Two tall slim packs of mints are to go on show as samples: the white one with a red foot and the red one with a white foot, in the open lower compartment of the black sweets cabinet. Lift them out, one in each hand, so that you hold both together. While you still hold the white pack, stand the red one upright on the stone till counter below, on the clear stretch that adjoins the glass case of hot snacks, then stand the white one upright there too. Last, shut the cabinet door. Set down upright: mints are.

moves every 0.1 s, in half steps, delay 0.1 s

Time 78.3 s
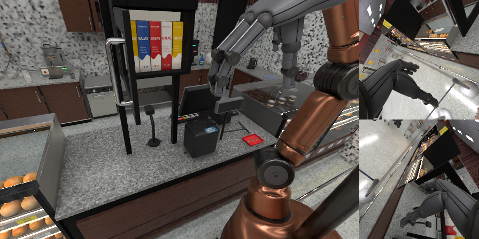C534 R547517361499600500401499487081t513490603i518589604m503590605r489590602e611535360 L522517300499600500599501511081t513510603i518411604m503411605r489410602e586530274

hold
R495502504503502501500 L499500503
R490506511506502499500 L499500507504500500500
R481514525515506499500 L496500515507500501500
R470522534521508499500 L494500520509502500500
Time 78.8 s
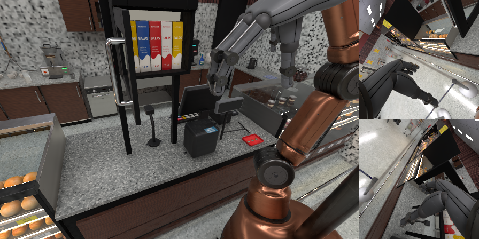C534 R545518363500600503401500488081t513490603i518589604m503590605r489590602e611535360 L522517301499600502599500511081t513510603i518411604m503411605r489410602e586530274

R461526543527510500500 L492500526513502500500
R456530552531512500500 L490502534516502501500
R454532558534512501500 L488502539519502502500
R453530558536510500500 L490502543521502501500
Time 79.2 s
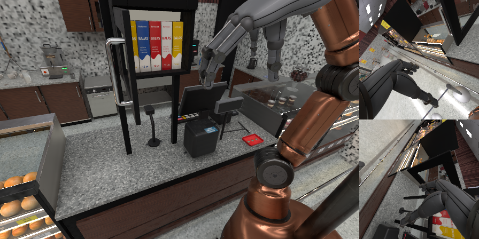C534 R537524374501597524400502497081t513490603i518589604m503590605r489590602e611535358 L520517308499599512600500510081t513510603i518411604m503411605r489410602e584531275

R454528560536510500500 L489502545522502500500
R453528563534510501500 L487502546522504500500
R451526564535508503500 L487502546522504500500
R452524566537506502500 L489502545523502502500
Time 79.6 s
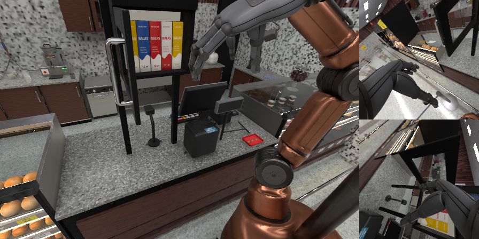C534 R526530388503588548400501505081t513490603i518589604m503590605r489590602e610534357 L517518318499596528600499507081t513510603i518411604m503411605r489410602e583531276

R453522569537504502500 L488502544523502502500
R454522571537502502500 L490502545523504502500
R453520574536500505500 L489502545522502500500
R453516578536498505500 L489502545522502500500
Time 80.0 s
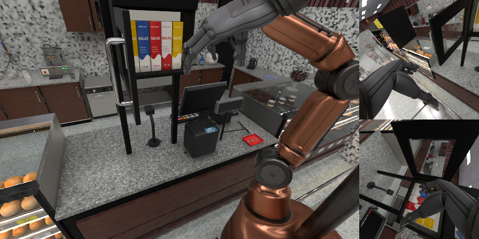C534 R516535404503572570400497507081t513490603i518589604m503590605r489590602e608533356 L515518329499590544600499505081t513510603i518411604m503411605r489410602e584531275

R452512581538496504500 L486504545523502502500
R453510583537494502500 L488504544523504502500
R456508583535490503500 L488502544522504500500
R457504585533488504500 L488502544522502500500
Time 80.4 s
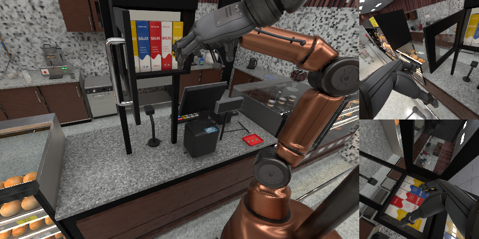C534 R506537422499551586400493503081t513490603i518589604m503590605r489590602e602532357 L512519339500581559600499503081t513510603i518411604m503411605r489410602e585531275

R458500587533486504500 L490504547523502502500
R459498591533484504500 L490504547523502502500
R461494590532482502500 L487504546522502500500
R463490589532480502500 L487504546522502500500
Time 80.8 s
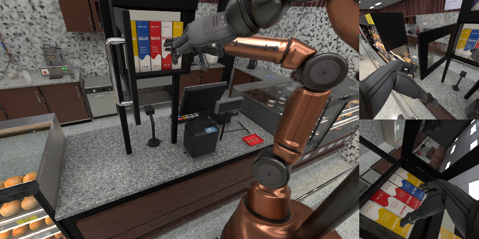C534 R496537442488529595401491490081t513490603i518589604m503590605r489590602e594531362 L510519349500570572600499501081t513510603i518411604m503411605r489410602e585531275

R464486591530478503500 L487502546523502502500
R467484589530476501500 L487504546523502502500
R471480592527476500500 L489504545521504501500
R475476596527476500500 L490504543518504500500
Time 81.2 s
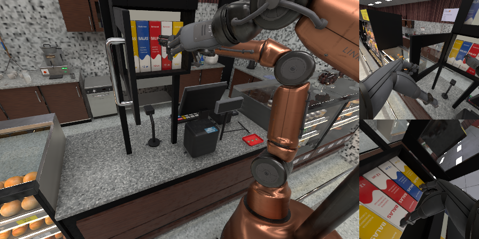C534 R488533461472507596404495472081t513490603i518589604m503590605r489590602e583532370 L507520360501557582600500499081t513510603i518411604m503411605r489410602e584531277

R484482595521480499500 L491504536516502501500
R491486587515486499500 L492502530514500502500e500504513
R501490566509490500500 L494500520512500501500e502502513
R508494545 L498500514509502500500
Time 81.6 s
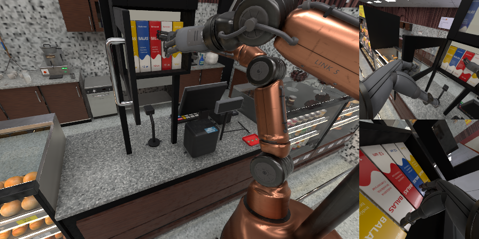C534 R485530480460495591409500460081t513490603i518589604m503590605r489590602e571539385 L505520367502547588600501498081t513510603i518411604m503411605r489410602e582532279

R509494522 L501500506
R503496507503500501500
hold
hold
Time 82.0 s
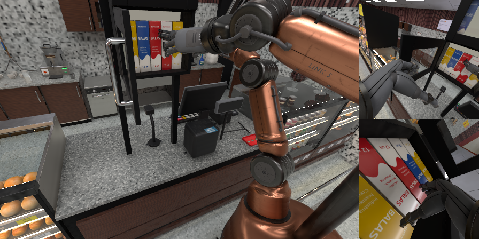C534 R486530485458493591409500458081t513490603i518589604m503590605r489590602e567543390 L504520369503545589600501497081t513510603i518411604m503411605r489410602e582532280

R499498503t500501500i500499500m500499500r500499500 Lt500499500i500501500m500501500r500501500
R494498512498500501500t500505501i500495501m500495500r500495500 Lt500496501i500505501m500505500r500505500
R489498523t500504501i500493501 Li500507501r500505500
R483498530t500508501i500493501m500495500r500495500 Lt500492501i500507501m500505500r500505500
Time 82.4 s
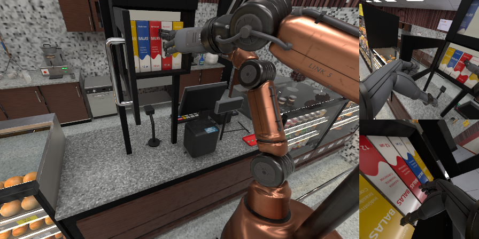C534 R485529487458494591409500458081t513493604i518585605m503587605r490587602e566544391 L504520369503545589600501497081t513508604i518415605m503413605r490413602e582532280

R484496532i500495500m500495500r500495500 Lm500505500r500505500
R487498528t500505500i500496500m500495500r500495500 Lt500498500i500499500m500501500r500505500
R491500522t500504500i500496500m500495500r500495500 Lt500495501i500503500m500502500
R494498514t500504500i500495500m500495500r500495500 Lt499500500i500499500m500501500
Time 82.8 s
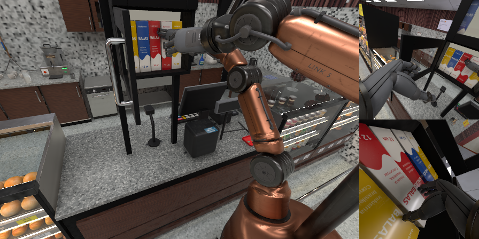C534 R482529493458494591409500458068t513499605i518579605m503581605r490581602e560551398 L504520369503545589600501497071t513502605i518419606m503418605r490419602e582532280

R497498508t500505500m500495500r500495500 Lt500493500i500503500m500503500
R499498503t500505500i500496500m500495500r500495500 Lt500487500i500506501m500504500
Rt500499500i500495500m500495500r500495500 Lt501482500i500510501m500506500
Rt500499500i500495500m500495500r500495500 Lt500506499i500498499m499500500
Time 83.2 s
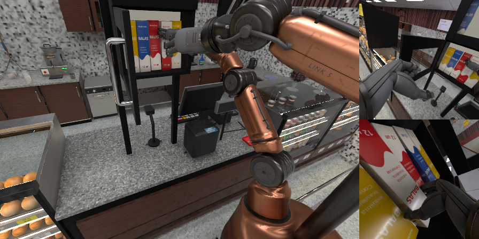C534 R482529495458494591409500458058t513503605i518574605m503575605r490574602e558555401 L504520369503545589600501497057t513492605i518424606m503421605r490420602e582532280

Ri500495500m500495500r500495500 Lt500512499i500495499m500498500
Ri500501500m500495500r500495500
R502498499m500495500r500495500
R505488496t500506501i500498500m500500499r500499500 L502502504
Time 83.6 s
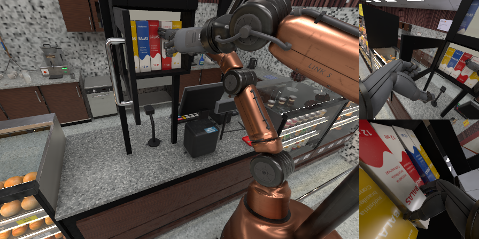C534 R481529495458494591409500458057t513501604i517571605m503570605r490569602e558555401 L504520369503545589600501497067t513500604i518421605m503420605r490420602e582532280

R506480490t500514500i500493499m500499499r500499500 L501504506503500501500
R510476480t500521499i500489499m500497499r500498500 L498508510504500500500
R513478472t498520499i500490499m500495500 L496510511506498499500
R517482465i500489500m500494500 L497514512508498498500
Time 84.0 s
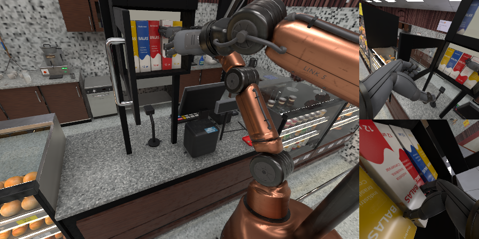C534 R482526492458494591409500458054t515504605i518570605m504570605r490570602e559553399 L504521371502543590600501497068t513501604i518421605m503420605r490420602e582532280

R519488462i500489499 L498514519511500499500
R525492450t497518499m500494499 L494518525513500500500
R528496438498500501500 L492522529513500500500
R532498429 L491526531515500499500
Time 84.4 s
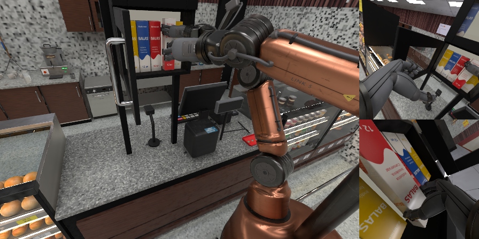C534 R487524483458494591409500458053t514504605i518569605m504569605r490569602e566543390 L502525376502535594600500498068t513501604i518421605m503420605r490420602e581532281

R532498424499498498500 L492528533515500499500
R528498420500488500500 L490528534517500498500
R519498420498476501500 L488528535517502498500
R513500425496466502500 L486528536517502498500
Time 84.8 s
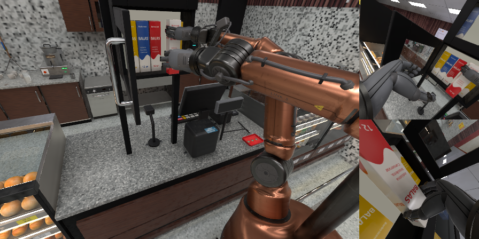C534 R493524464451494587413499451053t514503605i518569605m504569605r490569602e581534375 L500531384503522597600500497068t513501604i518421605m503420605r490420602e576534284

R505502429496462502500t496519498 L484528536515504499500
R505504431498462501500 L483526535515504499500
R505504431498462501500 L483526533515504499500
R505506431498462501500 L484526532515506499500
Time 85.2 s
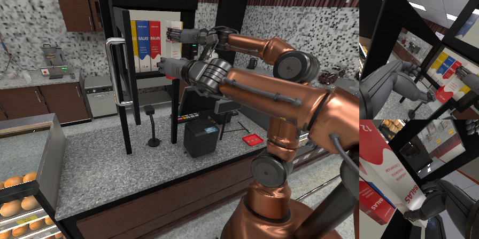C534 R494525451431495573427497431053t513503604i518569605m504569605r490569602e585533372 L496537391505513599600499495068t513501604i518421605m503420605r490420602e568537284

R505506431500460500500 L483522530517506498500
R504510434500460500500 L483518528515506499500
R502514435500462500500 L484518528513508500500
R503516437502462499500 L488516526511508499500
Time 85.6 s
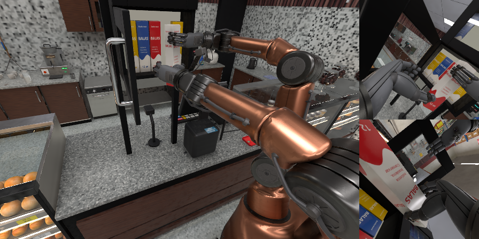C534 R494528433412495547453496412053t512503604i518569605m504569605r490569603e587532371 L492542399510501600600500490068t513501604i518421605m503420605r490420602e548547283

R504518438502462499500 L489512519511506499500
R504522445502464499500 L494508514509504500500
R503522452504468500500 L494508510506504499500
R500516464504476500500 L495506507504504500500
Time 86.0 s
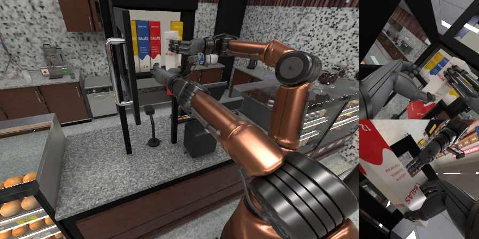C534 R494532422403494525475498403053t512503604i518569605m504569605r490569603e587533372 L490544402513495599599500487068t513501604i518421605m503420605r490420602e542552284

R499510476502484499500t499519499i499491499r500497499 L496504506504502500500
R501504488
R502500495
hold
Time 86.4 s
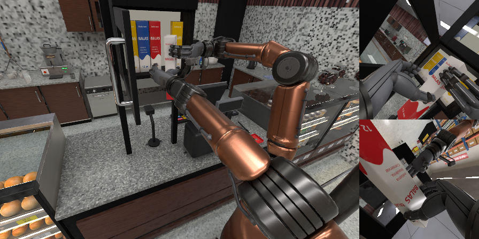C534 R494534418401494515485500401053t513503604i517569605m504569605r490569602e586533373 L489545403514493599599500486068t513501604i518421605m503420605r490420602e538556284

hold
L502500499
hold
L503502505499500498500t500494500i500504500m500505500r500505500
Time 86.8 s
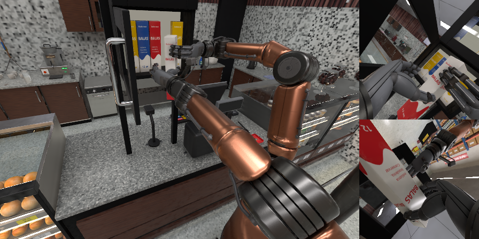C534 R494534417401494515485500401053t513503604i517569605m504569605r490569602e586533373 L489545403514493599599500486068t513501604i518421605m503420605r490420602e538556284

Rt498518499m500496499 L509502514496498495500
Rt498517500i500492500 L513502523494498496500t500494500i500504500m500505500r500505500
L515500531496498497500t500494500i500504500m500505500r500505500
Rm500496500 L511500537t500494500i500504500m500505500r500505500
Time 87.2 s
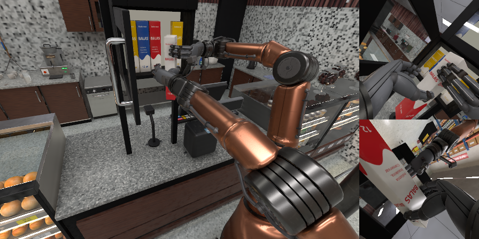C534 R494534417401494515485500401054t513503605i517569605m504570605r490569602e586533373 L490545407513495599599497487057t513495604i518425605m503426605r490425602e542554288

Rt497516499 L506498539t500495500i500504500m500505500r500505500
L503500534t500495500i500505500m500505500r500505500
L505498529t500495500m500505500r500505500
L505498520i500505500m500505500r500505500
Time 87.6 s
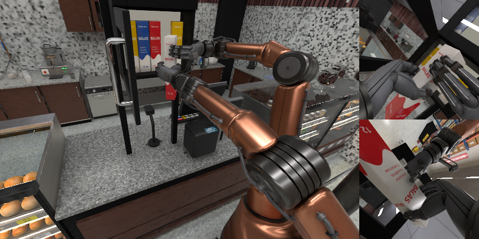C534 R494534417401494515485500401054t513503605i518569606m504570605r490570602e586533373 L491546415513495599599497487045t513489604i518431605m504432605r490432602e546555297

Lt500496500i500505500m500505500r500505500
Lt500496500i500505500m500505500r500505500
Li500505500m500505500r500505500
Lt500501500i500505500m500499500r499500500
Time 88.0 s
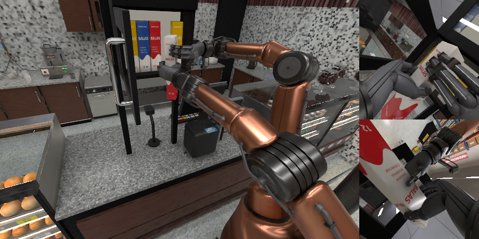C534 R494534417401494515485500401054t513503605i518569606m504570605r490570602e586533373 L492545417513495599599497487037t513486604i517436606m504437605r490437602e548557301

Lt500498500i500501500m500501500r500501500
Lt500491499i500503499m500502499
Lt500485498i500506499m500505499r500502500
R502498499 Lt501485497i500508498
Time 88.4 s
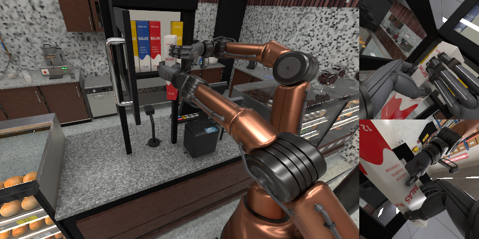C534 R494534417401494515485500401054t513503605i518569606m504570605r490570602e586533373 L492545417513495599599497487036t513485605i518437605m504437605r489437602e548557301

Lt501485497i500509499m500506499r500503499
hold
hold
hold
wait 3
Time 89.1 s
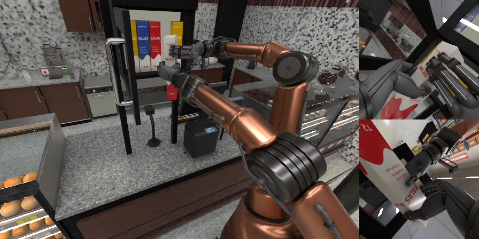C534 R494534417401494515485499401054t513503605i518569606m504570605r490570602e586533373 L492545417513495599599497487034t513485605i518438606m503438606r489438602e548557301

R501496497 L503498496
hold
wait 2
R502500499t498511500i500494500m500496500r500498500
Rt499504500i500498500m500499500r500499500
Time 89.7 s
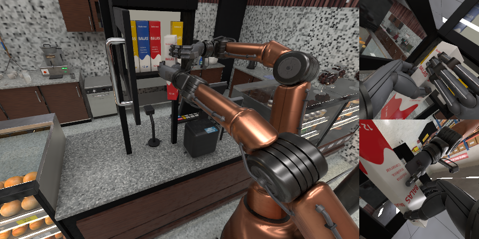C534 R494534417401494515485499401054t513503605i518569606m504570605r490570602e586533373 L492545416513495599599497487034t513485605i518438606m503438606r489438602e548556301

Rt500499500i500501500m500501500r500501500
R501498497t500497500i500503500m500503500r500503500
Rt499495500i500505500m500505500r500505500
Rt499487498i500515499m500518499r500519500
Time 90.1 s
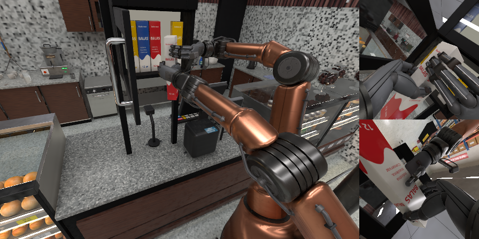C534 R494534417401494515485500401059t513500604i518572606m504572606r490572602e586533373 L492546417513495599599497487034t513485604i518438606m503438606r489438602e548556301

Rm500516500r500517500
Rt500494499
Ri500505499
hold
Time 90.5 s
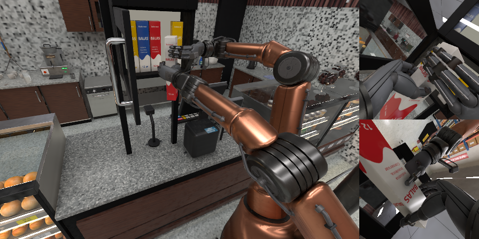C534 R494534417401494515485500401081t513489603i518585605m504588606r490589602e586533373 L492546417513495599599497487034t512485604i518438606m503438606r489438602e548556301

hold
hold
hold
hold
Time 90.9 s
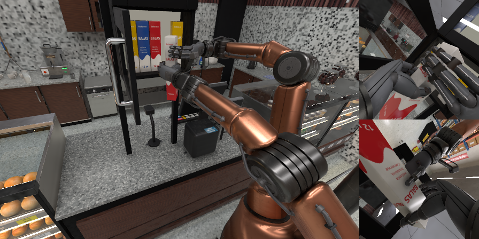C534 R494534417401494515485500401081t513490603i518588604m504589606r490589602e586533373 L492545416513495599599497487034t512485604i518438606m503438606r489438602e548556301

R504498498 L499496498
R512490497 L491492500
R523480498 L483488502
R530466508501506502500 L473480500
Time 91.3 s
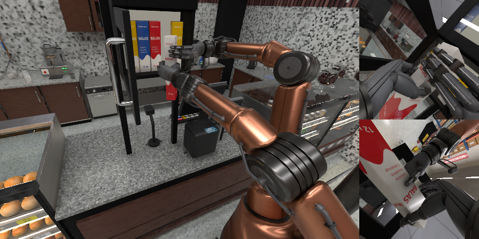C534 R495533417401494515485500401081t513490603i518588604m504589606r490589602e586533372 L491545417513495599599497487034t512485604i518438606m503438606r489438602e548557302

R531454523504516503500 L466472494500498500500
R521446548505526506500 L471474476501496502500
R510444566506532508500 L477482458503494505500
R495454571505536506500 L479488457t503485497r500502500
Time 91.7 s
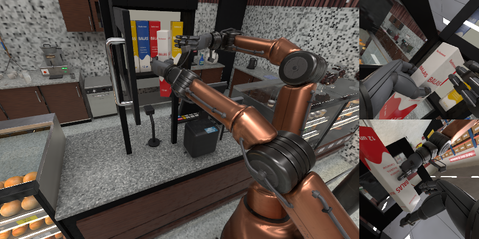C534 R501524423404492526474501403081t513490603i518588604m504589606r490589602e589532370 L485541415512495599599497488034t512485604i518438606m503438606r489438602e549559306

R482466569504538505500 L487492469504496503500
R470478570503538505500 L495494485503498501500
R462488569503538505500
R455500568502538504500
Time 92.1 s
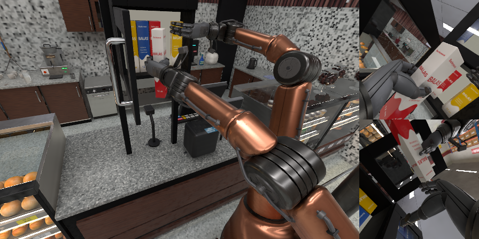C534 R497516439414487550449503414081t513490603i518588604m504589606r490589602e586533373 L481539408509494599600500491034t513485604i518438606m503438606r489438602e546557298

R448508563499538503500
R437514557499538503500
R430520554498540501500
R425526556498540501500
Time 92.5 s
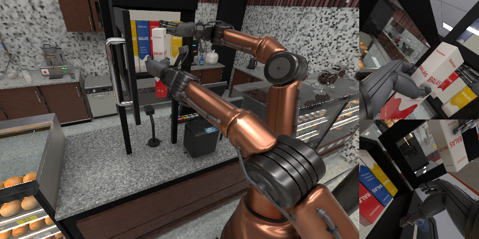C534 R486518454432485572427501431081t513490603i518588604m504589606r490589602e580535377 L482539409509494599600500491034t513485604i518438606m503438606r489438602e546557299

R427530560498536501500
R445528566497530499500
R470520570497524499500
R493510559500514500500
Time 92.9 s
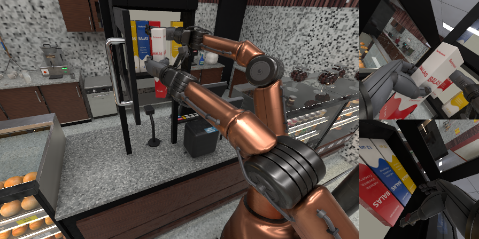C534 R472524468453487587412501453081t513490603i518588604m504589606r490589602e568540384 L481539409509494599600500491034t513485604i518438606m503438606r489438602e546557298

R508502539
R511498517
hold
hold
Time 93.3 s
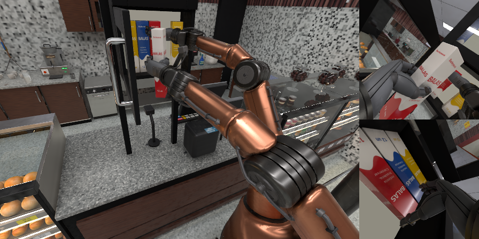C534 R472526478459487590409501458081t513490603i518588604m504589606r490589602e562544389 L482539409509494599600500491034t513485604i518438606m503438606r489438602e546557299

hold
hold
hold
hold
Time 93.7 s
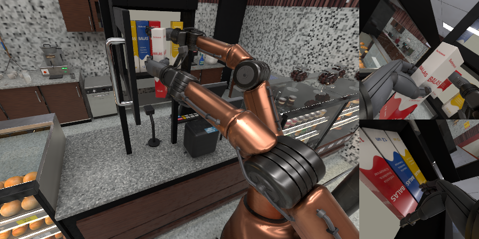C534 R472526478459487590409501458081t513490603i518588604m504589606r490589602e562544389 L482539409509494599600500491034t513485604i518438606m503438606r489438602e546557298

hold
hold
hold
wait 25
R494498514501502502500t500510501i500491501m500496499r500495500
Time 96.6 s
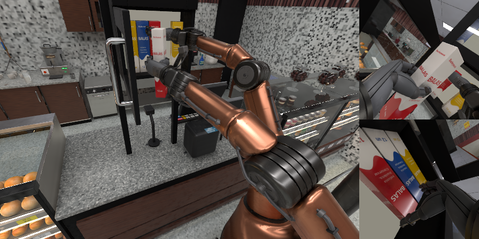C534 R472526478459487590409501458081t513490603i518588604m504589606r490589602e562544389 L482539409509494599600500491034t513485604i518438606m503438606r489438602e546557299

R485496529502502504500
R482496536504502503500i500493501m500495500r500495500
R483496533t500506500i500494500m500494500r500495500
R487498528t500506500i500495500m500494500r500495500
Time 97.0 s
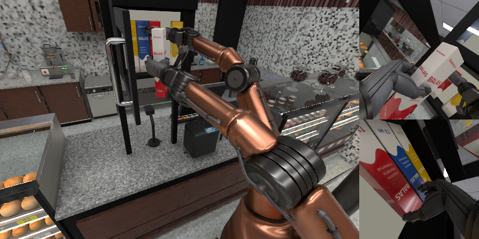C534 R469525484460486590409500459069t513500604i518580605m504584605r490584602e556549393 L482539409509494599600500491034t513485604i518438606m503438606r489438602e546557298

R493498521t500507500i500495500m500495500r500495500
R496496511t500501500i500495500m500495500r500495500
R496498506i500495500m500495500r500495500
Ri500495500m500495500r500495500
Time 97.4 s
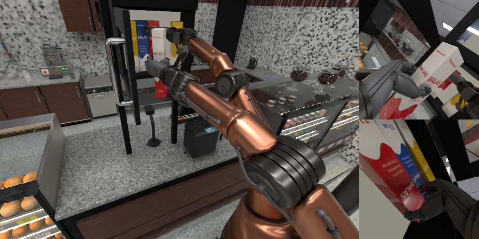C534 R467525488460486590409500460059t512503604i518573605m504577605r490577602e550556398 L482539409509494599600500491034t513485604i518438606m503438606r489438602e546557299

Ri500495500m500495500r500495500
Ri500499500m500495500r500495500 Li499509498
Ri500501500m500495500r500495500
Rm500495500r500495500
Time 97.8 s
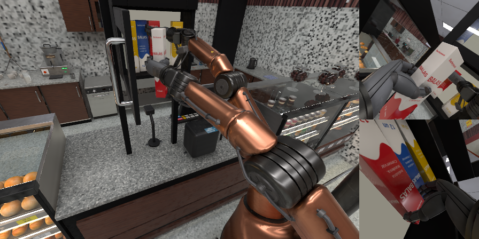C534 R467526488460486590409500460057t512501604i518570605m504571605r490571602e549558399 L482539409509494599600500491034t513485604i517438606m503438606r489438602e546557298

R501496497t500503500i500499500m499500500r500495500
R504486494t501511501i500495500m500499500
R507478488t501518500i500491499m500497499r500499500
R512476479t500521499i500489499m500494499r500498500
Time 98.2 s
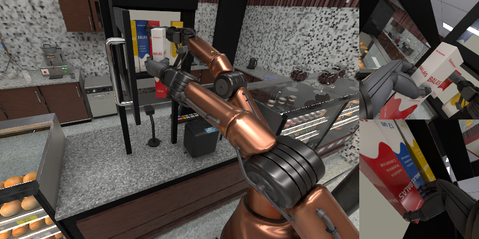C534 R467525488460486591409500460055t514503604i518570605m503570605r490567602e549558398 L481539409509494599600500491034t513485604i517438606m503438606r489438602e546557298

R517478472t498519499r500497500
R519482466t498519499i499488499m500493499
R520486459r500497500
R524492448
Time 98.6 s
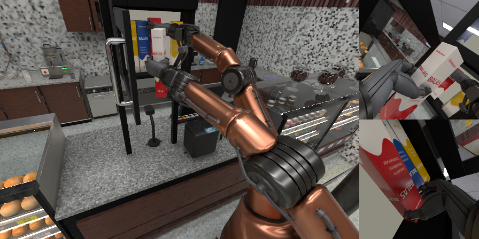C534 R470521482460485591409500460053t514504605i518570605m504570605r490566602e554550394 L482539409509494599600500491034t513485604i517438606m503438606r489438602e546557299

R529496437
R532500429t497520498
R531508425499498498500
R516540437498492496500 Lt501485497i500508498
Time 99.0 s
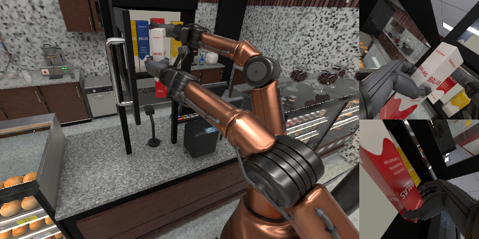C534 R475521469460485590409500459053t514504605i518570605m504570605r490566602e567539384 L482539409509494599600500491034t513485604i517438606m503438606r489438602e546557299

R497574453496486495500
R481596469495484494500
R475602476495482494500
R474604479496482495500t497519498i500489499r500497499
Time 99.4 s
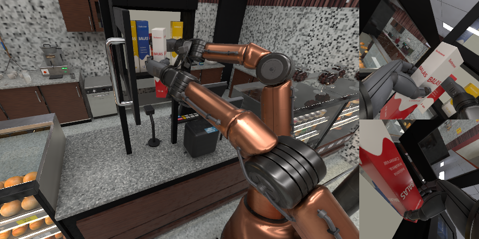C534 R474537459451490587413501451053t513504604i518569605m504570605r490566603e575536379 L482539409509494599600500491034t512485604i517438605m503438606r489438602e546557298

R475600476496484495500
R477598476496484495500
R477600476496484497500
R473602477496486497500
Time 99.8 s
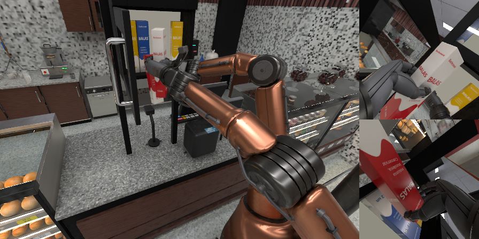C534 R468560455441494580420502441053t513504604i518569605m504570605r490566602e571538382 L482539409509494599600500491034t512485604i517438605m503438606r489438602e546557299

R472602478498486496500e466526532
R473602480498486496500
R475600481497488499500
R472600478497488499500
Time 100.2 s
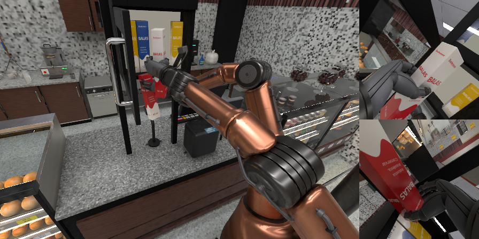C534 R462583451433497574426502433053t512504604i518569605m504570605r490566602e563543388 L481539409509494599600500491034t512485604i517438605m503438606r489438602e546557299

R472600478499488498500
R470600479500490500500
R469600482500490500500
R469602482501492502500
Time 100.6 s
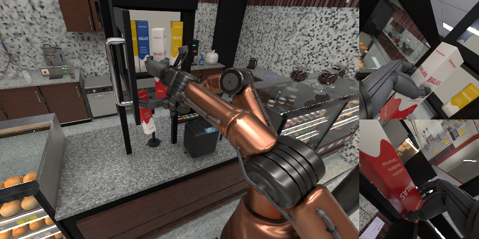C534 R455605446427497569431501427053t512504604i518569605m504570605r490566602e553552395 L482539409509494599600500491034t512485604i517438605m503438606r489438602e546557299

R469602482501492502500
R468600480501492502500
R469598482502494504500
R469600482502496504500
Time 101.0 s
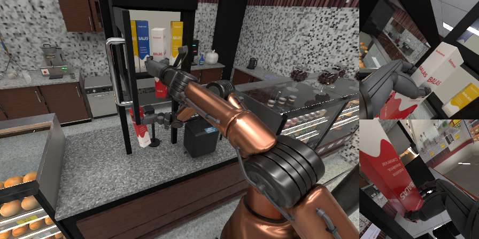C534 R447627443423496564436501423053t512504604i518569605m504570605r490566602e542567402 L482539409509494599600500491034t512485604i517438605m503438606r489438602e546557299

R467602483504496503500
R465600483504496505500
R465600483503496505500
R465600483503498505500
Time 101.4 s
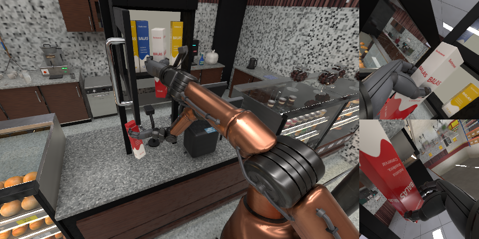C534 R440650439422492562438501422053t512504604i518569605m504570605r490566602e532587405 L481539409509494599600500491034t512485604i517438605m503438606r489438602e546557299

R466598485504498505500
R469590486504498505500
R474584488503500505500
R480574492t497520499
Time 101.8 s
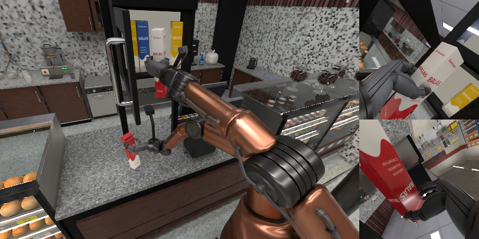C534 R432673436422487561439500421053t512504604i518569605m504570605r490566602e525617402 L481539409509494599600500491034t512485604i517438605m503438606r489438602e546557299

R488564494502500504500
R494550496
R498536496
R500516500
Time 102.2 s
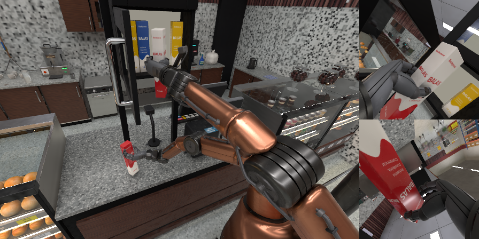C534 R430685436422486560439499421053t512503604i518569605m504570605r490566602e525632399 L481539409509494599600500491034t512485604i517438605m503438606r489438602e546557299

hold
R502496499
hold
hold
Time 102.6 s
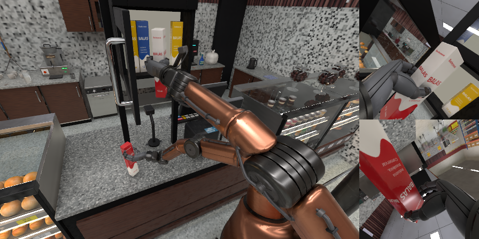C534 R430686436422486561439499421053t512503604i518569605m504570605r490566602e525635397 L482539409509494599600500491034t512485604i517438605m503438606r489438602e546557299

R504500498504500503500
R505504497506500508500
R508508494505500511500
R508506494504500509500
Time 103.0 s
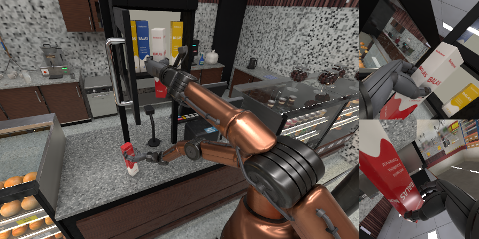C534 R430687435422481560439499421053t512503604i518569605m504570605r490566602e526638397 L481539409509494599600500491034t512485604i517438605m503438606r489438602e546557299

R507506497504500509500
R506510495504500509500
R500496500500500500500
R498494501t501520499i499490499r501497500
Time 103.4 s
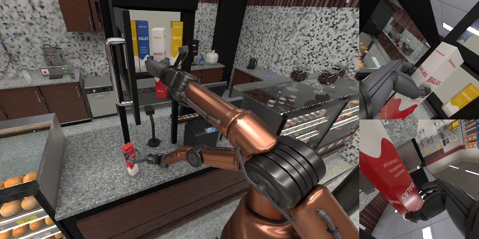C534 R432688434424475560439497421053t509503604i518569605m503570605r489566602e528647394 L482539409509494599600500491034t512485604i517438605m503438606r489438602e546557299

hold
hold
hold
hold
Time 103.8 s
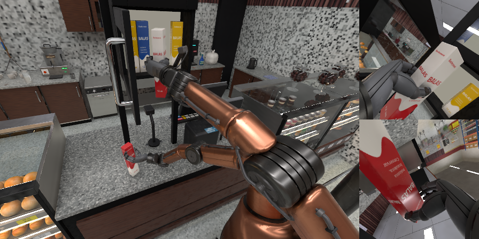C534 R431688435423477560439498421053t510503604i517569605m504570605r490566602e527644395 L481539409509494599600500491034t512485604i517438605m503438606r489438602e546557299

Rt502520499
R500500500
hold
hold
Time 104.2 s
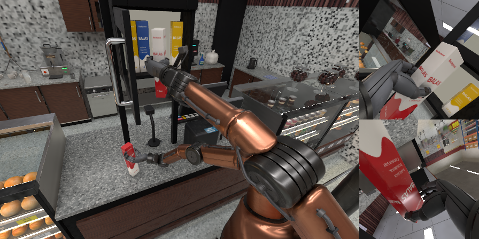C534 R431688435423477560439498421053t510503604i517569605m504570605r490566602e527644395 L482539409509494599600500491034t512485604i517438605m503438606r489438602e546557299

hold
R500498500
hold
Rt503520499
hold
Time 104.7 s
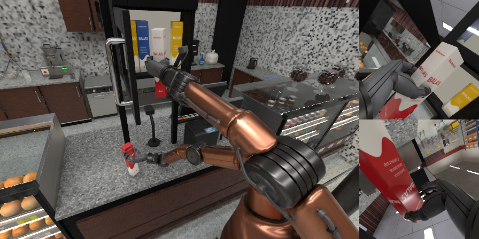C534 R431688435423477560439498421053t511503604i517569605m504570605r490566602e527644395 L482539409509494599600500491034t512485604i517438605m503438606r489438602e546557299

Rt503518499i499491499m500494499
Rt501508500i500496500m500497500r500499500
Rt499500500i500501500m500501500r500501500
Rt499498500i500503500m500503500r500503500
Rt499496500i500504500m500505500r500505500 Lt503485497i501508498r500501500
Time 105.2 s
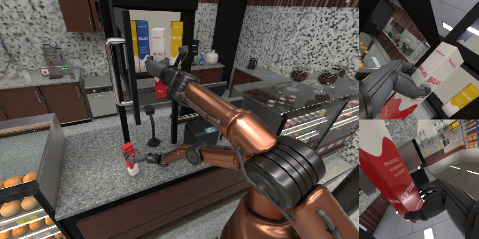C534 R431688435423477560439498421055t511502604i517570605m504570606r490566602e527644395 L482539409509494599600500491034t512485604i517438605m503438606r489438602e546557299

Rt500489499i500516500m500514500r500516500
Rt502486498m500517500r500519500
Rt502488497
Rt502496499i500504499m500506499r500509499
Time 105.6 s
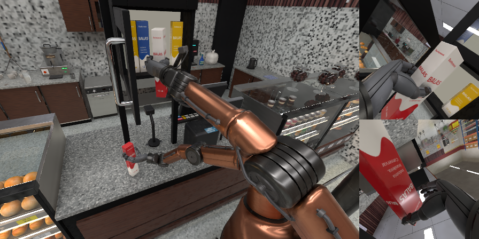C534 R431688435423477560439498421080t511491603i517584606m503583606r490580603e527644395 L482539409509494599600500491034t513485604i517438605m503438606r489438602e546557299

Rt500502500
Rt500504502
hold
hold
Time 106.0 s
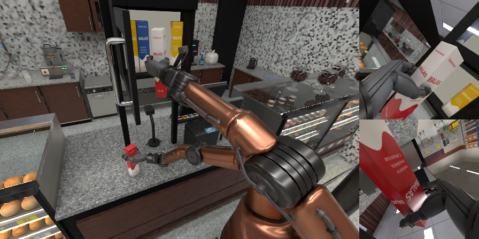C534 R431688435423477560439498421081t513489603i517588605m503589605r490589602e527644395 L482539409509494599600500491034t513485604i518438605m503438606r489438602e546557299

hold
hold
hold
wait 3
Rt501501500
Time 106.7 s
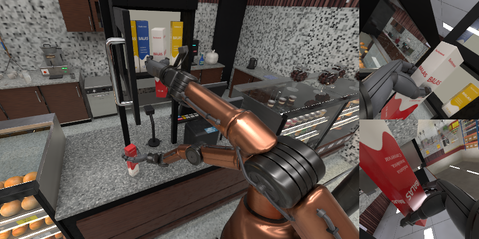C534 R431688435423477560439498421081t512490603i517588605m503589605r490589602e527644395 L482539409509494599600500491034t513485604i518438605m503438606r489438602e546557299

hold
Rt501501500
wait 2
Rt501501500
hold
Rt500502500
Rt500502500
Rt500502500
Rt501502500
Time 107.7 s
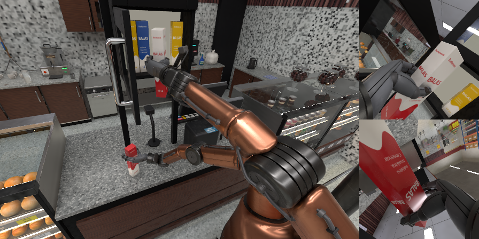C534 R431688435423477560439498421081t513494603i517588605m503589605r490589602e527644395 L482539409509494599600500491034t513485604i518438605m503438606r489438602e546557299

hold
hold
hold
hold
Rt500501500
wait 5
Lt501485497i500508499r500502500
hold
hold
hold
Rt499500501
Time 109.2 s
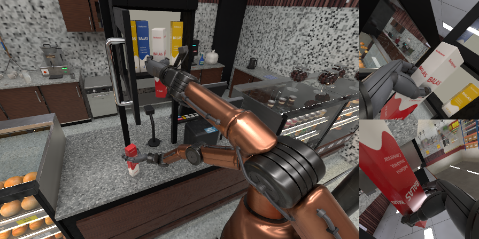C534 R431688435423477560439498421081t513494603i517588605m503589605r490589602e527644395 L482539409509494599600500491034t512485604i517438605m503438606r489438603e546557299

hold
hold
Rt500501500
Rt501501500
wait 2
R510500493 L502506499500502500500
R521500483 L504516500499506498500
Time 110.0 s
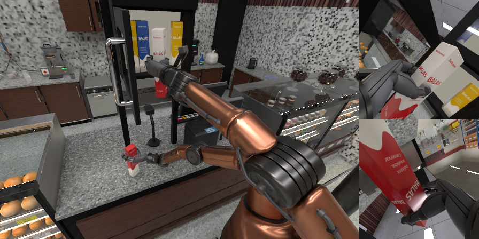C534 R431688435423477560439498421081t513494603i517588605m503589605r490589602e527643395 L482539409509494599600500491034t512485604i518438605m503438606r489438603e545557298

R536500474 L508534503497510499500
R551498464499498498500t500497500 L512548503496516500500
R567494459500492496500t500496500 L514564502495520498500
R577488458499484494500 L516574501496524497500
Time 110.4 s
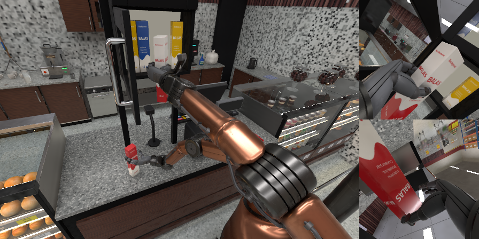C534 R438688430423477560439498421081t513494603i517588605m503589605r490589602e526633400 L483547410516496599599499484034t512485604i517438605m503438606r489438603e540560295

R586480458499476489500 L517582498497526499500
R592476460498472486500 L515582495497526499500
R590470461499468485500 L515582490497526499500
R588468462499466485500 L518584487497524499500
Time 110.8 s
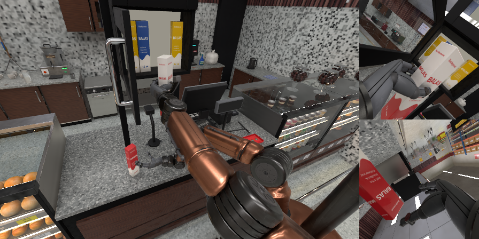C534 R455685421413484547452502412081t513490603i517588605m503589605r490589602e528617406 L486564409533499594594497467034t512485604i517438605m503438606r489438603e528572288

R585464464499466485500 L516584483499524498500
R581460465498466486500 L514584482499524498500
R577456465498466486500 L512582479500524500500
R573454467499466485500 L511582477502524499500t503485497m501505498r500503499
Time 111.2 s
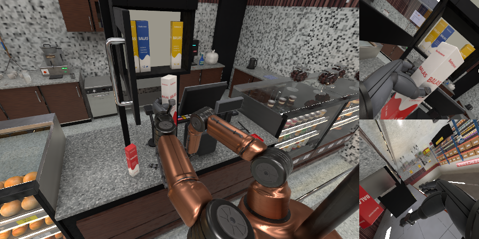C534 R473677412403495525475505403081t513490603i517588605m503589605r490589602e531602408 L490583406549499587587495451034t512485604i517438605m503438606r489438603e520587283

R571450468500466487500 L511584472502522499500
R567444470500466487500 L510582471502522499500
R564440471500464487500 L509580469504522500500
R559436471500464487500 L508580467504520500500
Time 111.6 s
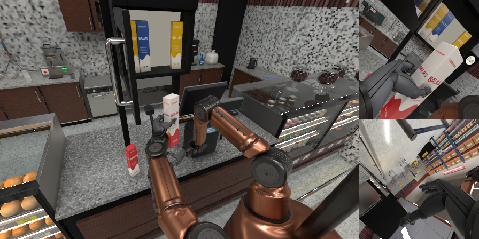C534 R488667404400505501499505400081t513490603i517588605m503589605r490589602e534588407 L492601400563498577577496437034t513485604i518438605m504438605r489439602e515601279

R556432473500466487500 L507580463504518500500
R554428474500466487500 L508578461504520500500
R548422475500464487500 L508576461504520500500
R542416477500464487500 L507576459506518499500
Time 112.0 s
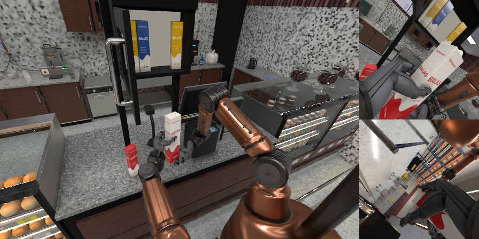C534 R500653397404514476524504403081t513490603i517588605m503589605r490589602e538573403 L494619392574496567567498426034t513485604i518438605m504438605r489439602e515615277

R537418480501468488500 L506568462506516499500
R532422483500472491500 L506558466504514500500
R523436487499478494500 L503542474503510501500
R514456491500484496500 L503528483502508499500
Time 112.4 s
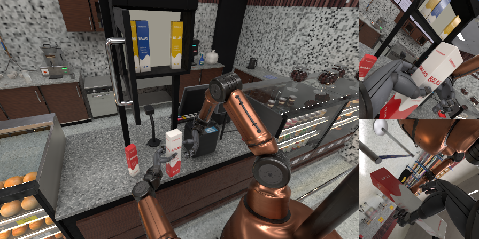C534 R508635392414522454547501412081t513490603i517588605m503589605r490589602e545558396 L496634384582493557558501418034t514485604i518438605m504438605r489439602e516625276

R507476497499490498500 L503514492
L501504497
hold
hold
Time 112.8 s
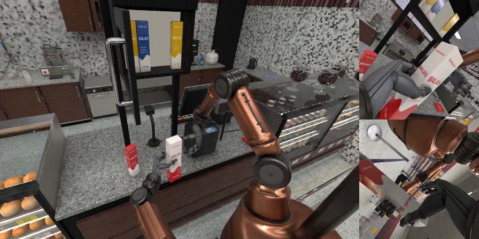C534 R510629391418524448554500416081t513490603i517588605m503589605r490589602e548555394 L496638382584493554555502416034t514485604i518438605m504438605r489439602e516628277

R493496490501500497500t500503501i500498501m500497500r500497500
R482494482499498494500t500509501i500495501m500494500r500494500 Lt501482496i500509498m500505499r501502500
R473496475499498494500 Lt501481496i500510498m500506499
R468498475i500495500m500494500r500494500
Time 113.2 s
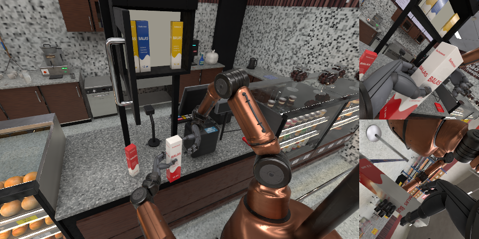C534 R508629389419526447554498416080t513493604i517586605m503587605r490586602e548554393 L496638382584493554555502416034t513485604i518438605m504438605r489439602e516627277

R466496476t499504500i500496500m500494501r500494500
R467498478t499505500i500496500m500494500r500494500
R473498480500500500500t500505500i500496500m500495500r500494500
R479498484t500505500i500496500m500495500r500494500
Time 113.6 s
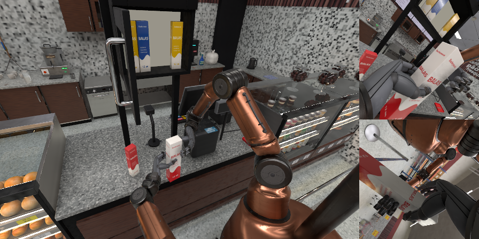C534 R501629384420527447555498416066t512501605i517580606m503579605r490579602e546553391 L496638382584493554555502416034t513485604i518438605m504438605r489438602e516627277

R489498490t500505500i500496500m500495500r500494500
Rt500505500i500496500m500495500r500495500
R502500499t500504500i500496500m500495500r500495500
Rt500504500i500496500m500495500r500495500
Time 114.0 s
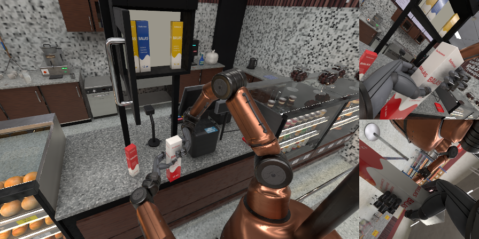C534 R498629382420527447555497416054t513507605i517575606m504573605r490572602e545553390 L496638382584493554555502416034t513485604i518438605m504438605r489438602e516627277

Rt500504500i500496500m500495500r500495500
Rt500504500i500496500m500495500r500495500
Rt500504500i500496500m500495500r500495500
Rt500504500i501496500m500495500r500495500
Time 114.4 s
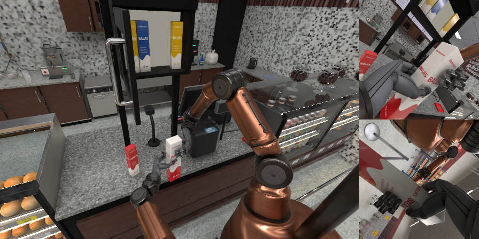C534 R498629382420527447555497416044t513511605i517570606m504567605r490566602e545553390 L496638382584493554555502416034t513485604i518438605m504438605r489438602e516627277

Rt500504500i501495500m500495500r500495500
Rt500499500i500495500m500495500r499500500
Ri500494500m500498500
Ri500494500m500501500r500501500
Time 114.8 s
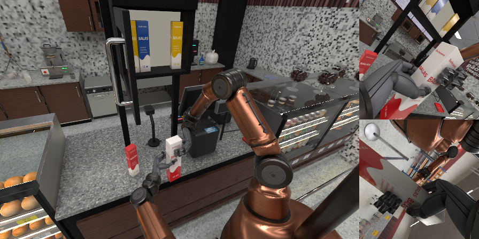C534 R498629382420527447555498416038t513513605i518564606m504562605r490562602e545553390 L496638382584493554555502416034t513485604i518438605m504438605r489438602e516627277

Ri500494500m500501500
Rt500504499i500498499m500498499
Rt501511499i500495499m500496499r500499500
Rt501518497i499491497m500494498r500498500
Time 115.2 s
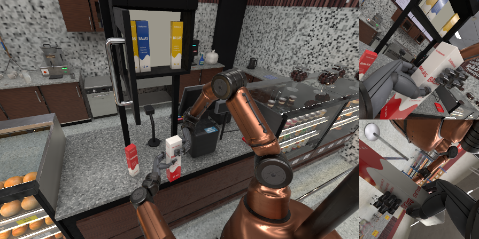C534 R498629382420527447555497416036t513512604i518561606m504562605r490563602e545553390 L496638382584493554555502416034t513485604i518438605m504438605r489438602e516627277

Rt501518497i499489498m500494499
Rt501518496i499488497m500493498r500498500
Rr500497500
Lt503481496
hold
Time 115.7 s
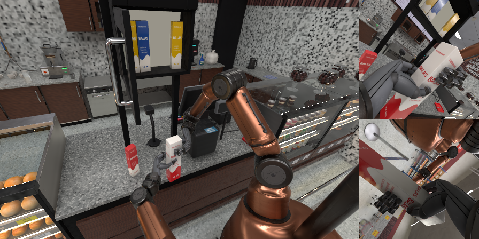C534 R498629382420527447555498416034t513514604i517560605m503561605r489561602e545553390 L496638382584493554555502416034t513485604i518438605m504438605r489438602e516627277

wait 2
L502498499t501490498i500505499m500503499r500501500
Lt499500500i500501500m500501500r500499500
Lt500502500i500498500m500498500r500498500
Lt500504500i500496500m500496500r500496500
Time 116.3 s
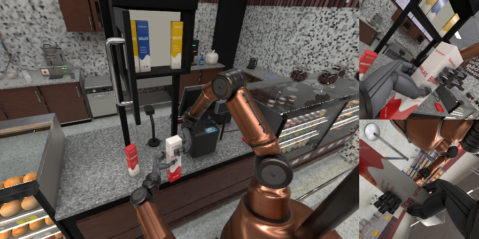C534 R498629382420527447555498416034t513514604i517560605m503560605r489561602e545553390 L496638382584493554555502416036t513486605i518438605m503438606r489438602e516627277

Lt500509500i500489500m500488500r500489500
Lt500514500i500486500m500486500r500486500
Rt498518497r500497499 Lt500510500i500490500
Lt500504500
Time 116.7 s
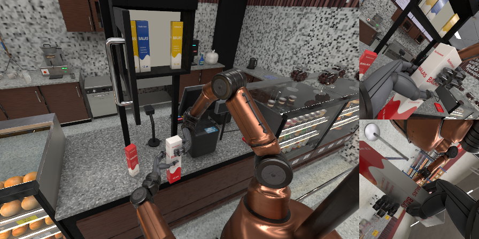C534 R498629382420527447555497416034t514514604i517560605m503560605r489560602e545553390 L496638382584492554555502416059t513497605i518425606m503425606r489426603e516627277

hold
hold
R505492502 L496496495
R512482506 L483492488
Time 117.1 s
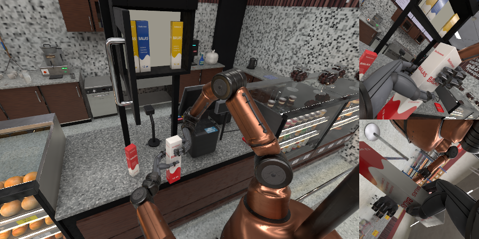C534 R498628382420527447555497416034t514513605i517560605m503560605r489559602e545553390 L495638381584492554555502416063t513499605i518423606m503423605r489423602e516627277

R506486513500504500500t497519496i500489498m500495499r500499500 L467484478
R489502519500512500500 L453478472
R465526524501522497500 L458484454
R444548527501530497500 L476502427
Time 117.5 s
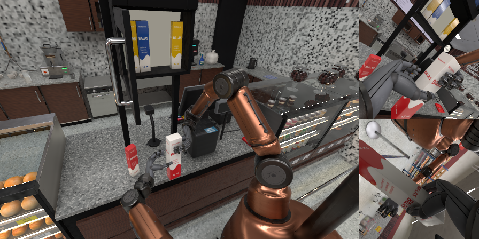C534 R497628385417527451550497413034t513514605i517560606m503560605r489560602e546553391 L488634377584493554555502416063t513499605i518423606m503423605r489423602e516625278

R430562529502536499500 L493514408
R425564529502538499500 L503516405
R425560529502538499500 L506512421
R424558532502538499500 L507508446
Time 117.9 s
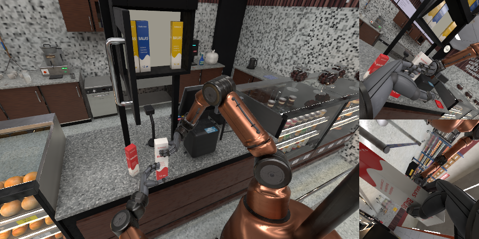C534 R481642392408529474526497403034t512514605i517560606m503560605r489560602e538561393 L486637358583492555555502417063t513499605i518423606m503423605r489423602e514626262

R421556534502538499500 L506504471
R419554535502538499500 L503502488
R416552534503538501500
R415550530503536501500e461550492
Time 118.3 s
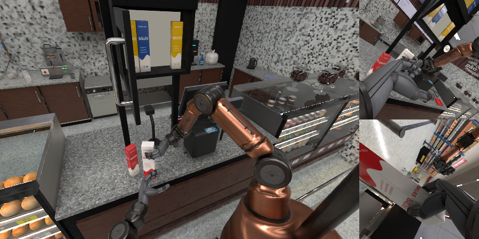C534 R464654401405530501499498400034t512514605i517560606m503560605r489560602e530571395 L487638352583493555555502416063t513499605i518423606m503423605r489423602e515626254

R415548530503536501500 Le504510498
R413546531503538501500 L503498501
R411544532503538501500
R409542533503538501500
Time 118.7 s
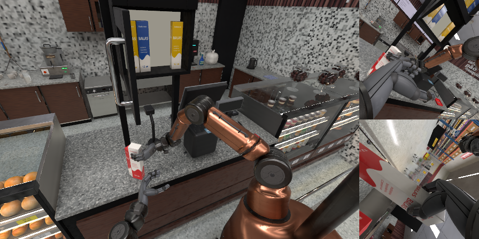C534 R445665409408529527472500404034t512514605i517560606m503560605r489560602e523583393 L487638352584492554555502416063t513499605i518423606m503423605r489423602e515627254

R409542533501536502500
R408540531501536502500
R410538530503536501500
R412538529503534501500
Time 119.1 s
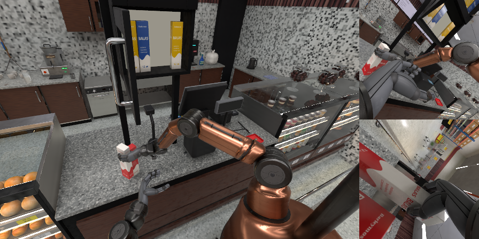C534 R426675417418529550448500415034t512514605i517560606m503560605r489561602e516597390 L487638353584492554555502416063t513499605i518423606m503423605r489423602e515627254

R425542525501528502500
R440546518501522502500
R461544512503516501500
R482536504 L502498499
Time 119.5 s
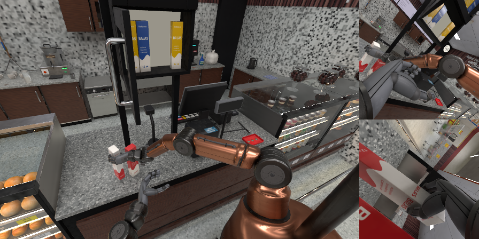C534 R411687423430528566432500427034t512514605i517560606m503560605r489560602e512622384 L487638353584492554555502416063t513499605i518423606m503423605r489423602e515627254

R495520503501502502500
R500506500
hold
hold
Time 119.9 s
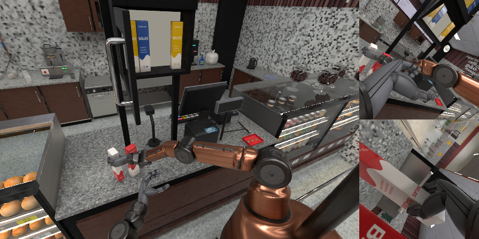C534 R410690423431528566431500428034t512514605i517560606m503560605r489561602e513628383 L487638353584493554555502416063t513499605i518423606m503423605r489423602e515627254

hold
hold
hold
R501496502
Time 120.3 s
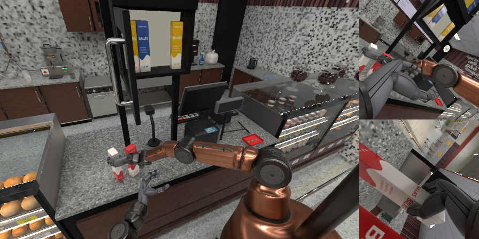C534 R410690423430528566431500428034t512514605i517560606m503560605r489561602e513628383 L487638352584492554555502416063t513499605i518423606m503423605r489423602e515627254

hold
hold
hold
R502500499
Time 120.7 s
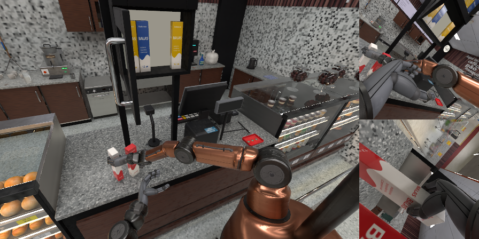C534 R410690423430528566431500428034t512514605i517560606m503560605r489561602e513629383 L487638353584492554555502416063t513499605i518423606m503423605r489423602e515627254

R502504499499500498500
R500506500
R501506502497500499500
R501508502
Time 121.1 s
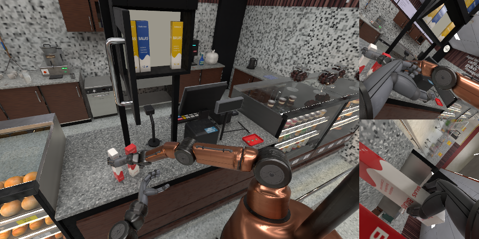C534 R410692423431529566431500428034t512514605i517560606m503560605r489560602e514630383 L487638353584492554555502416063t513499605i518423606m503423605r489423602e515627254

R500510500
R502508499
R502508499
R502510499
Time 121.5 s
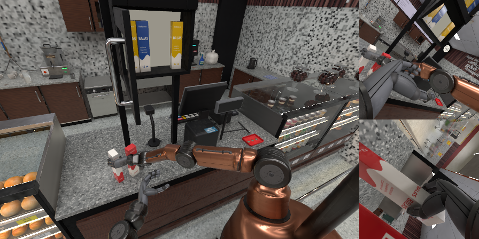C534 R410694423431529566431500428034t512514604i517560606m503560605r489561602e515635383 L487638353584492554555502416063t513499605i518423606m503423605r489423602e515627254

R502496499
hold
hold
hold
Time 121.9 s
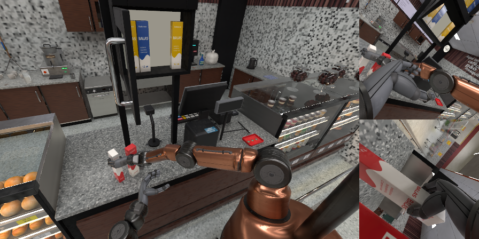C534 R410694423431529566431500428034t511514604i517560606m503560605r489561602e515635383 L487638353584492554555502416063t513499605i518423606m503423605r489423602e515627254

hold
hold
R502498499
hold
hold
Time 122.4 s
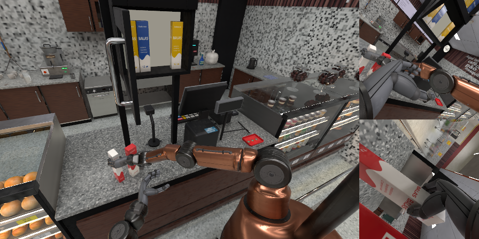C534 R410694423431529566431500428034t511514604i517560606m503560605r489561602e515635383 L487638352584492554555502416063t513499605i518423606m503423605r489423602e515627254

R500500500t500510499i500495499m500497500r500498500
Rt501500500i500499500m500499500r500499500
R502500499t500498500i500502500m500502500r500502500
Rt500497500i500504500m500504500r500505500
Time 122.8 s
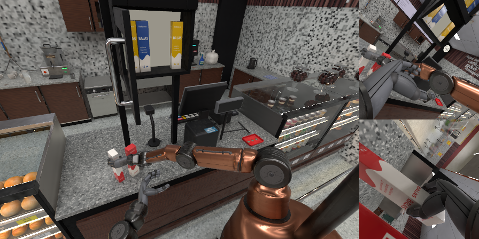C534 R410694424431529566431500428036t512512605i517560606m503561606r489561602e515636382 L487638352584492554555502416063t513499605i518423606m503423605r489423602e515627254

Rt500492499i500513499m500512499r500512500
Rt500486499i500517499m500516499r500514500
Rt501489500m500513500r500512500
Rt501496500
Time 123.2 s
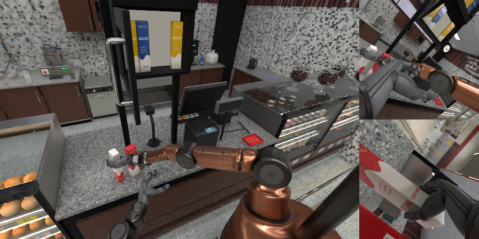C534 R410694423431529566431500428060t512501604i518575605m503574605r489574603e515635382 L487638352584492554555502416063t513499605i518423606m503423605r489423602e515627254

Ri500502500
Rt500502500
R505500496
R513498489i500499500
R524496477
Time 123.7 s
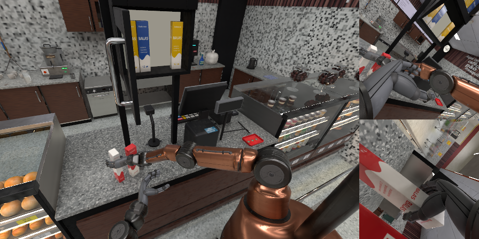C534 R410694423431529566431500428066t513500604i518579605m503578605r489578603e515635382 L487638352584492554555502416063t513499605i518423606m503423605r489423602e515627254

R536498465
R542498458
R542498458
R538498464
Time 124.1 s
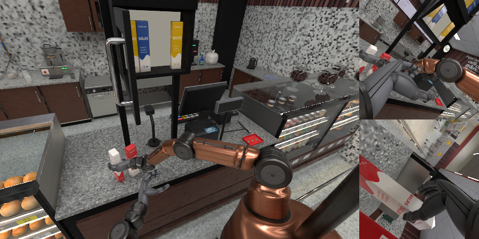C534 R417694417431529566431500428065t512500604i518578605m503578605r489578603e511620383 L487638352584492554555502416063t513499605i518423606m503423605r489423602e515627254

R530500474
R517500485
R507500492
hold
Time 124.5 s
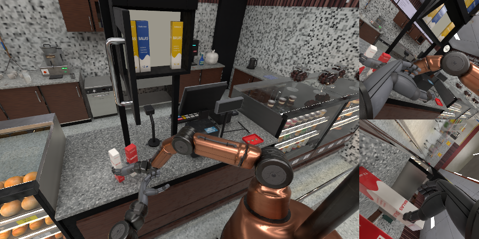C534 R423694411431529566431500428065t512500604i518578605m503578605r489578603e510614382 L487638352584492554555502416063t513499605i518423606m503423605r489423602e515627254

hold
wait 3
R500502500
hold
hold
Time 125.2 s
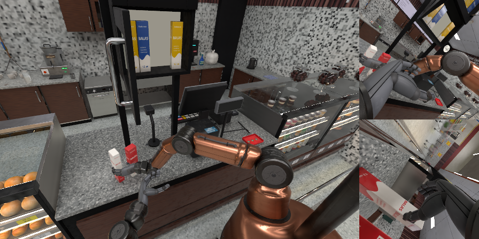C534 R423694410431529566431500428065t512500604i518578605m503578605r489578603e510613382 L487638352584493554555502416063t513499605i518423606m503423605r489423602e515627254

hold
R500488500502502495500
R496476497505504491500
R493456495511506486500
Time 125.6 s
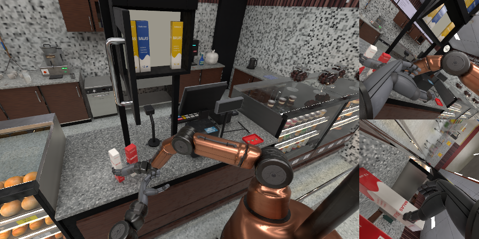C534 R423693410432530567430501428065t512500604i518578605m503578605r489578603e510612382 L487638352584492554555502416063t513499605i518423606m503423605r489423602e515627254

R493444490515508480500
R490432489519510475500
R491428491522510472500
R491426491522512472500
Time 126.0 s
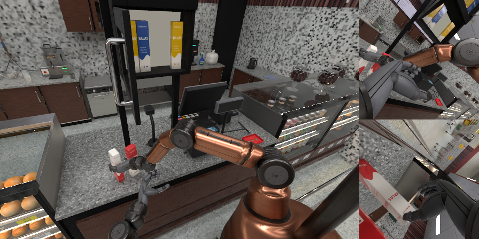C534 R421682409440531574428519433065t512500604i518578605m503578605r489578603e508598375 L487638352584492554555502416063t513499605i518423606m503423605r489423602e515627254

R491426491522512472500
R492426488522512472500
R493424490521514474500
R495424489521514474500
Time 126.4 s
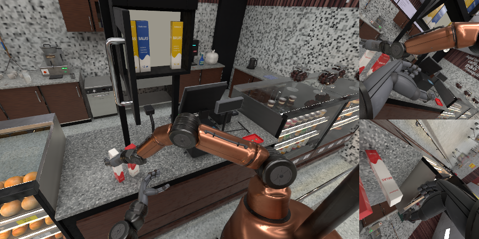C534 R420667408453530583430544444065t512500604i518578605m503578605r489578603e507585360 L487638352584492554555502416063t513499605i518423606m503423605r489423602e515627254

R497424488523514473500
R499422485523514473500
R501420484524514475500
R503420488525516474500
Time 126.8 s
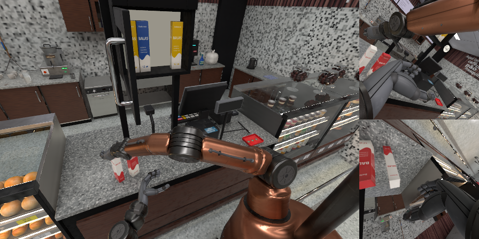C534 R419650405467524591436565460065t512500604i518578605m503578605r489578603e507583340 L487638352584492554555502416063t513499605i518423606m503423605r489423602e515627254

R506420488525516474500e501530451
R509420487524516477500
R511420486524516477500
R515418484526516476500
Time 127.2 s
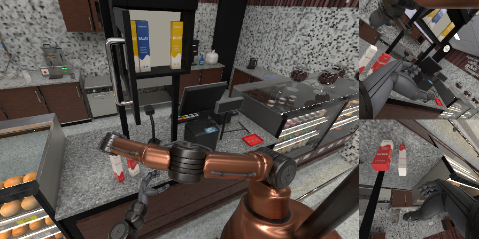C534 R420633402480512597446582479065t512500604i518578605m503578605r489578603e507588329 L487638352584492554555502416063t513499605i518423606m503423605r489423602e515627254

R518416482527518478500
R520416481526518481500
R523416482526518481500
R527414482526518481500
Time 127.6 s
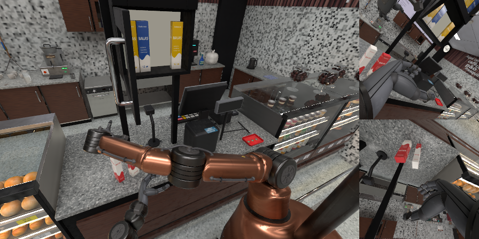C534 R424614398492495600460591502065t512500604i518578605m503578605r489578603e507590328 L487638352584492554555502416063t513499605i518423606m503423605r489423602e515627254

R532414480528518480500
R536412478529518482500
R540412476530516483500
R541412476529516486500
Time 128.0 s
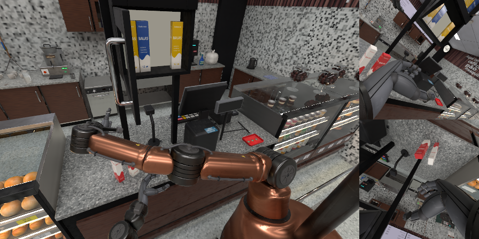C534 R430595394502475597475594525065t512500604i518578605m503578605r489578603e507590330 L487638352584492554555502416063t513499605i518423606m503423605r489423602e515627254

R543412475529518486500
R544414476529518486500e505498487
R544422481527516487500
R544450494518510491500
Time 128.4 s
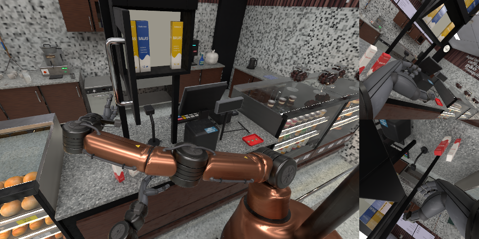C534 R441573388510452587491587549065t512500604i518578605m503578605r489578603e508587326 L487638352584492554555502416063t513499605i518423606m503423605r489423602e515627254

R545476510507506497500
R553492517504504500500
R559500520504504505500
R567504528506508508500e524504448
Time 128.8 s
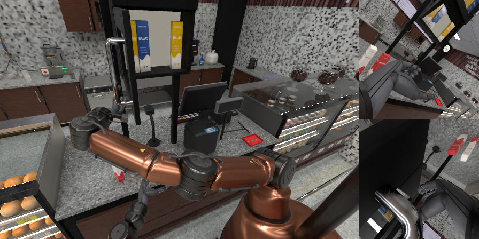C534 R451568390513445583495583556065t512500604i517578605m503578605r489578603e514585313 L487638352584492554555502416063t513499605i518423606m503423605r489423602e515627254

R576504537507510510500e518514456
R579504544508510512500e516514464
R574504548508510512500e513508476
R571504555507508510500e506506488
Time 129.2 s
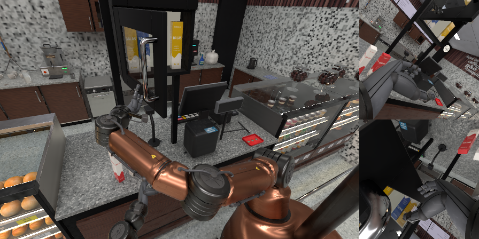C534 R465569397522443579493580560065t512500604i517578605m503578605r489578603e517587306 L487638352584492554555502416063t513499605i518423606m503423605r489423602e515627254

R564504560505506511500
R561502566505506511500
R554502571503504512500
R550504576503504512500
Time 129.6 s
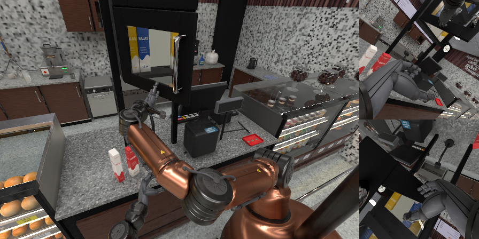C534 R479569409530441575490576564065t512500604i517578605m503578605r489578603e517588305 L487638352584492554555502416063t513499605i518423606m503423605r489423602e515627254

R543502579503502512500
R537500582502500513500
R529500584500500513500e478496551
R524502586501500515500
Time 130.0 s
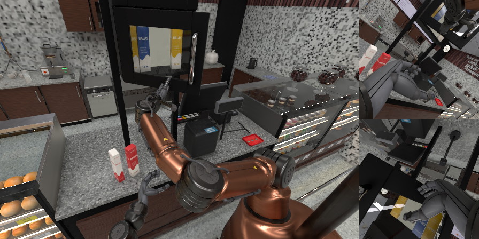C534 R489570428538443573483573566065t512500604i517577605m503578605r489578603e512587316 L487638352584492554555502416063t513499605i518423606m503423605r489423602e515627254

R518500587501498515500
R510500586499496516500
R505500580496494515500
R501500571496494515500
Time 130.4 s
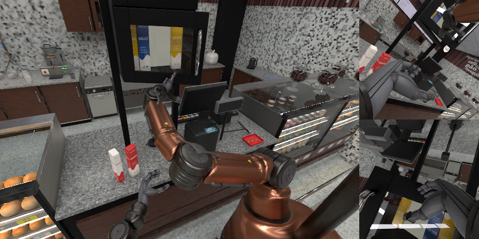C534 R492570445543447574475571566065t512500604i517578605m503578605r489578603e509585326 L487638352584492554555502416063t513499605i518423606m503423605r489423602e515627254

R496500562497496512500
R494498552497496512500
R494498543498496510500
R494500534497496508500
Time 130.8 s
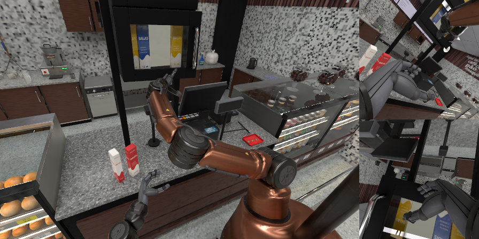C534 R492570459545454576465570563065t512500604i517578605m503578605r489578603e508581339 L487638352584493554555502416063t513499605i518423606m503423605r489423602e515627254

R494500529497498508500
R494498525498498505500
R496498520498498505500
R496498511
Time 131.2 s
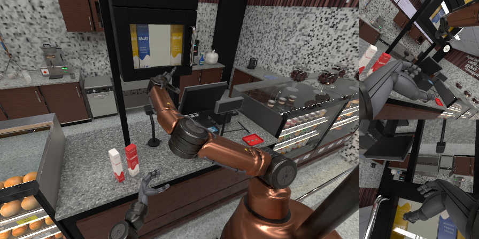C534 R490571466547458578461569561065t512500604i517578605m503578605r489578603e508579346 L487638352584493554555502416063t513499605i518423606m503423605r489423602e515627254

Rr499503500
hold
Rr498504499
R501500502r498505499
R500502491r498506499
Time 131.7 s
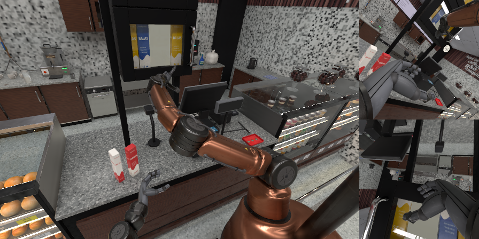C534 R490571466546459579459569560065t512500604i517578605m503578605r491575602e509579347 L487638352584492554555502416063t513499605i518423606m503423605r489423602e515627254

R497506475
R494510447r499504500e495516449
R494514423r500499500
R494514414
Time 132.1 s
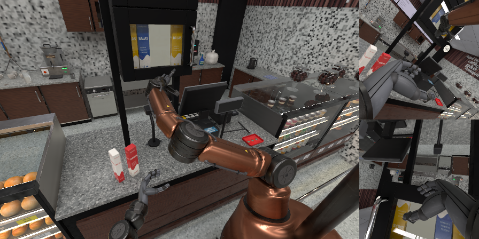C534 R489572459546459578459569560065t512500604i517578605m503578605r489581602e508580341 L487638353584493554555502416063t513499605i518423606m503423605r489423602e515627254

R494514419r501497500
R495512440500500500500
R497508461
R500504482
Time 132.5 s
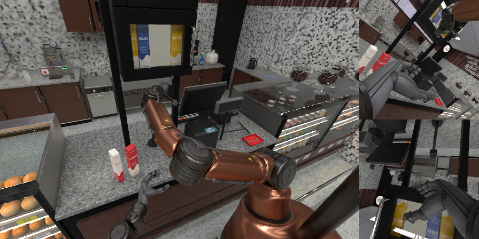C534 R488575443546458578459568560065t512500604i517578605m503578605r489579602e510583326 L487638352584492554555502416063t513499605i518423606m503423605r489423602e515627254

hold
hold
hold
hold
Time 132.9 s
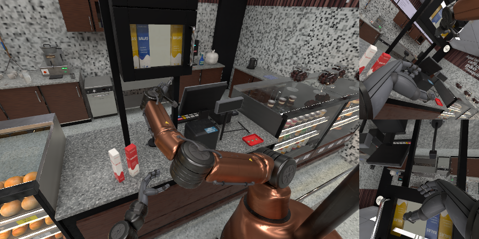C534 R488576442546459578459568560065t512500604i517578605m503578605r490578602e510583324 L487638352584492554555502416063t513499605i518423606m503423605r489423602e515627254

hold
hold
hold
hold
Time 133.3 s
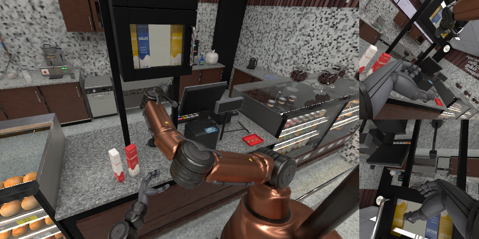C534 R488576442546459578459569560065t512500604i517578605m503578605r490578602e510583324 L487638352584492554555502416063t513499605i518423606m503423605r489423602e515627254

done
